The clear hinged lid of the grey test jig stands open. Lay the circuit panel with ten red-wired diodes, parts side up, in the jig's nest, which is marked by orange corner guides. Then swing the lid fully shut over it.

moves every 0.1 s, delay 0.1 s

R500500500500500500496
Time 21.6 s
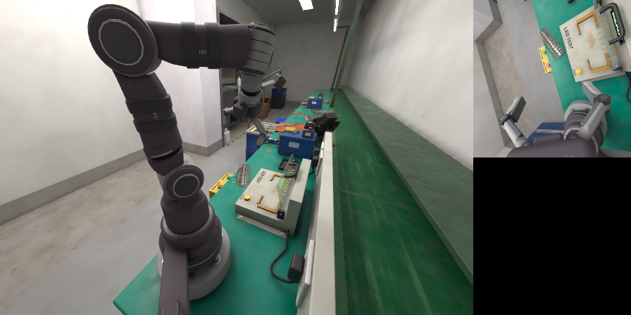C529 R505535346491586551581536453092e472494302

R500502503499504502500
R500506508498509505487
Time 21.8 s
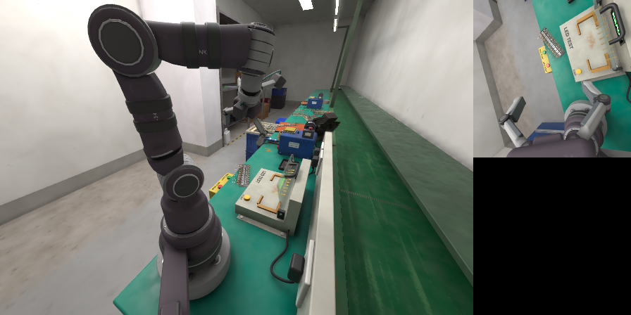C529 R505535346491586551581536453091e472494302

R499512516497518510500
R499518523495527514487
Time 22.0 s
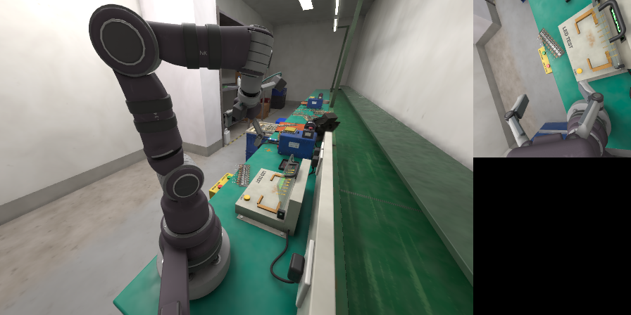C529 R505535347491586550578537450083e472494302

R499522529493534517500
R498525532492538518485
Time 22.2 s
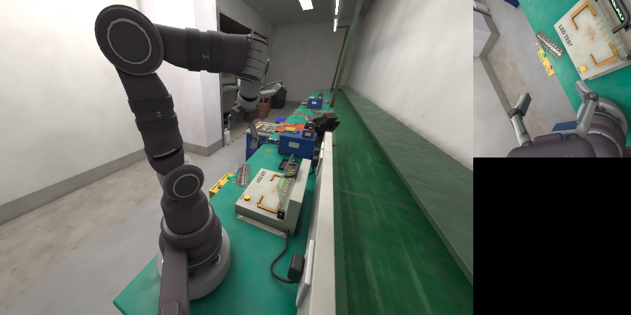C529 R505539352492587549563543435073e473494303

R498526534492539517500
R498526535492540516486
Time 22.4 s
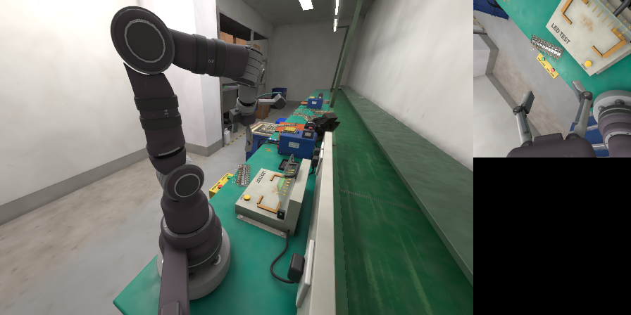C529 R505543357493588546542545421063e475493305

R498526535491540515500
R498526536491541514486
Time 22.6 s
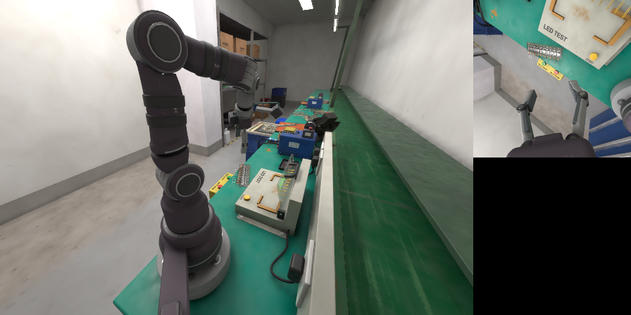C529 R505547362495590544525544414058e477493307

R498527536491542513500
R498528535492543512487
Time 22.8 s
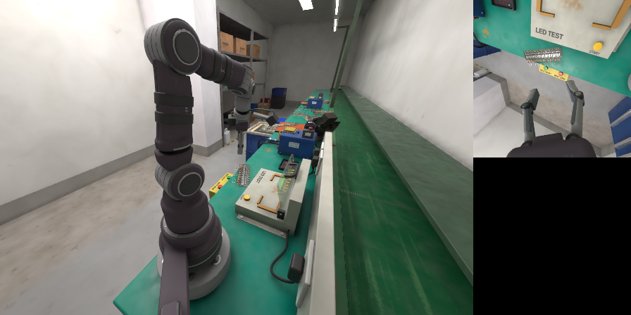C529 R504553369497592538494538408046e481494312

R497529535492544511500
R498530534493545511488
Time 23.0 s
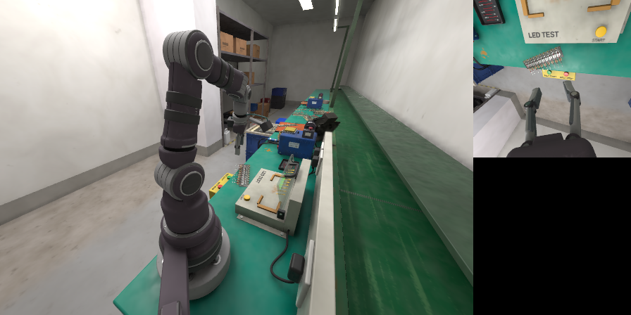C529 R504556374499594535474534409040e484495317

R498531534493546510500
R499533533494547509490
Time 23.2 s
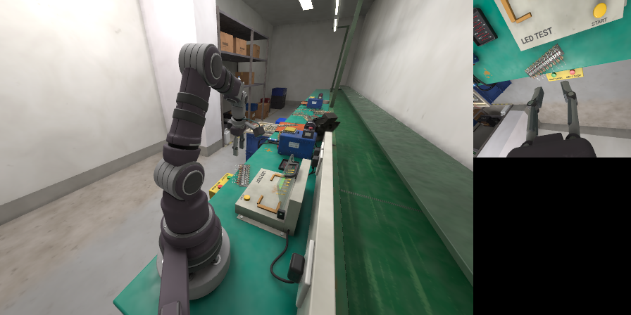C529 R504561380502595531450527418033e487498324

R498534533495547508500
R499536531497547508493
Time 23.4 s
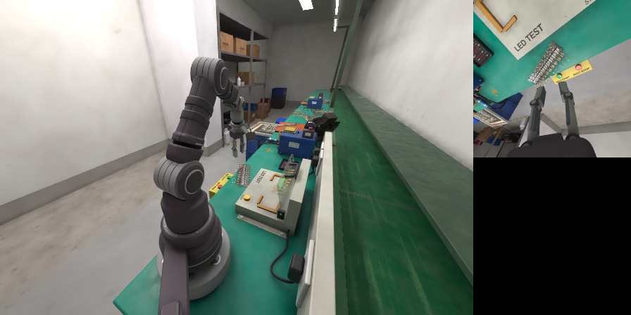C529 R503568387505597525424519438023e489502331

R500539529498546507500
R501542526499546507500
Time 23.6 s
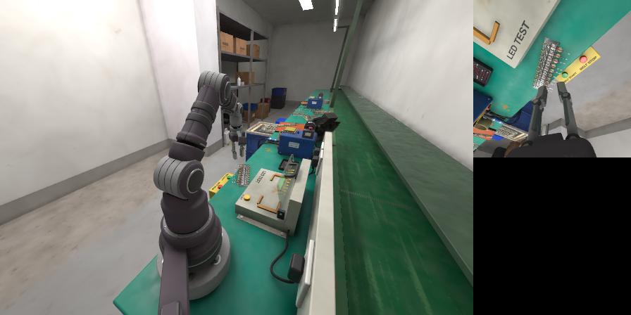C529 R503574392506598521409514461018e490507338

R501540520500541506500
R502535514500532505500
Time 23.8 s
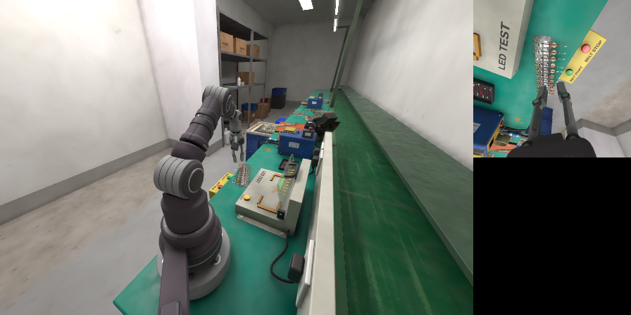C529 R503581396508598518401510486018e490514344

R502524508500521503500
R501513504
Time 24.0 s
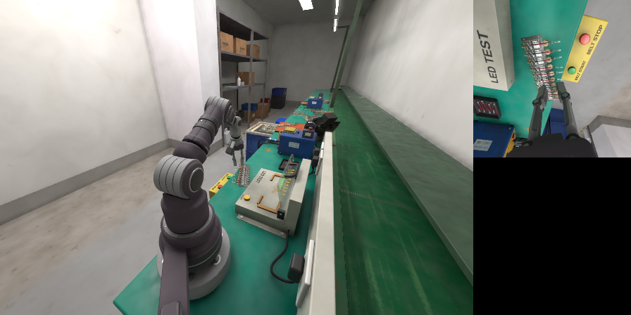C529 R504587398508598517400507505018e490521348

hold
hold
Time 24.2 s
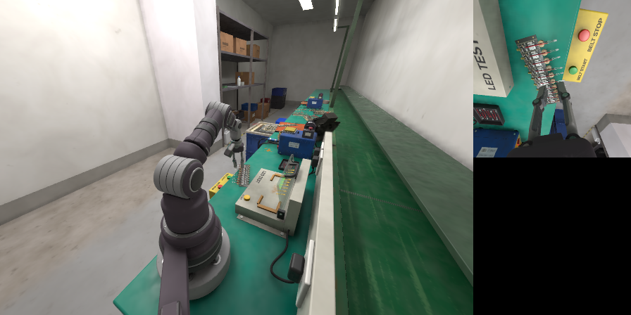C529 R504589399508598516401507510018e490524349

hold
R501507501
R501514503
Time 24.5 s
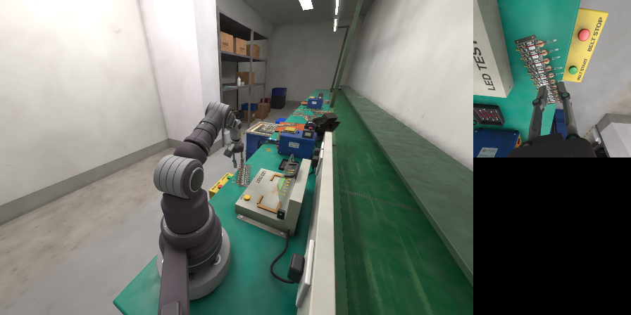C529 R504589399508598516401507511018e490524349

R502521504
R502523504
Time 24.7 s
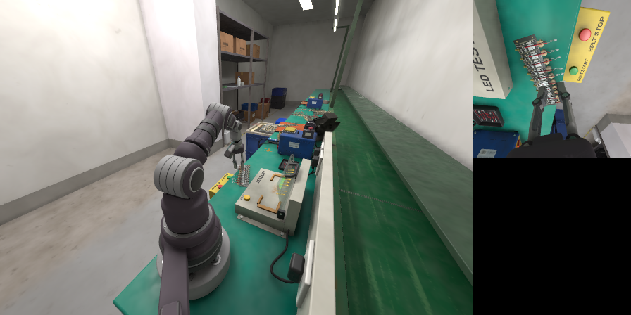C529 R504591399508598516401507511018e490525350

R502521504
R501516503
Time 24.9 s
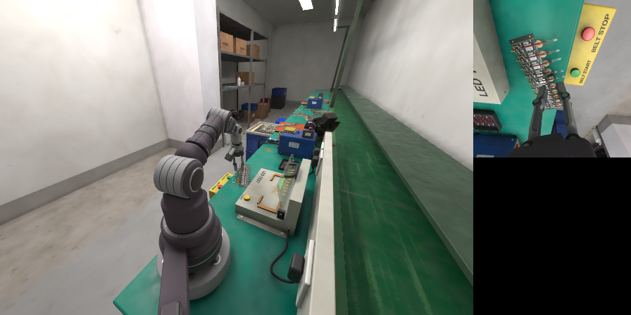C529 R504594400508598516401507510018e490529351

R500510502
R500505501
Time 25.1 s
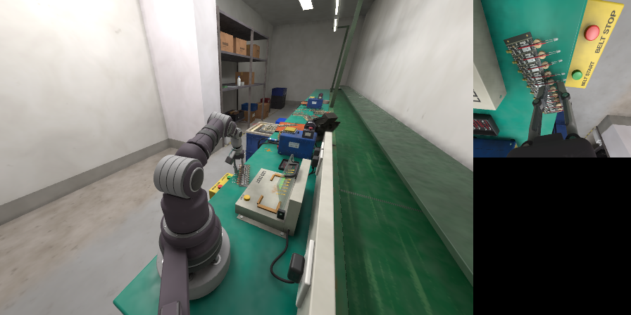C529 R505598401508598516401507510018e490532352

hold
hold
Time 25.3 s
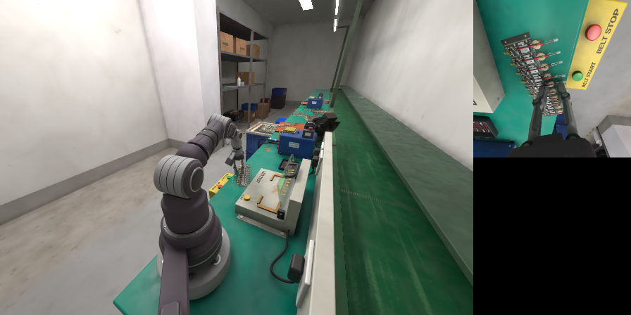C529 R504599401508598516401507510018e490532352

hold
R500501500501500500491
R500501500501500500491
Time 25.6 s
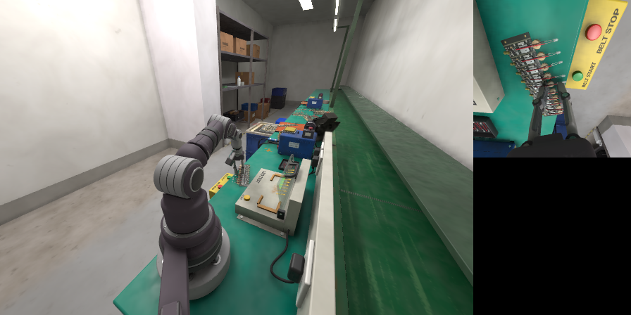C529 R505599401509598516401507511018e490533352

R500501500500500500491
R500501500500500500491
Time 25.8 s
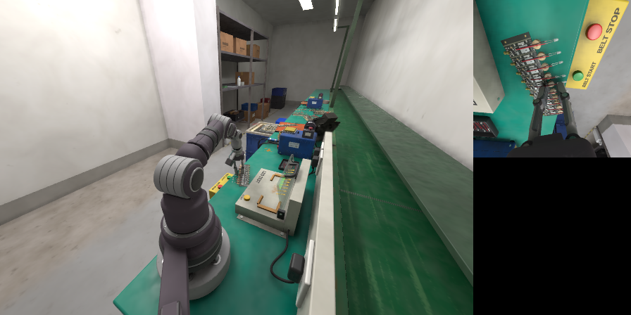C529 R505599401509598517401507511014e490532352

hold
hold
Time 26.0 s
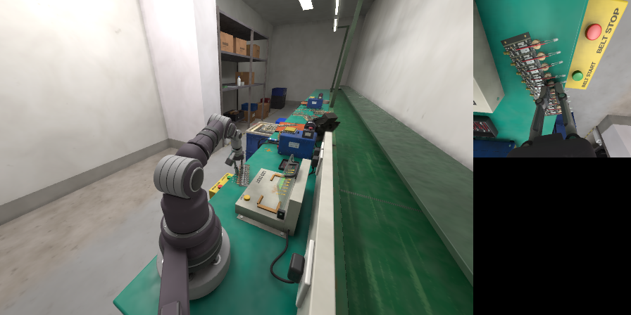C529 R504599401509598517401507511010e490532352

hold
R500501500500500500497
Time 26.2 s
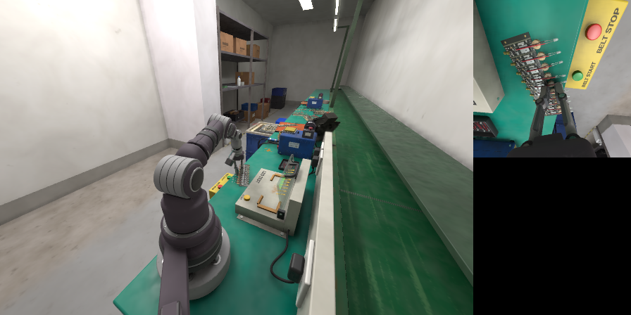C529 R504599401509598517401507511010e490532352

hold
hold
R501493500
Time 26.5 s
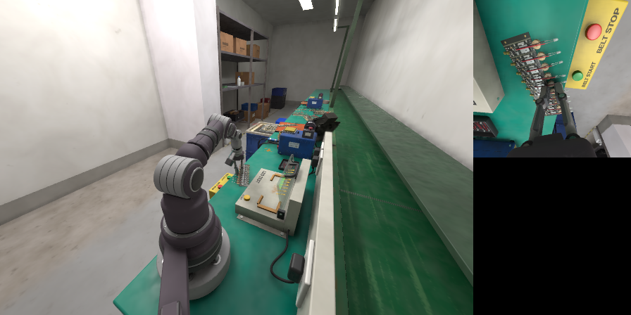C529 R504599401509598517401507511010e490532352

R501483498500502500500
R504469489500507500500
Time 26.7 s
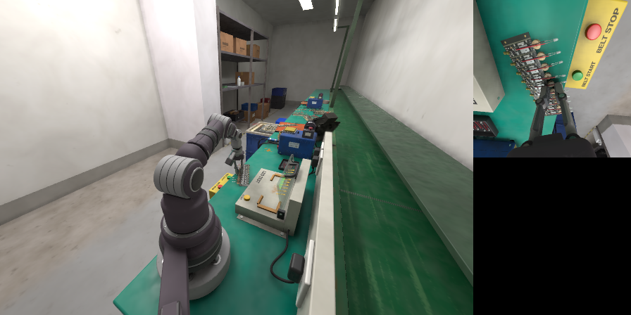C529 R505598401509598517401507511010e490532352

R507461477500513500500
R513464462500517500500
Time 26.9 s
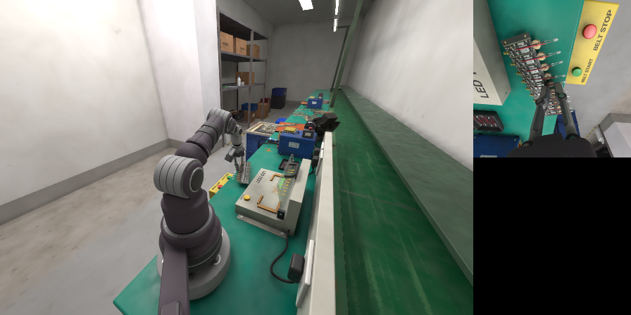C529 R505593399509598516401507515010e491528351

R517473451500519500500
R519484444499519500500
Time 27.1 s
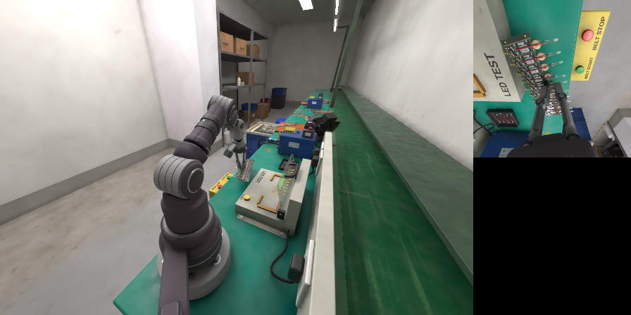C529 R507586393511598516403507525010e492520346

R519492443499518500500
R516498451499514500500
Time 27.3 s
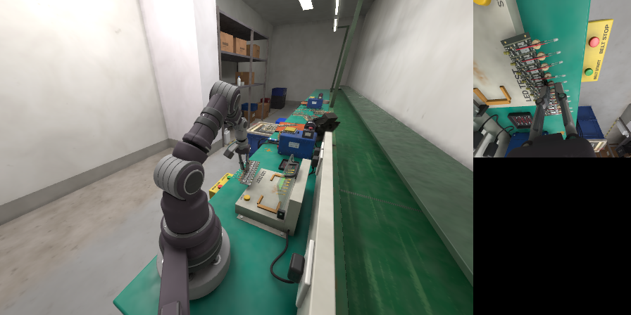C529 R511584383513598514407507535010e495513340

R512501462500510500500
R507501477500506500500
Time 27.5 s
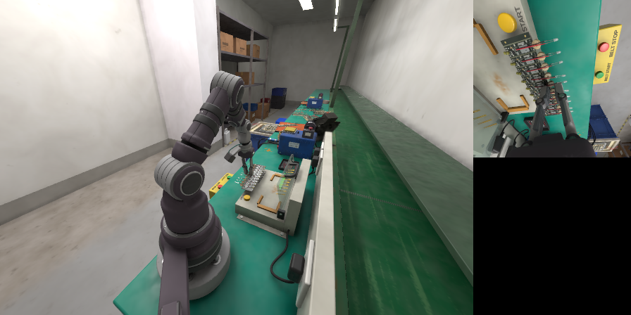C529 R513584375514598513410507543010e497508335

hold
hold
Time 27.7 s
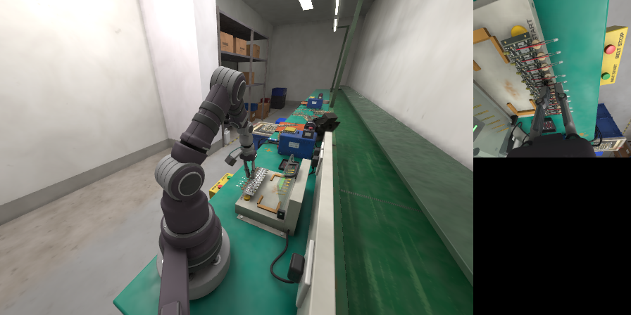C529 R515584371514598513411507546010e498506332

hold
R500500500499500500500
hold
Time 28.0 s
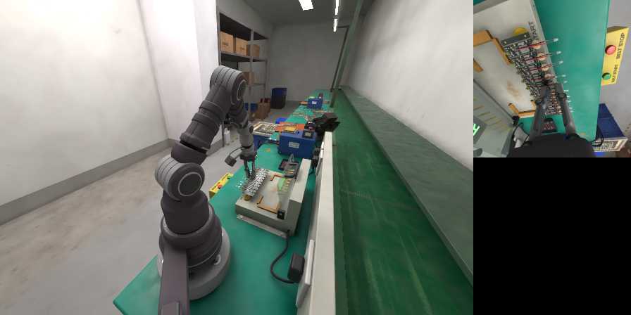C529 R515584371514598513412507546010e498506331

hold
hold
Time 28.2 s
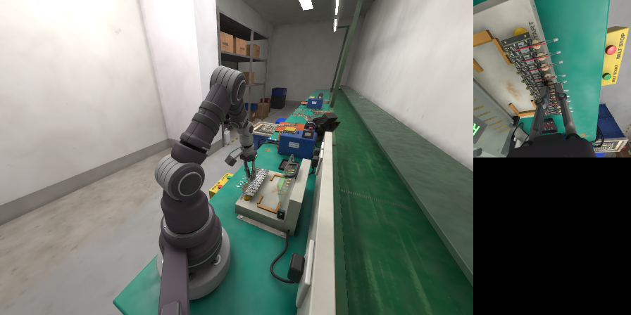C529 R515584371514598512412507546010e497506332

R508501496
R518502491
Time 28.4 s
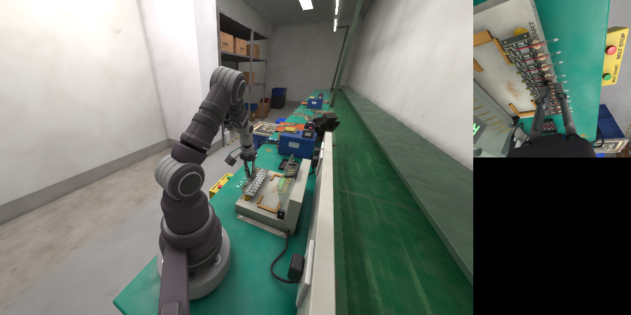C529 R515584371514598512412507546010e497506332

R532504483500501500500
R540505478
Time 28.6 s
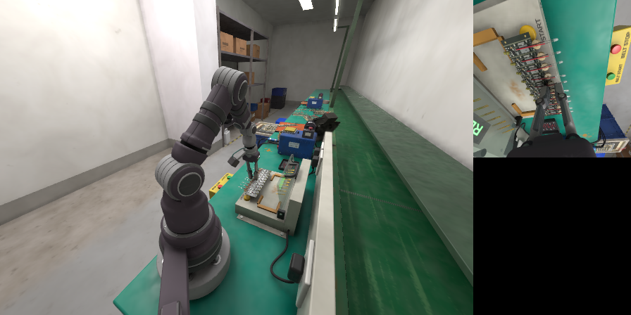C529 R518584369514598512412507546010e498506331

R537507479
R529509483
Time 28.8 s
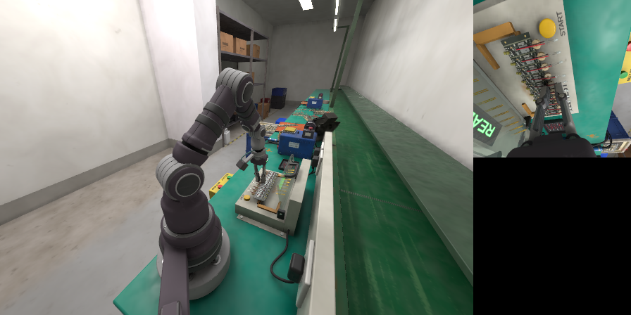C529 R525585365514598512412507547010e501507329

R517510490
R509510495
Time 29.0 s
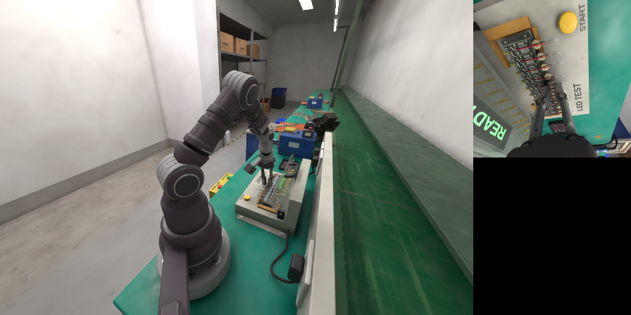C529 R530587363514598512412507547010e503508328

R503507499
R500504500
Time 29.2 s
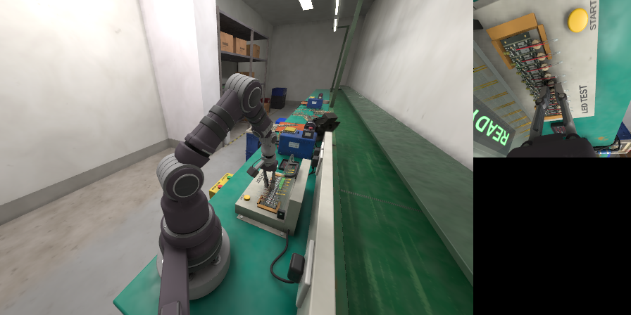C529 R531589362514598512412507547010e505509328

R499501501
R498500501500500500506
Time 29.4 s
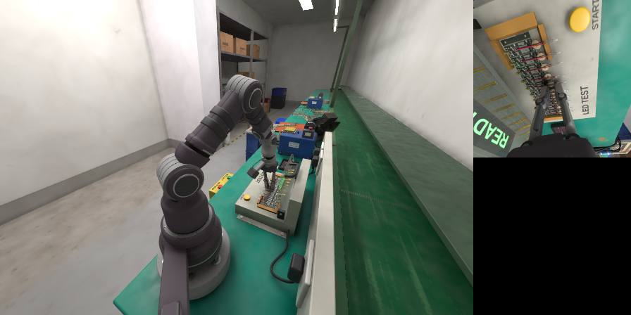C529 R531589362514598512412507547010e505509328

R498499501
R498498501
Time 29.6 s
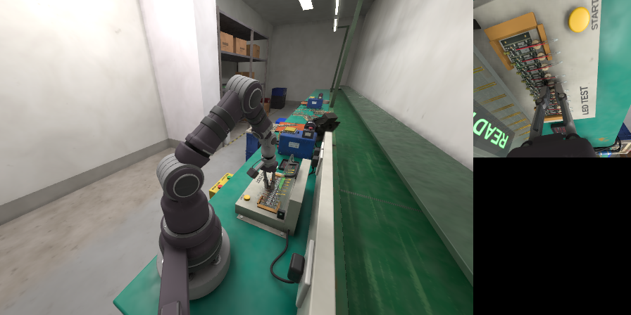C529 R531589362515598512412507547010e505509329

hold
hold
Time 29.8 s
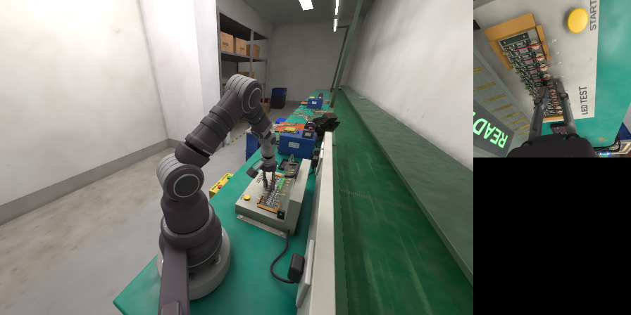C529 R531589362514598512412507547016e505509329

hold
hold
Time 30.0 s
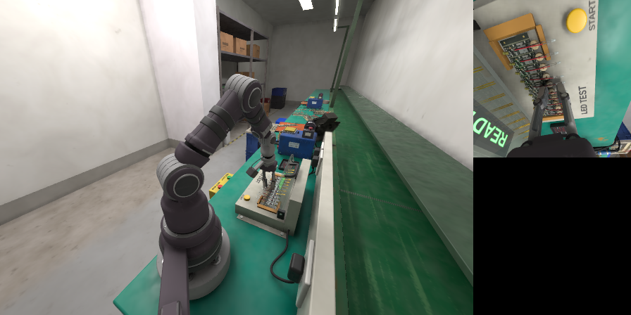C529 R531589362514598512412507547016e505509328

hold
R499492499
R498482498502500499504
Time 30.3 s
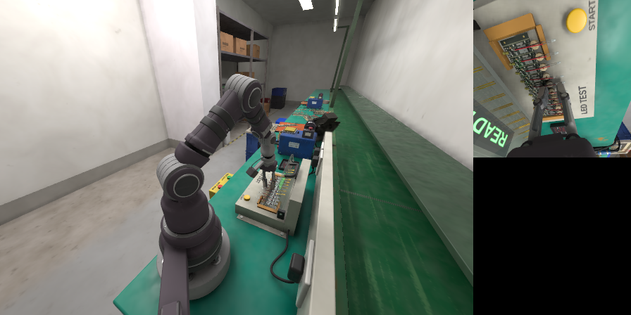C529 R531589362514598512412507547016e505509328

R497465498506500497500
R497450497510499494500
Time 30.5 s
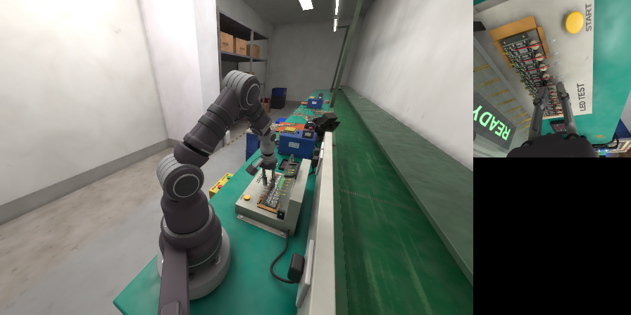C529 R530585362515598513412507547016e504508328

R500440494512499492500
R505438490513498491500
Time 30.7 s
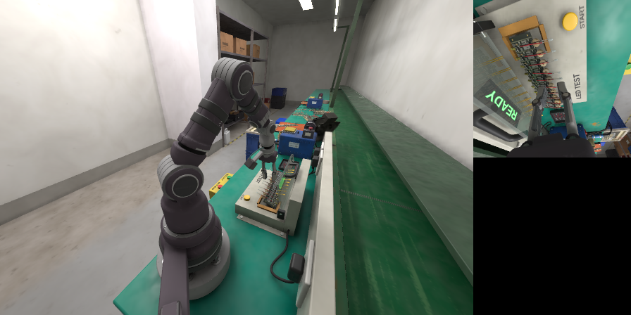C529 R530579362517597518412507547020e500503324

R515445483512499492500
R525456478511499493500
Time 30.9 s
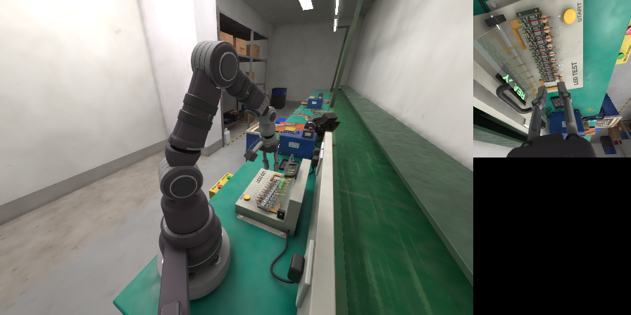C529 R531566360523593527412508547020e494498318

R535474474508499495500
R540492475506499496500
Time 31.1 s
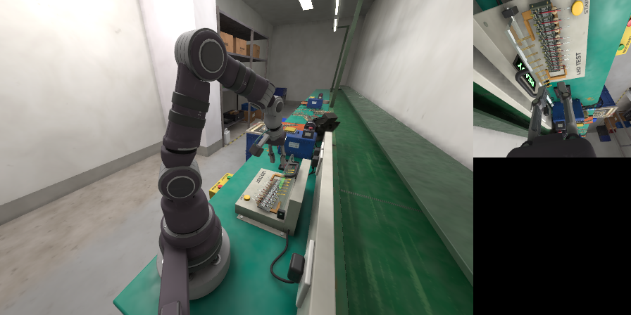C529 R534560357526591531412509547020e489496313

R535510484504499497500
R526520496
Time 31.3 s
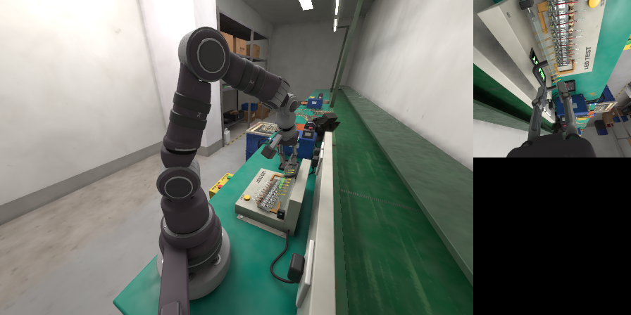C529 R542557352528589536412509546020e491496312

R516524505
R510522508
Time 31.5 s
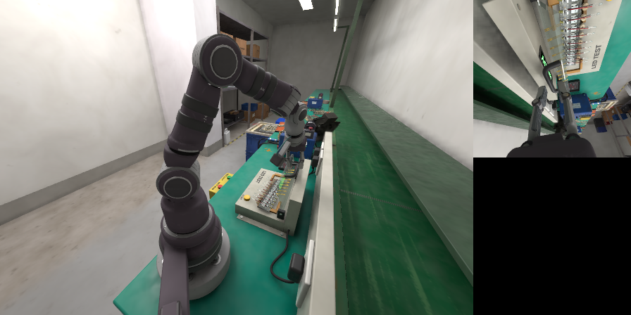C529 R546561351529588537412509546020e495497312

R506515506
hold
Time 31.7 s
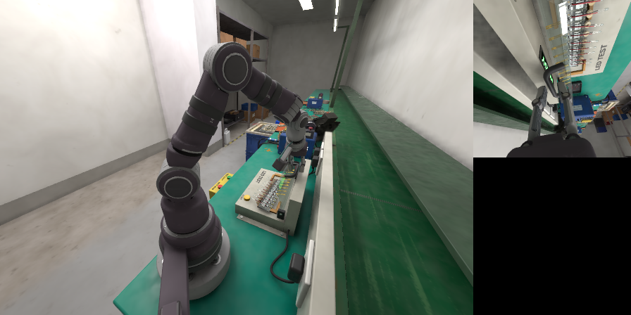C529 R548565353529588537412509546020e498499313

hold
hold
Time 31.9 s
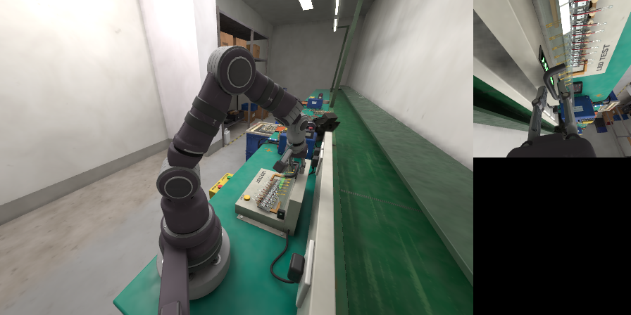C529 R548566353529588537412510546020e500500314

R497493497
R494485493
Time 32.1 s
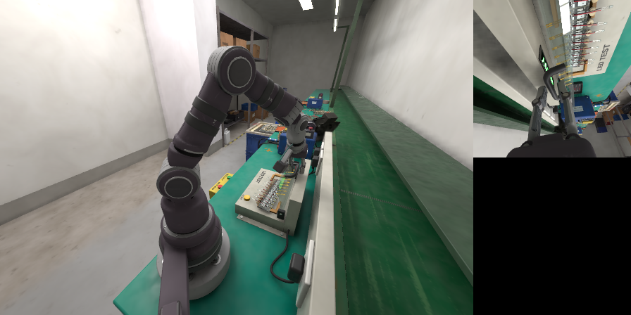C529 R548566353529588537412510546020e500500314

R489474491
R483470492498501501500
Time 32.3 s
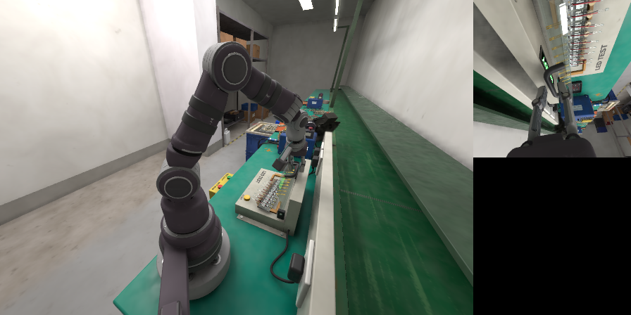C529 R547563352529588537412510546020e498499313

R470475502495501503500
R460487514491502506500
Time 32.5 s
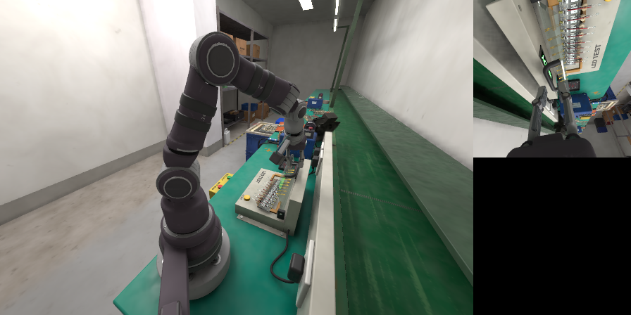C529 R544558350529589536412510547020e494497312

R457502521488503509500
R462516521485504511500
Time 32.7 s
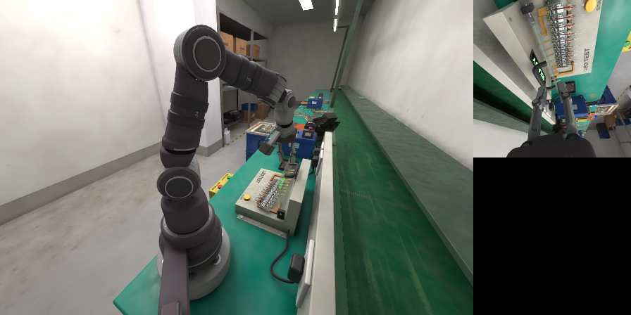C529 R537556353526591531412509547020e489495312

R473528516483504512500
R483536512482504512500
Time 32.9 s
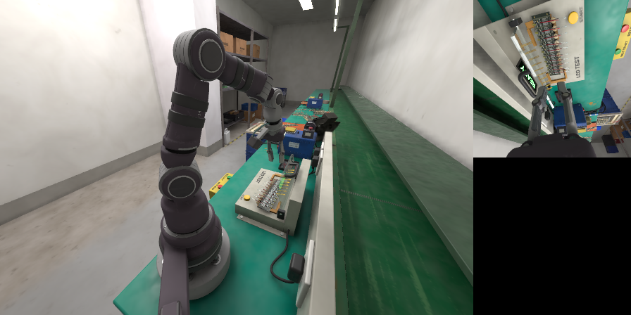C529 R531559357521595522413508549020e489496314

R492542507482504512500
R496545504484504512497
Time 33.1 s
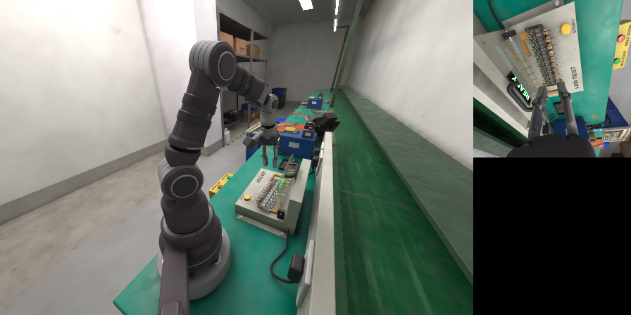C529 R528563358516598514413507550020e493498318

R500541502487503510500
R501533501490502507500
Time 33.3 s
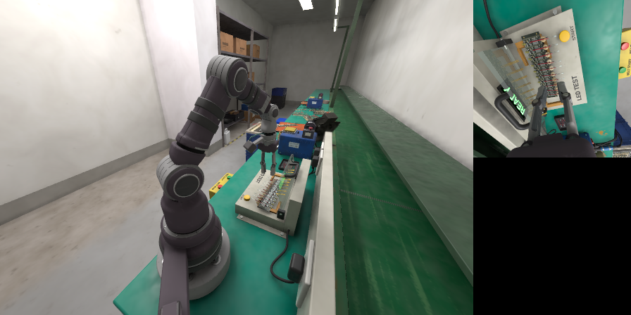C529 R528571359509600503414506551020e498502324

R502520500494501504500
hold
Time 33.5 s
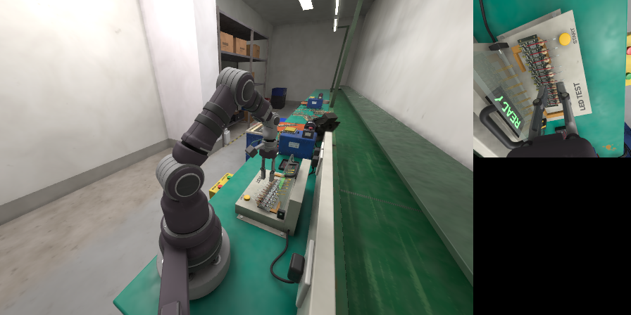C529 R528578359503600495415505552017e501506328

hold
R500500500
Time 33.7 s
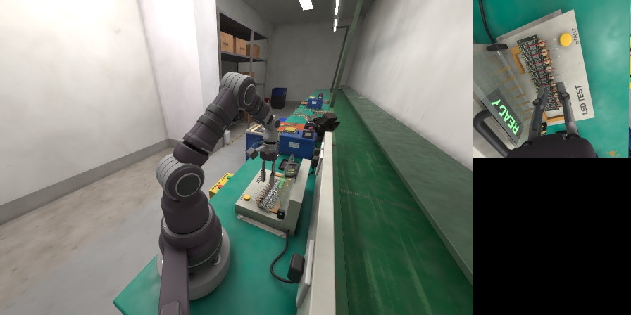C529 R528580359502600494415505552017e502508330

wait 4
R500506500
R500512500500500501500
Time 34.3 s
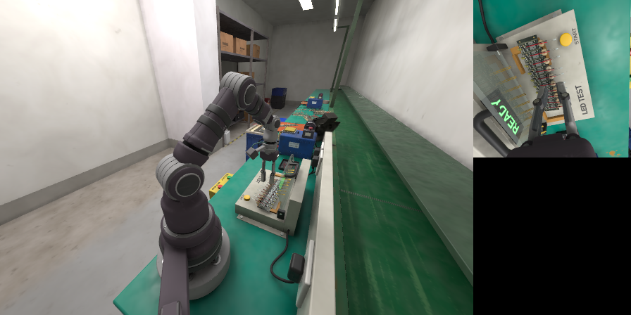C529 R528580359502600494415505552017e502508330

R500517500
R500519499
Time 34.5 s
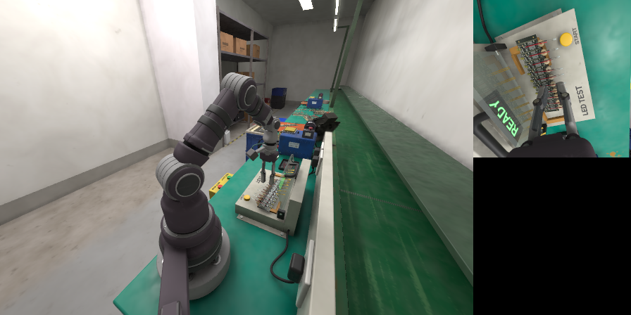C529 R528581359502600494415505552017e503509330

R500517499500500501500
R500514499
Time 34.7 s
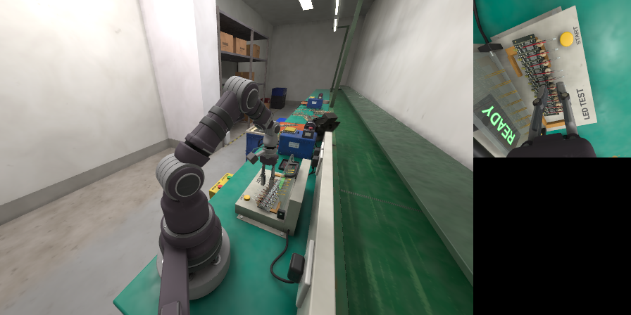C529 R528584359501600494415504552017e504510331

R500509500
hold
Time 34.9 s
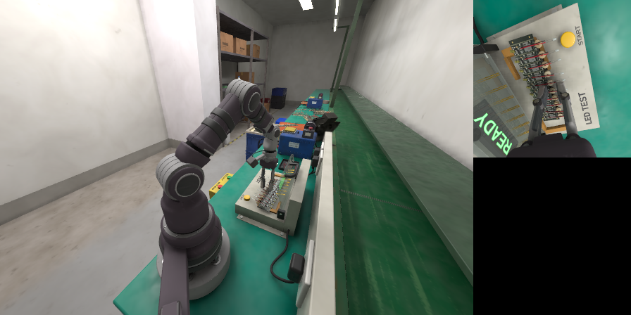C529 R528587359501600494415504552017e505512332

R500502500
hold
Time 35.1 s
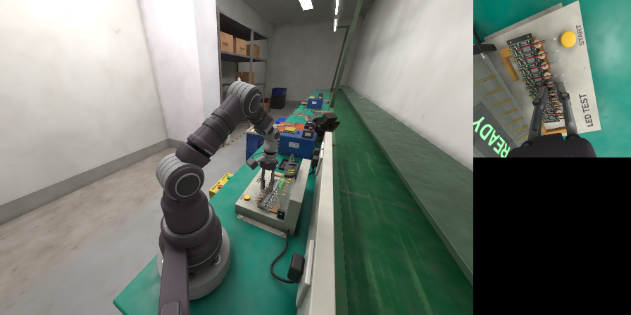C529 R528588359501600494415504552017e505512332

R500500500500500500490
hold
hold
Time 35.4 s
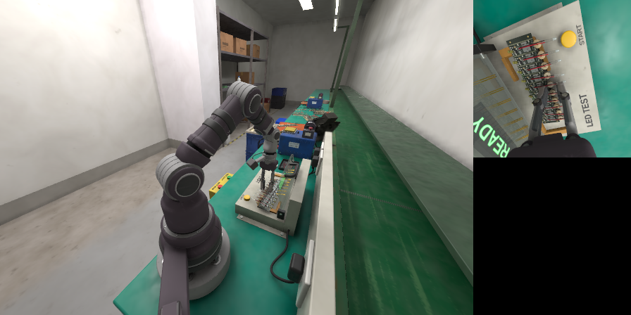C529 R528588359501600494415504552017e505512332

hold
R500501500
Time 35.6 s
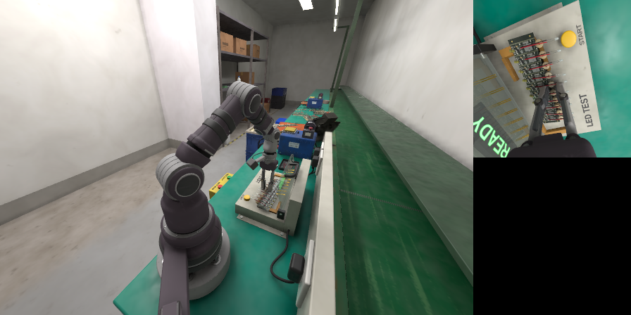C529 R528588359501600494415504552013e505512332

hold
hold
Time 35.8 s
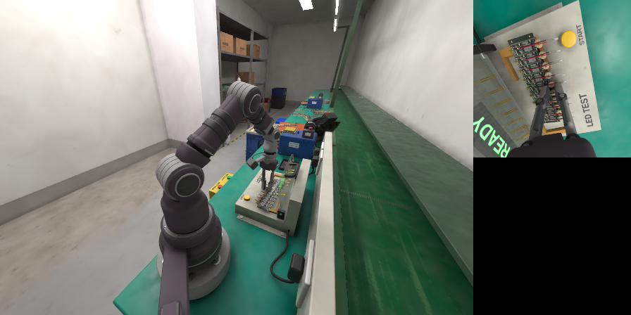C529 R528588359501600494415504552010e505512332

hold
R501496502501499498500
R502492504502498496500
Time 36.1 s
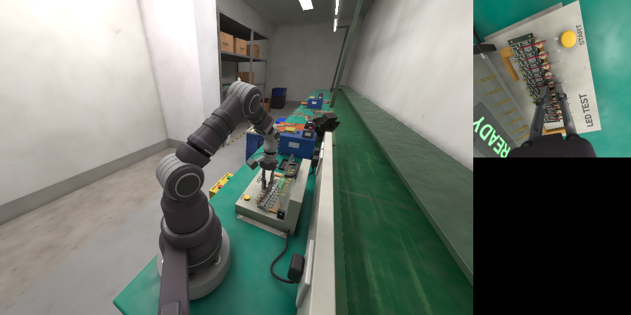C529 R528588359501600494415504552010e505512332

R505492509502495496500
R508495513502493496500
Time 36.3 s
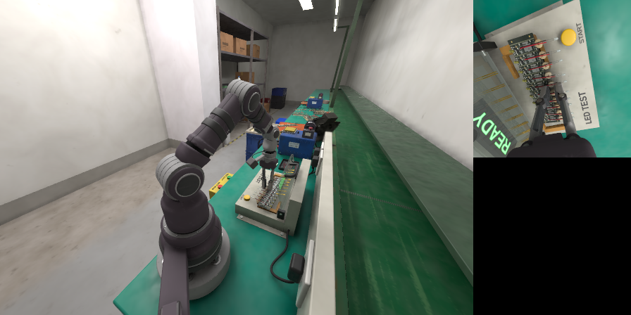C529 R528587360504600495414505551010e505511332

R507499511
hold
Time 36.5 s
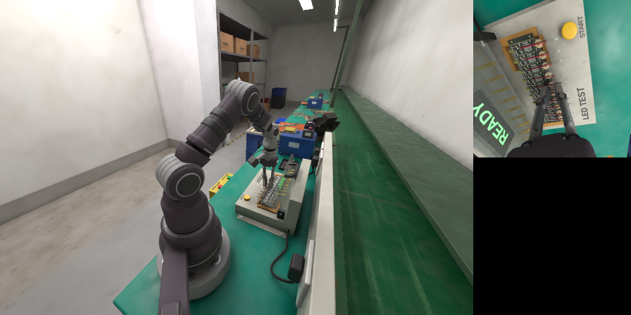C529 R530586362506600497412507547010e504512332

hold
hold
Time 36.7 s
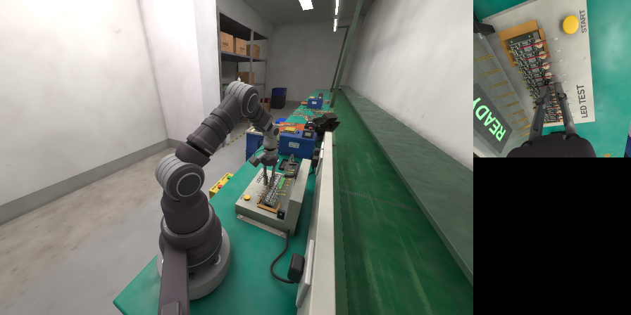C529 R530586363506600497412507546010e504512333

hold
R502503498500499500500
R504507497
R504509497
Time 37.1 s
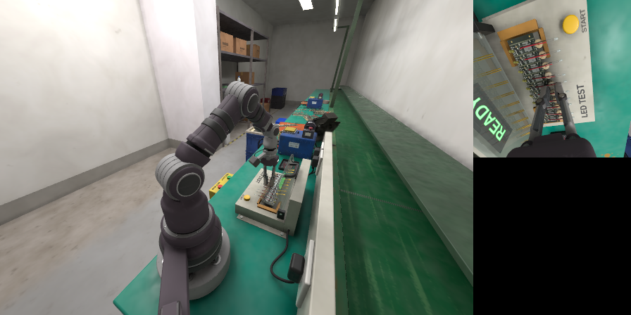C529 R530586363506600497412507546010e504512333

R502508499500499500500
R500506500
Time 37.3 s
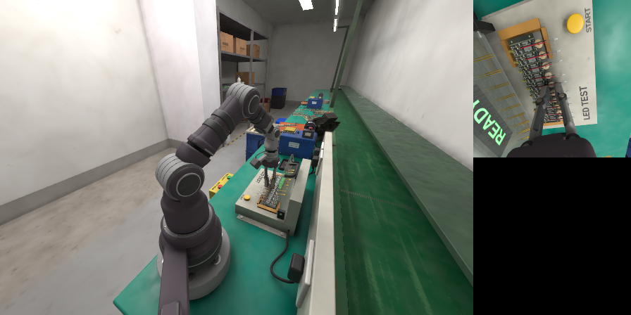C529 R531588362506600497411507546010e505513333

hold
hold
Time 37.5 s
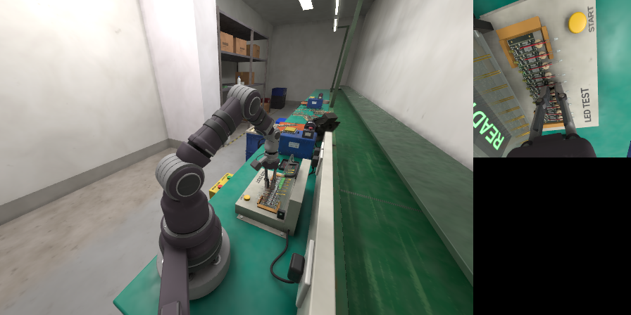C529 R531589362506600497411507545010e505514334

R499500501500500500510
R498499501500500500506
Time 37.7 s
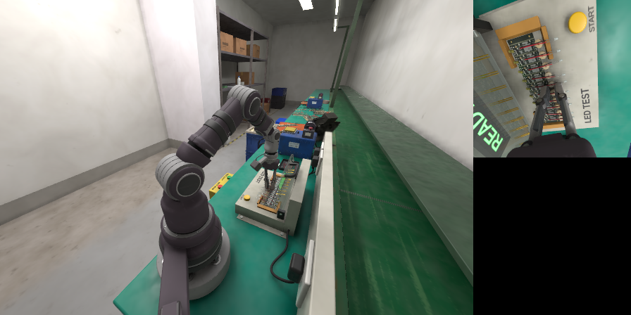C529 R531589362506600497411507545010e505514334

hold
hold
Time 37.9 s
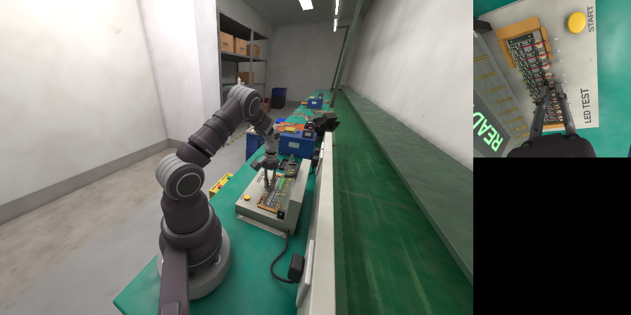C529 R531589362506600497411507545011e505514334

hold
R500499500
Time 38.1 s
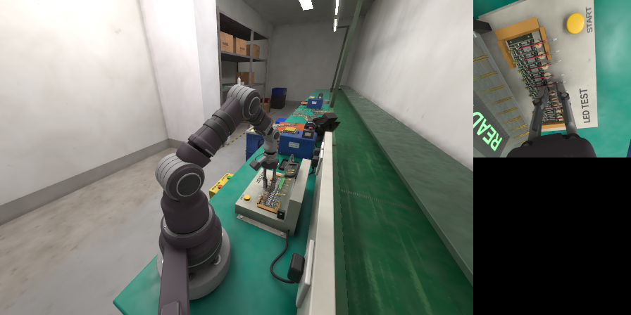C529 R531589362506600497411507545016e505514334

hold
hold
hold
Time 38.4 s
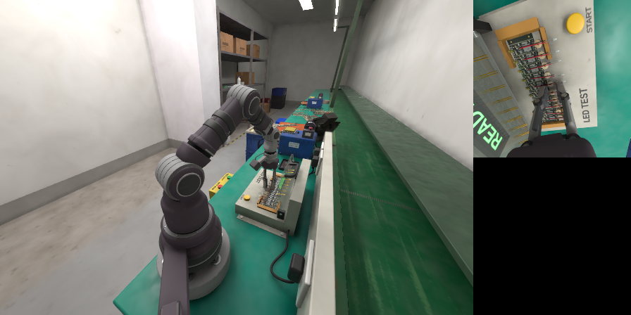C529 R531589362506600497411507545016e505514334

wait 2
R499493500
R499485500501500499503
R497473500506500497500
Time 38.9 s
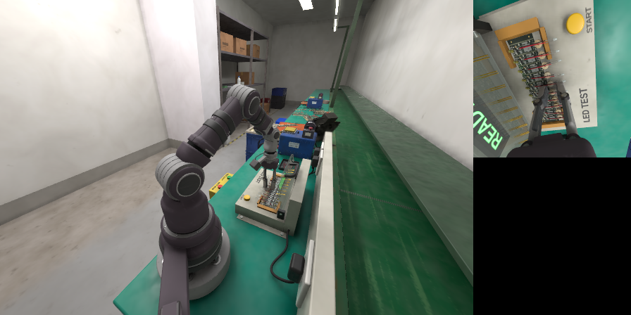C529 R531588362506600497411507545016e505513334

R496464498511500494504
R497456496515499492500
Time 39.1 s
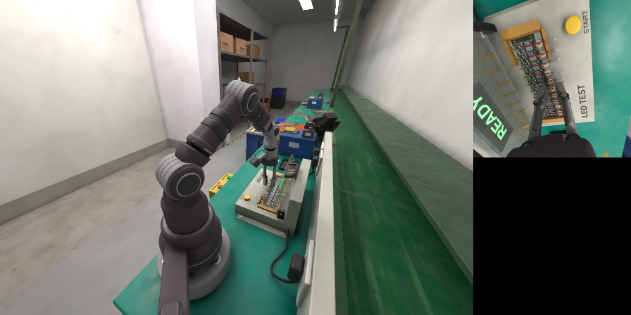C529 R531585362507600499411507545017e504511332

R500452493517499490500
R504448490517499490500
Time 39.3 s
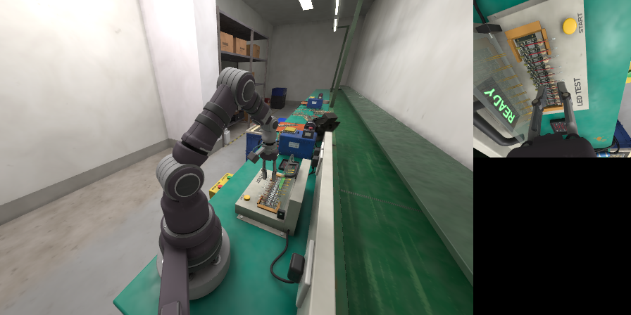C529 R530577362512599507411507546020e500505327

R509448486516499490500
R519457481515499491500
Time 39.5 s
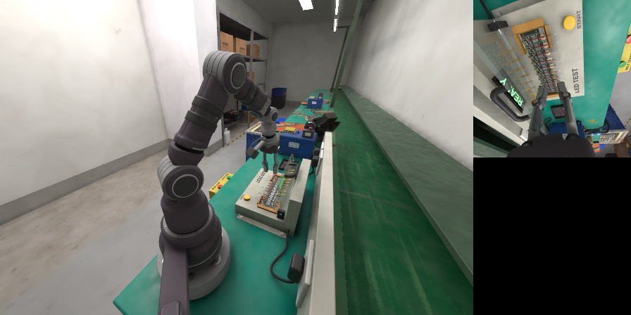C529 R530569360518597517411508546020e496499320

R530470476513499492500
R537487475511499493500
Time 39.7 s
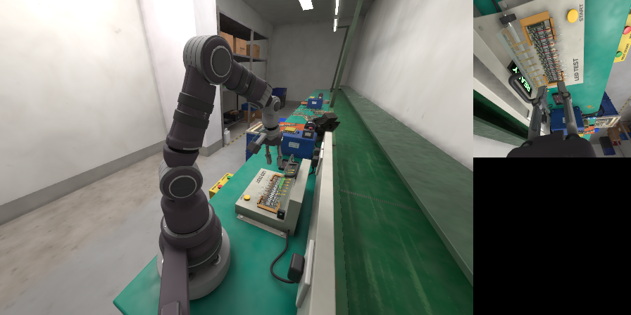C529 R532560358523594526412509546020e490496315

R538501478508499495500
R530513489505500497500
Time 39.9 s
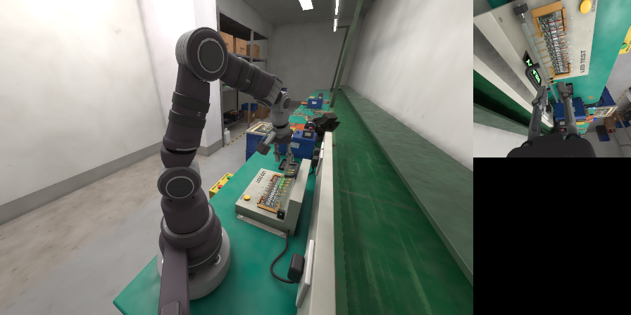C529 R538557353527591533412509546020e490496312

R521521499
R513523506501500499500
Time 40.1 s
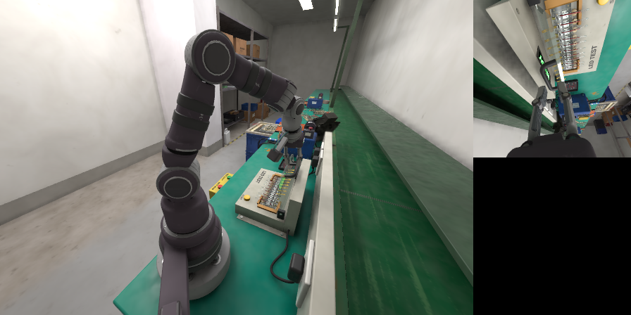C529 R543558351528589536412509546020e493497312

R508521507
R505513505
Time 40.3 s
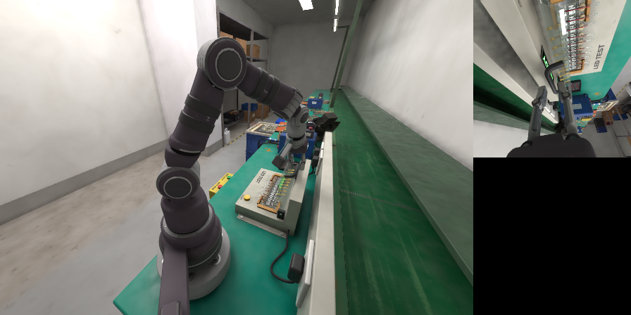C529 R547563351529588537412509546020e497498313

R502506503
hold
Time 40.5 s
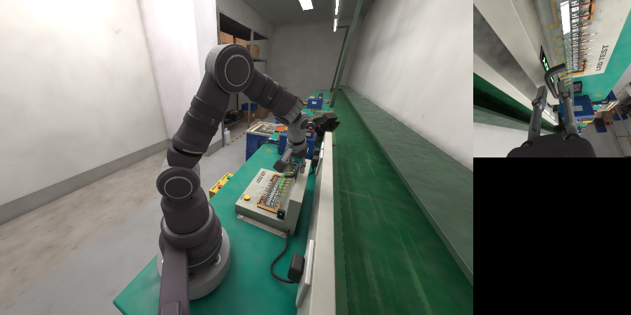C529 R548565352529588537412510546020e499500313

hold
R500500500
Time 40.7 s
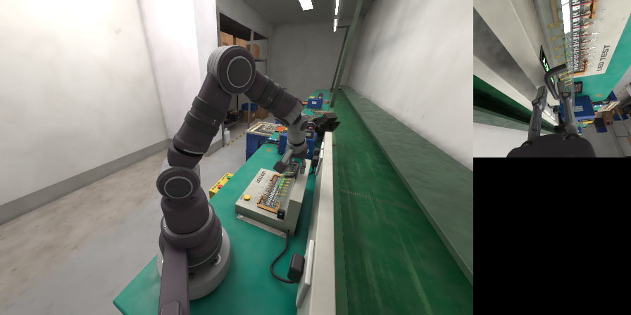C529 R548566353529588537412510546020e500500314

hold
R500500500500500500480
R499500501
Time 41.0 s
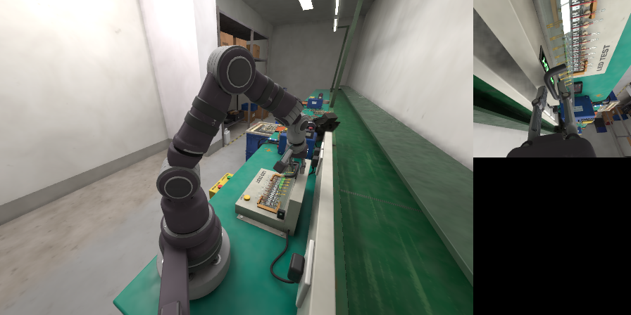C529 R548566353529588537412510546020e500500314

R498500501
R498500501499500499500
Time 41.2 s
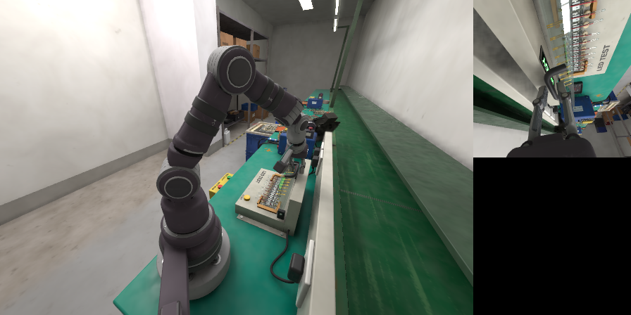C529 R548566353529588537412510546015e500500314

R494500503499500498500
R488500506498500496500
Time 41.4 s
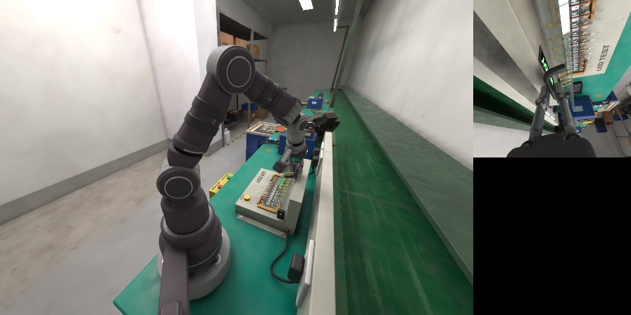C529 R548566353530588537412510546010e499500314

R480502510497500494500
R475505513495499493500
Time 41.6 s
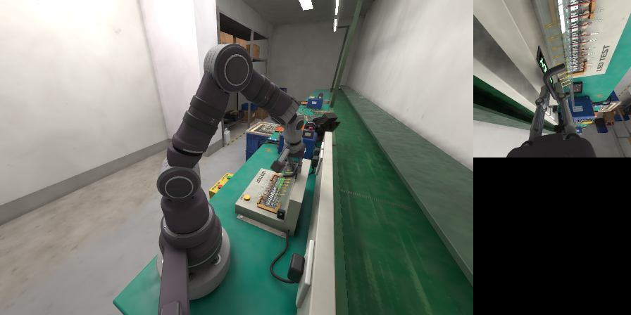C529 R547566354532588536412513547010e498499314

R471510515495499492500
R471514515494499492500
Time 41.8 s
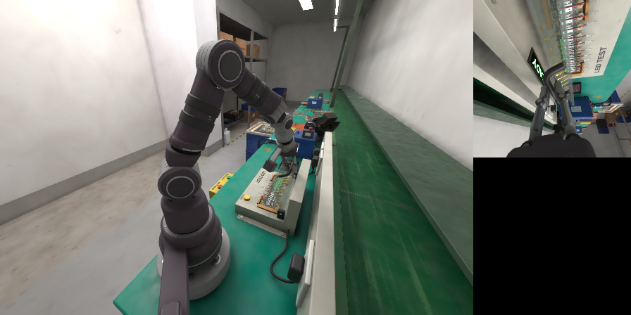C529 R543566356536587534413518547010e495498315

R473518514494499492500
R476521513494499492500
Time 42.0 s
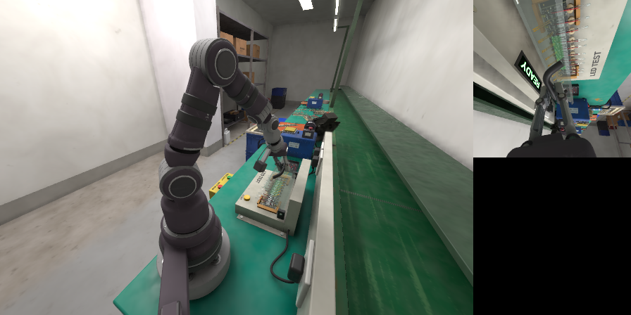C529 R538568358541585532415524546010e493497317

R479522511495499492500
R484521508496499493500
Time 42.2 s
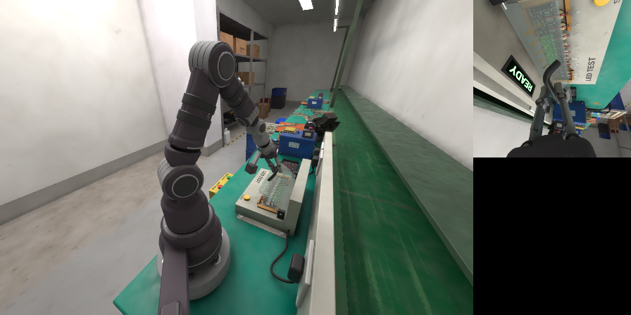C529 R534571360546584529416530545010e493498320

R488518506497499495500
R492514504497499497500
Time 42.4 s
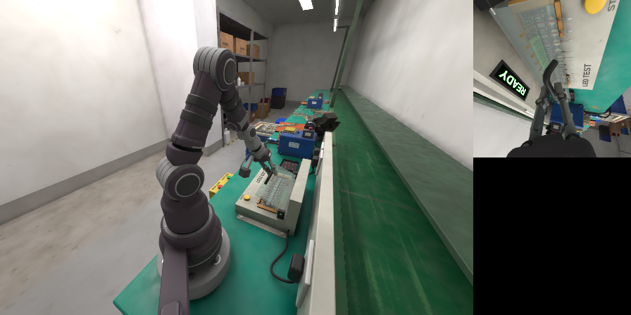C529 R531575362550582527418536544010e493500324

R494512503498499498500
R495510502498499499500
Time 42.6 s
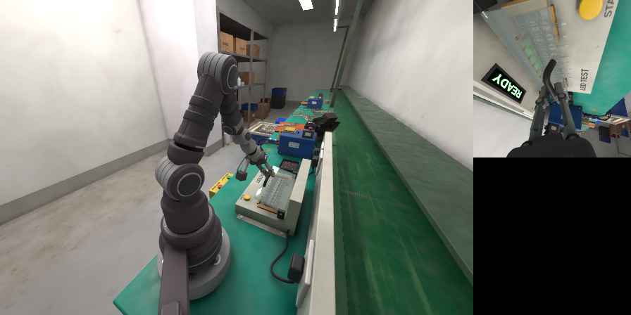C529 R529578363553581526419539544010e494501326

R496508502499499499500
hold
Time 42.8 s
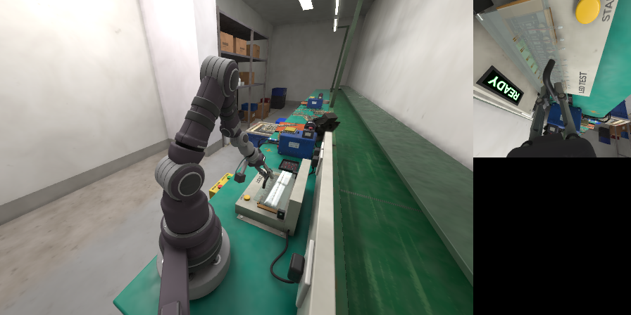C529 R529580363554580525419541543009e494502328

hold
hold
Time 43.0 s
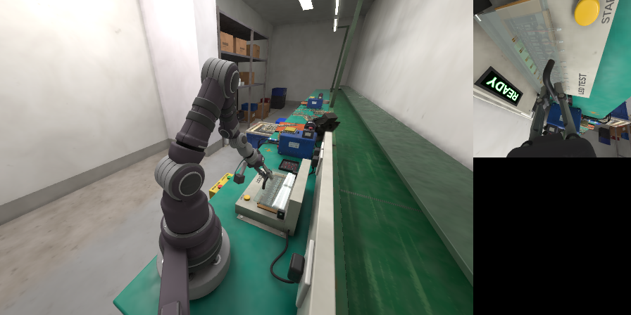C529 R528580363555580524420542543009e494503329

R499502500500500502515
R499501500
R499500500
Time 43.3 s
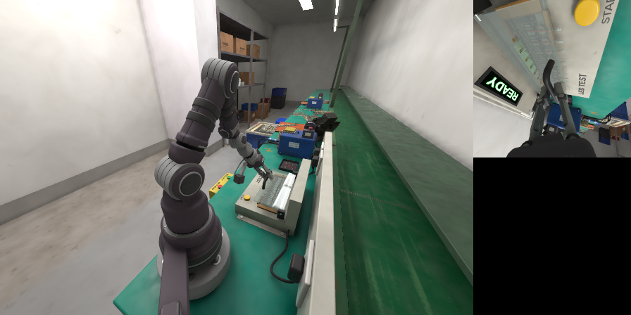C529 R528580363555580524420542543009e494503329

R498498500
R495490498
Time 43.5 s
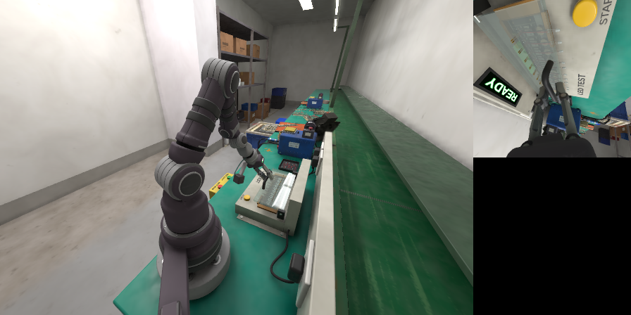C529 R528580363554580524419541543014e494503329

R489481496500500501500
R483466496503500506500
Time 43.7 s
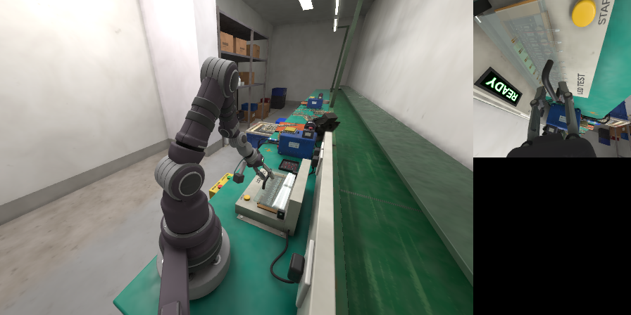C529 R528579363554581524419541543024e494502328

R480454497505500510500
R481454498506499512500
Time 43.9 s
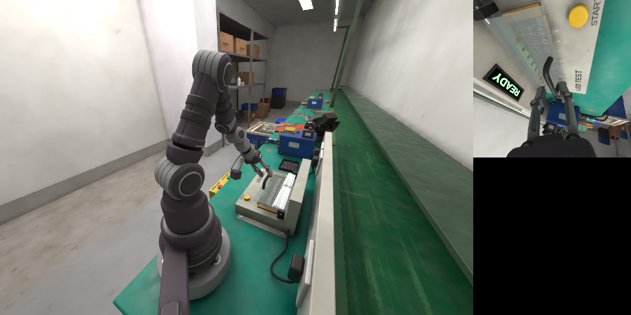C529 R525575362552581525419539543024e490499325

R485462500505499510500
R491478500
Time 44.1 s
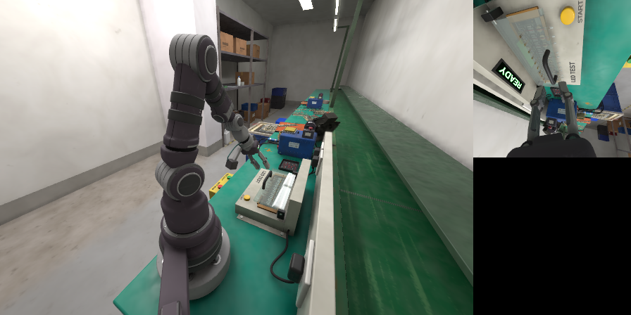C529 R521566362546584528416532544024e484495317

R496489500502500503500
R499497500
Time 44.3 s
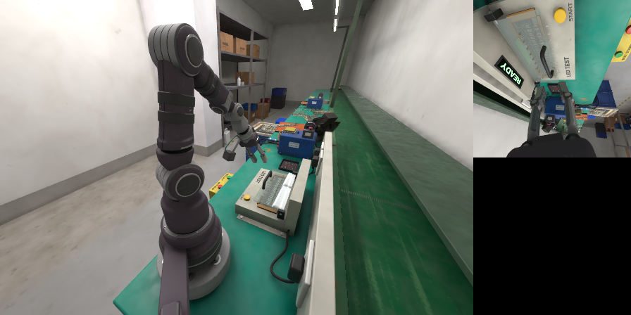C529 R519561362542585530414527544024e481494313

hold
hold
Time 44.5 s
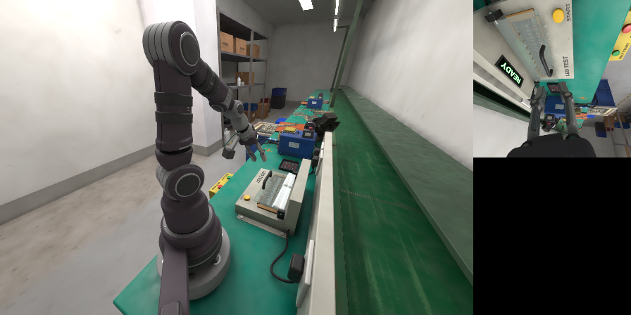C529 R519561362542586531414526545024e480494313

hold
hold
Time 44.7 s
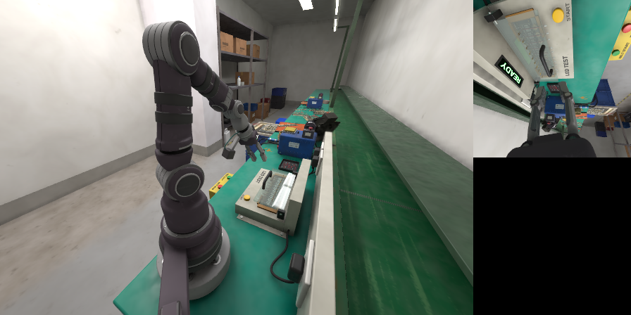C529 R519561362542585531414525545024e480494313

hold
hold
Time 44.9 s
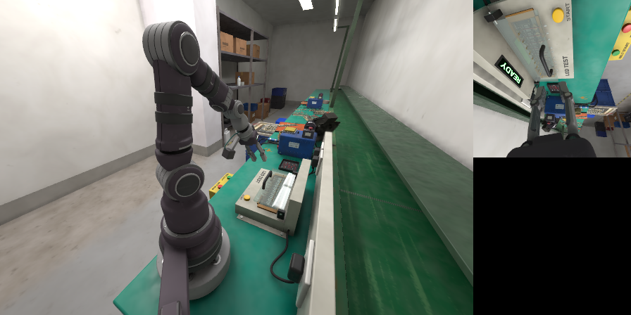C529 R519561362542585531414525545024e480494313

hold
hold
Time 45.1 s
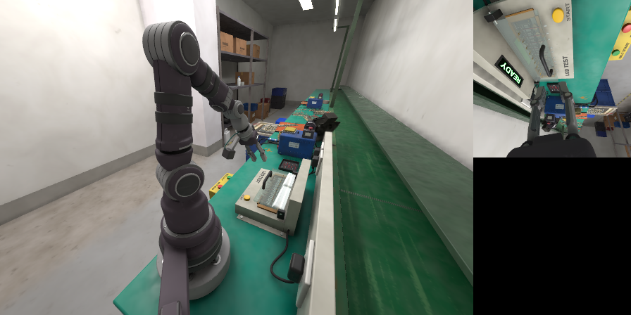C529 R519561362542585531414525545024e480494313

hold
hold
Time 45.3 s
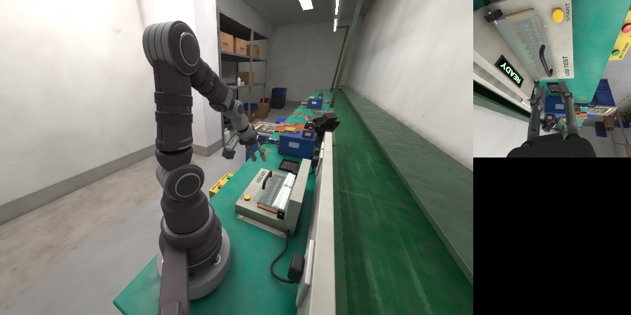C529 R519561362542585531414525545024e480494313

done
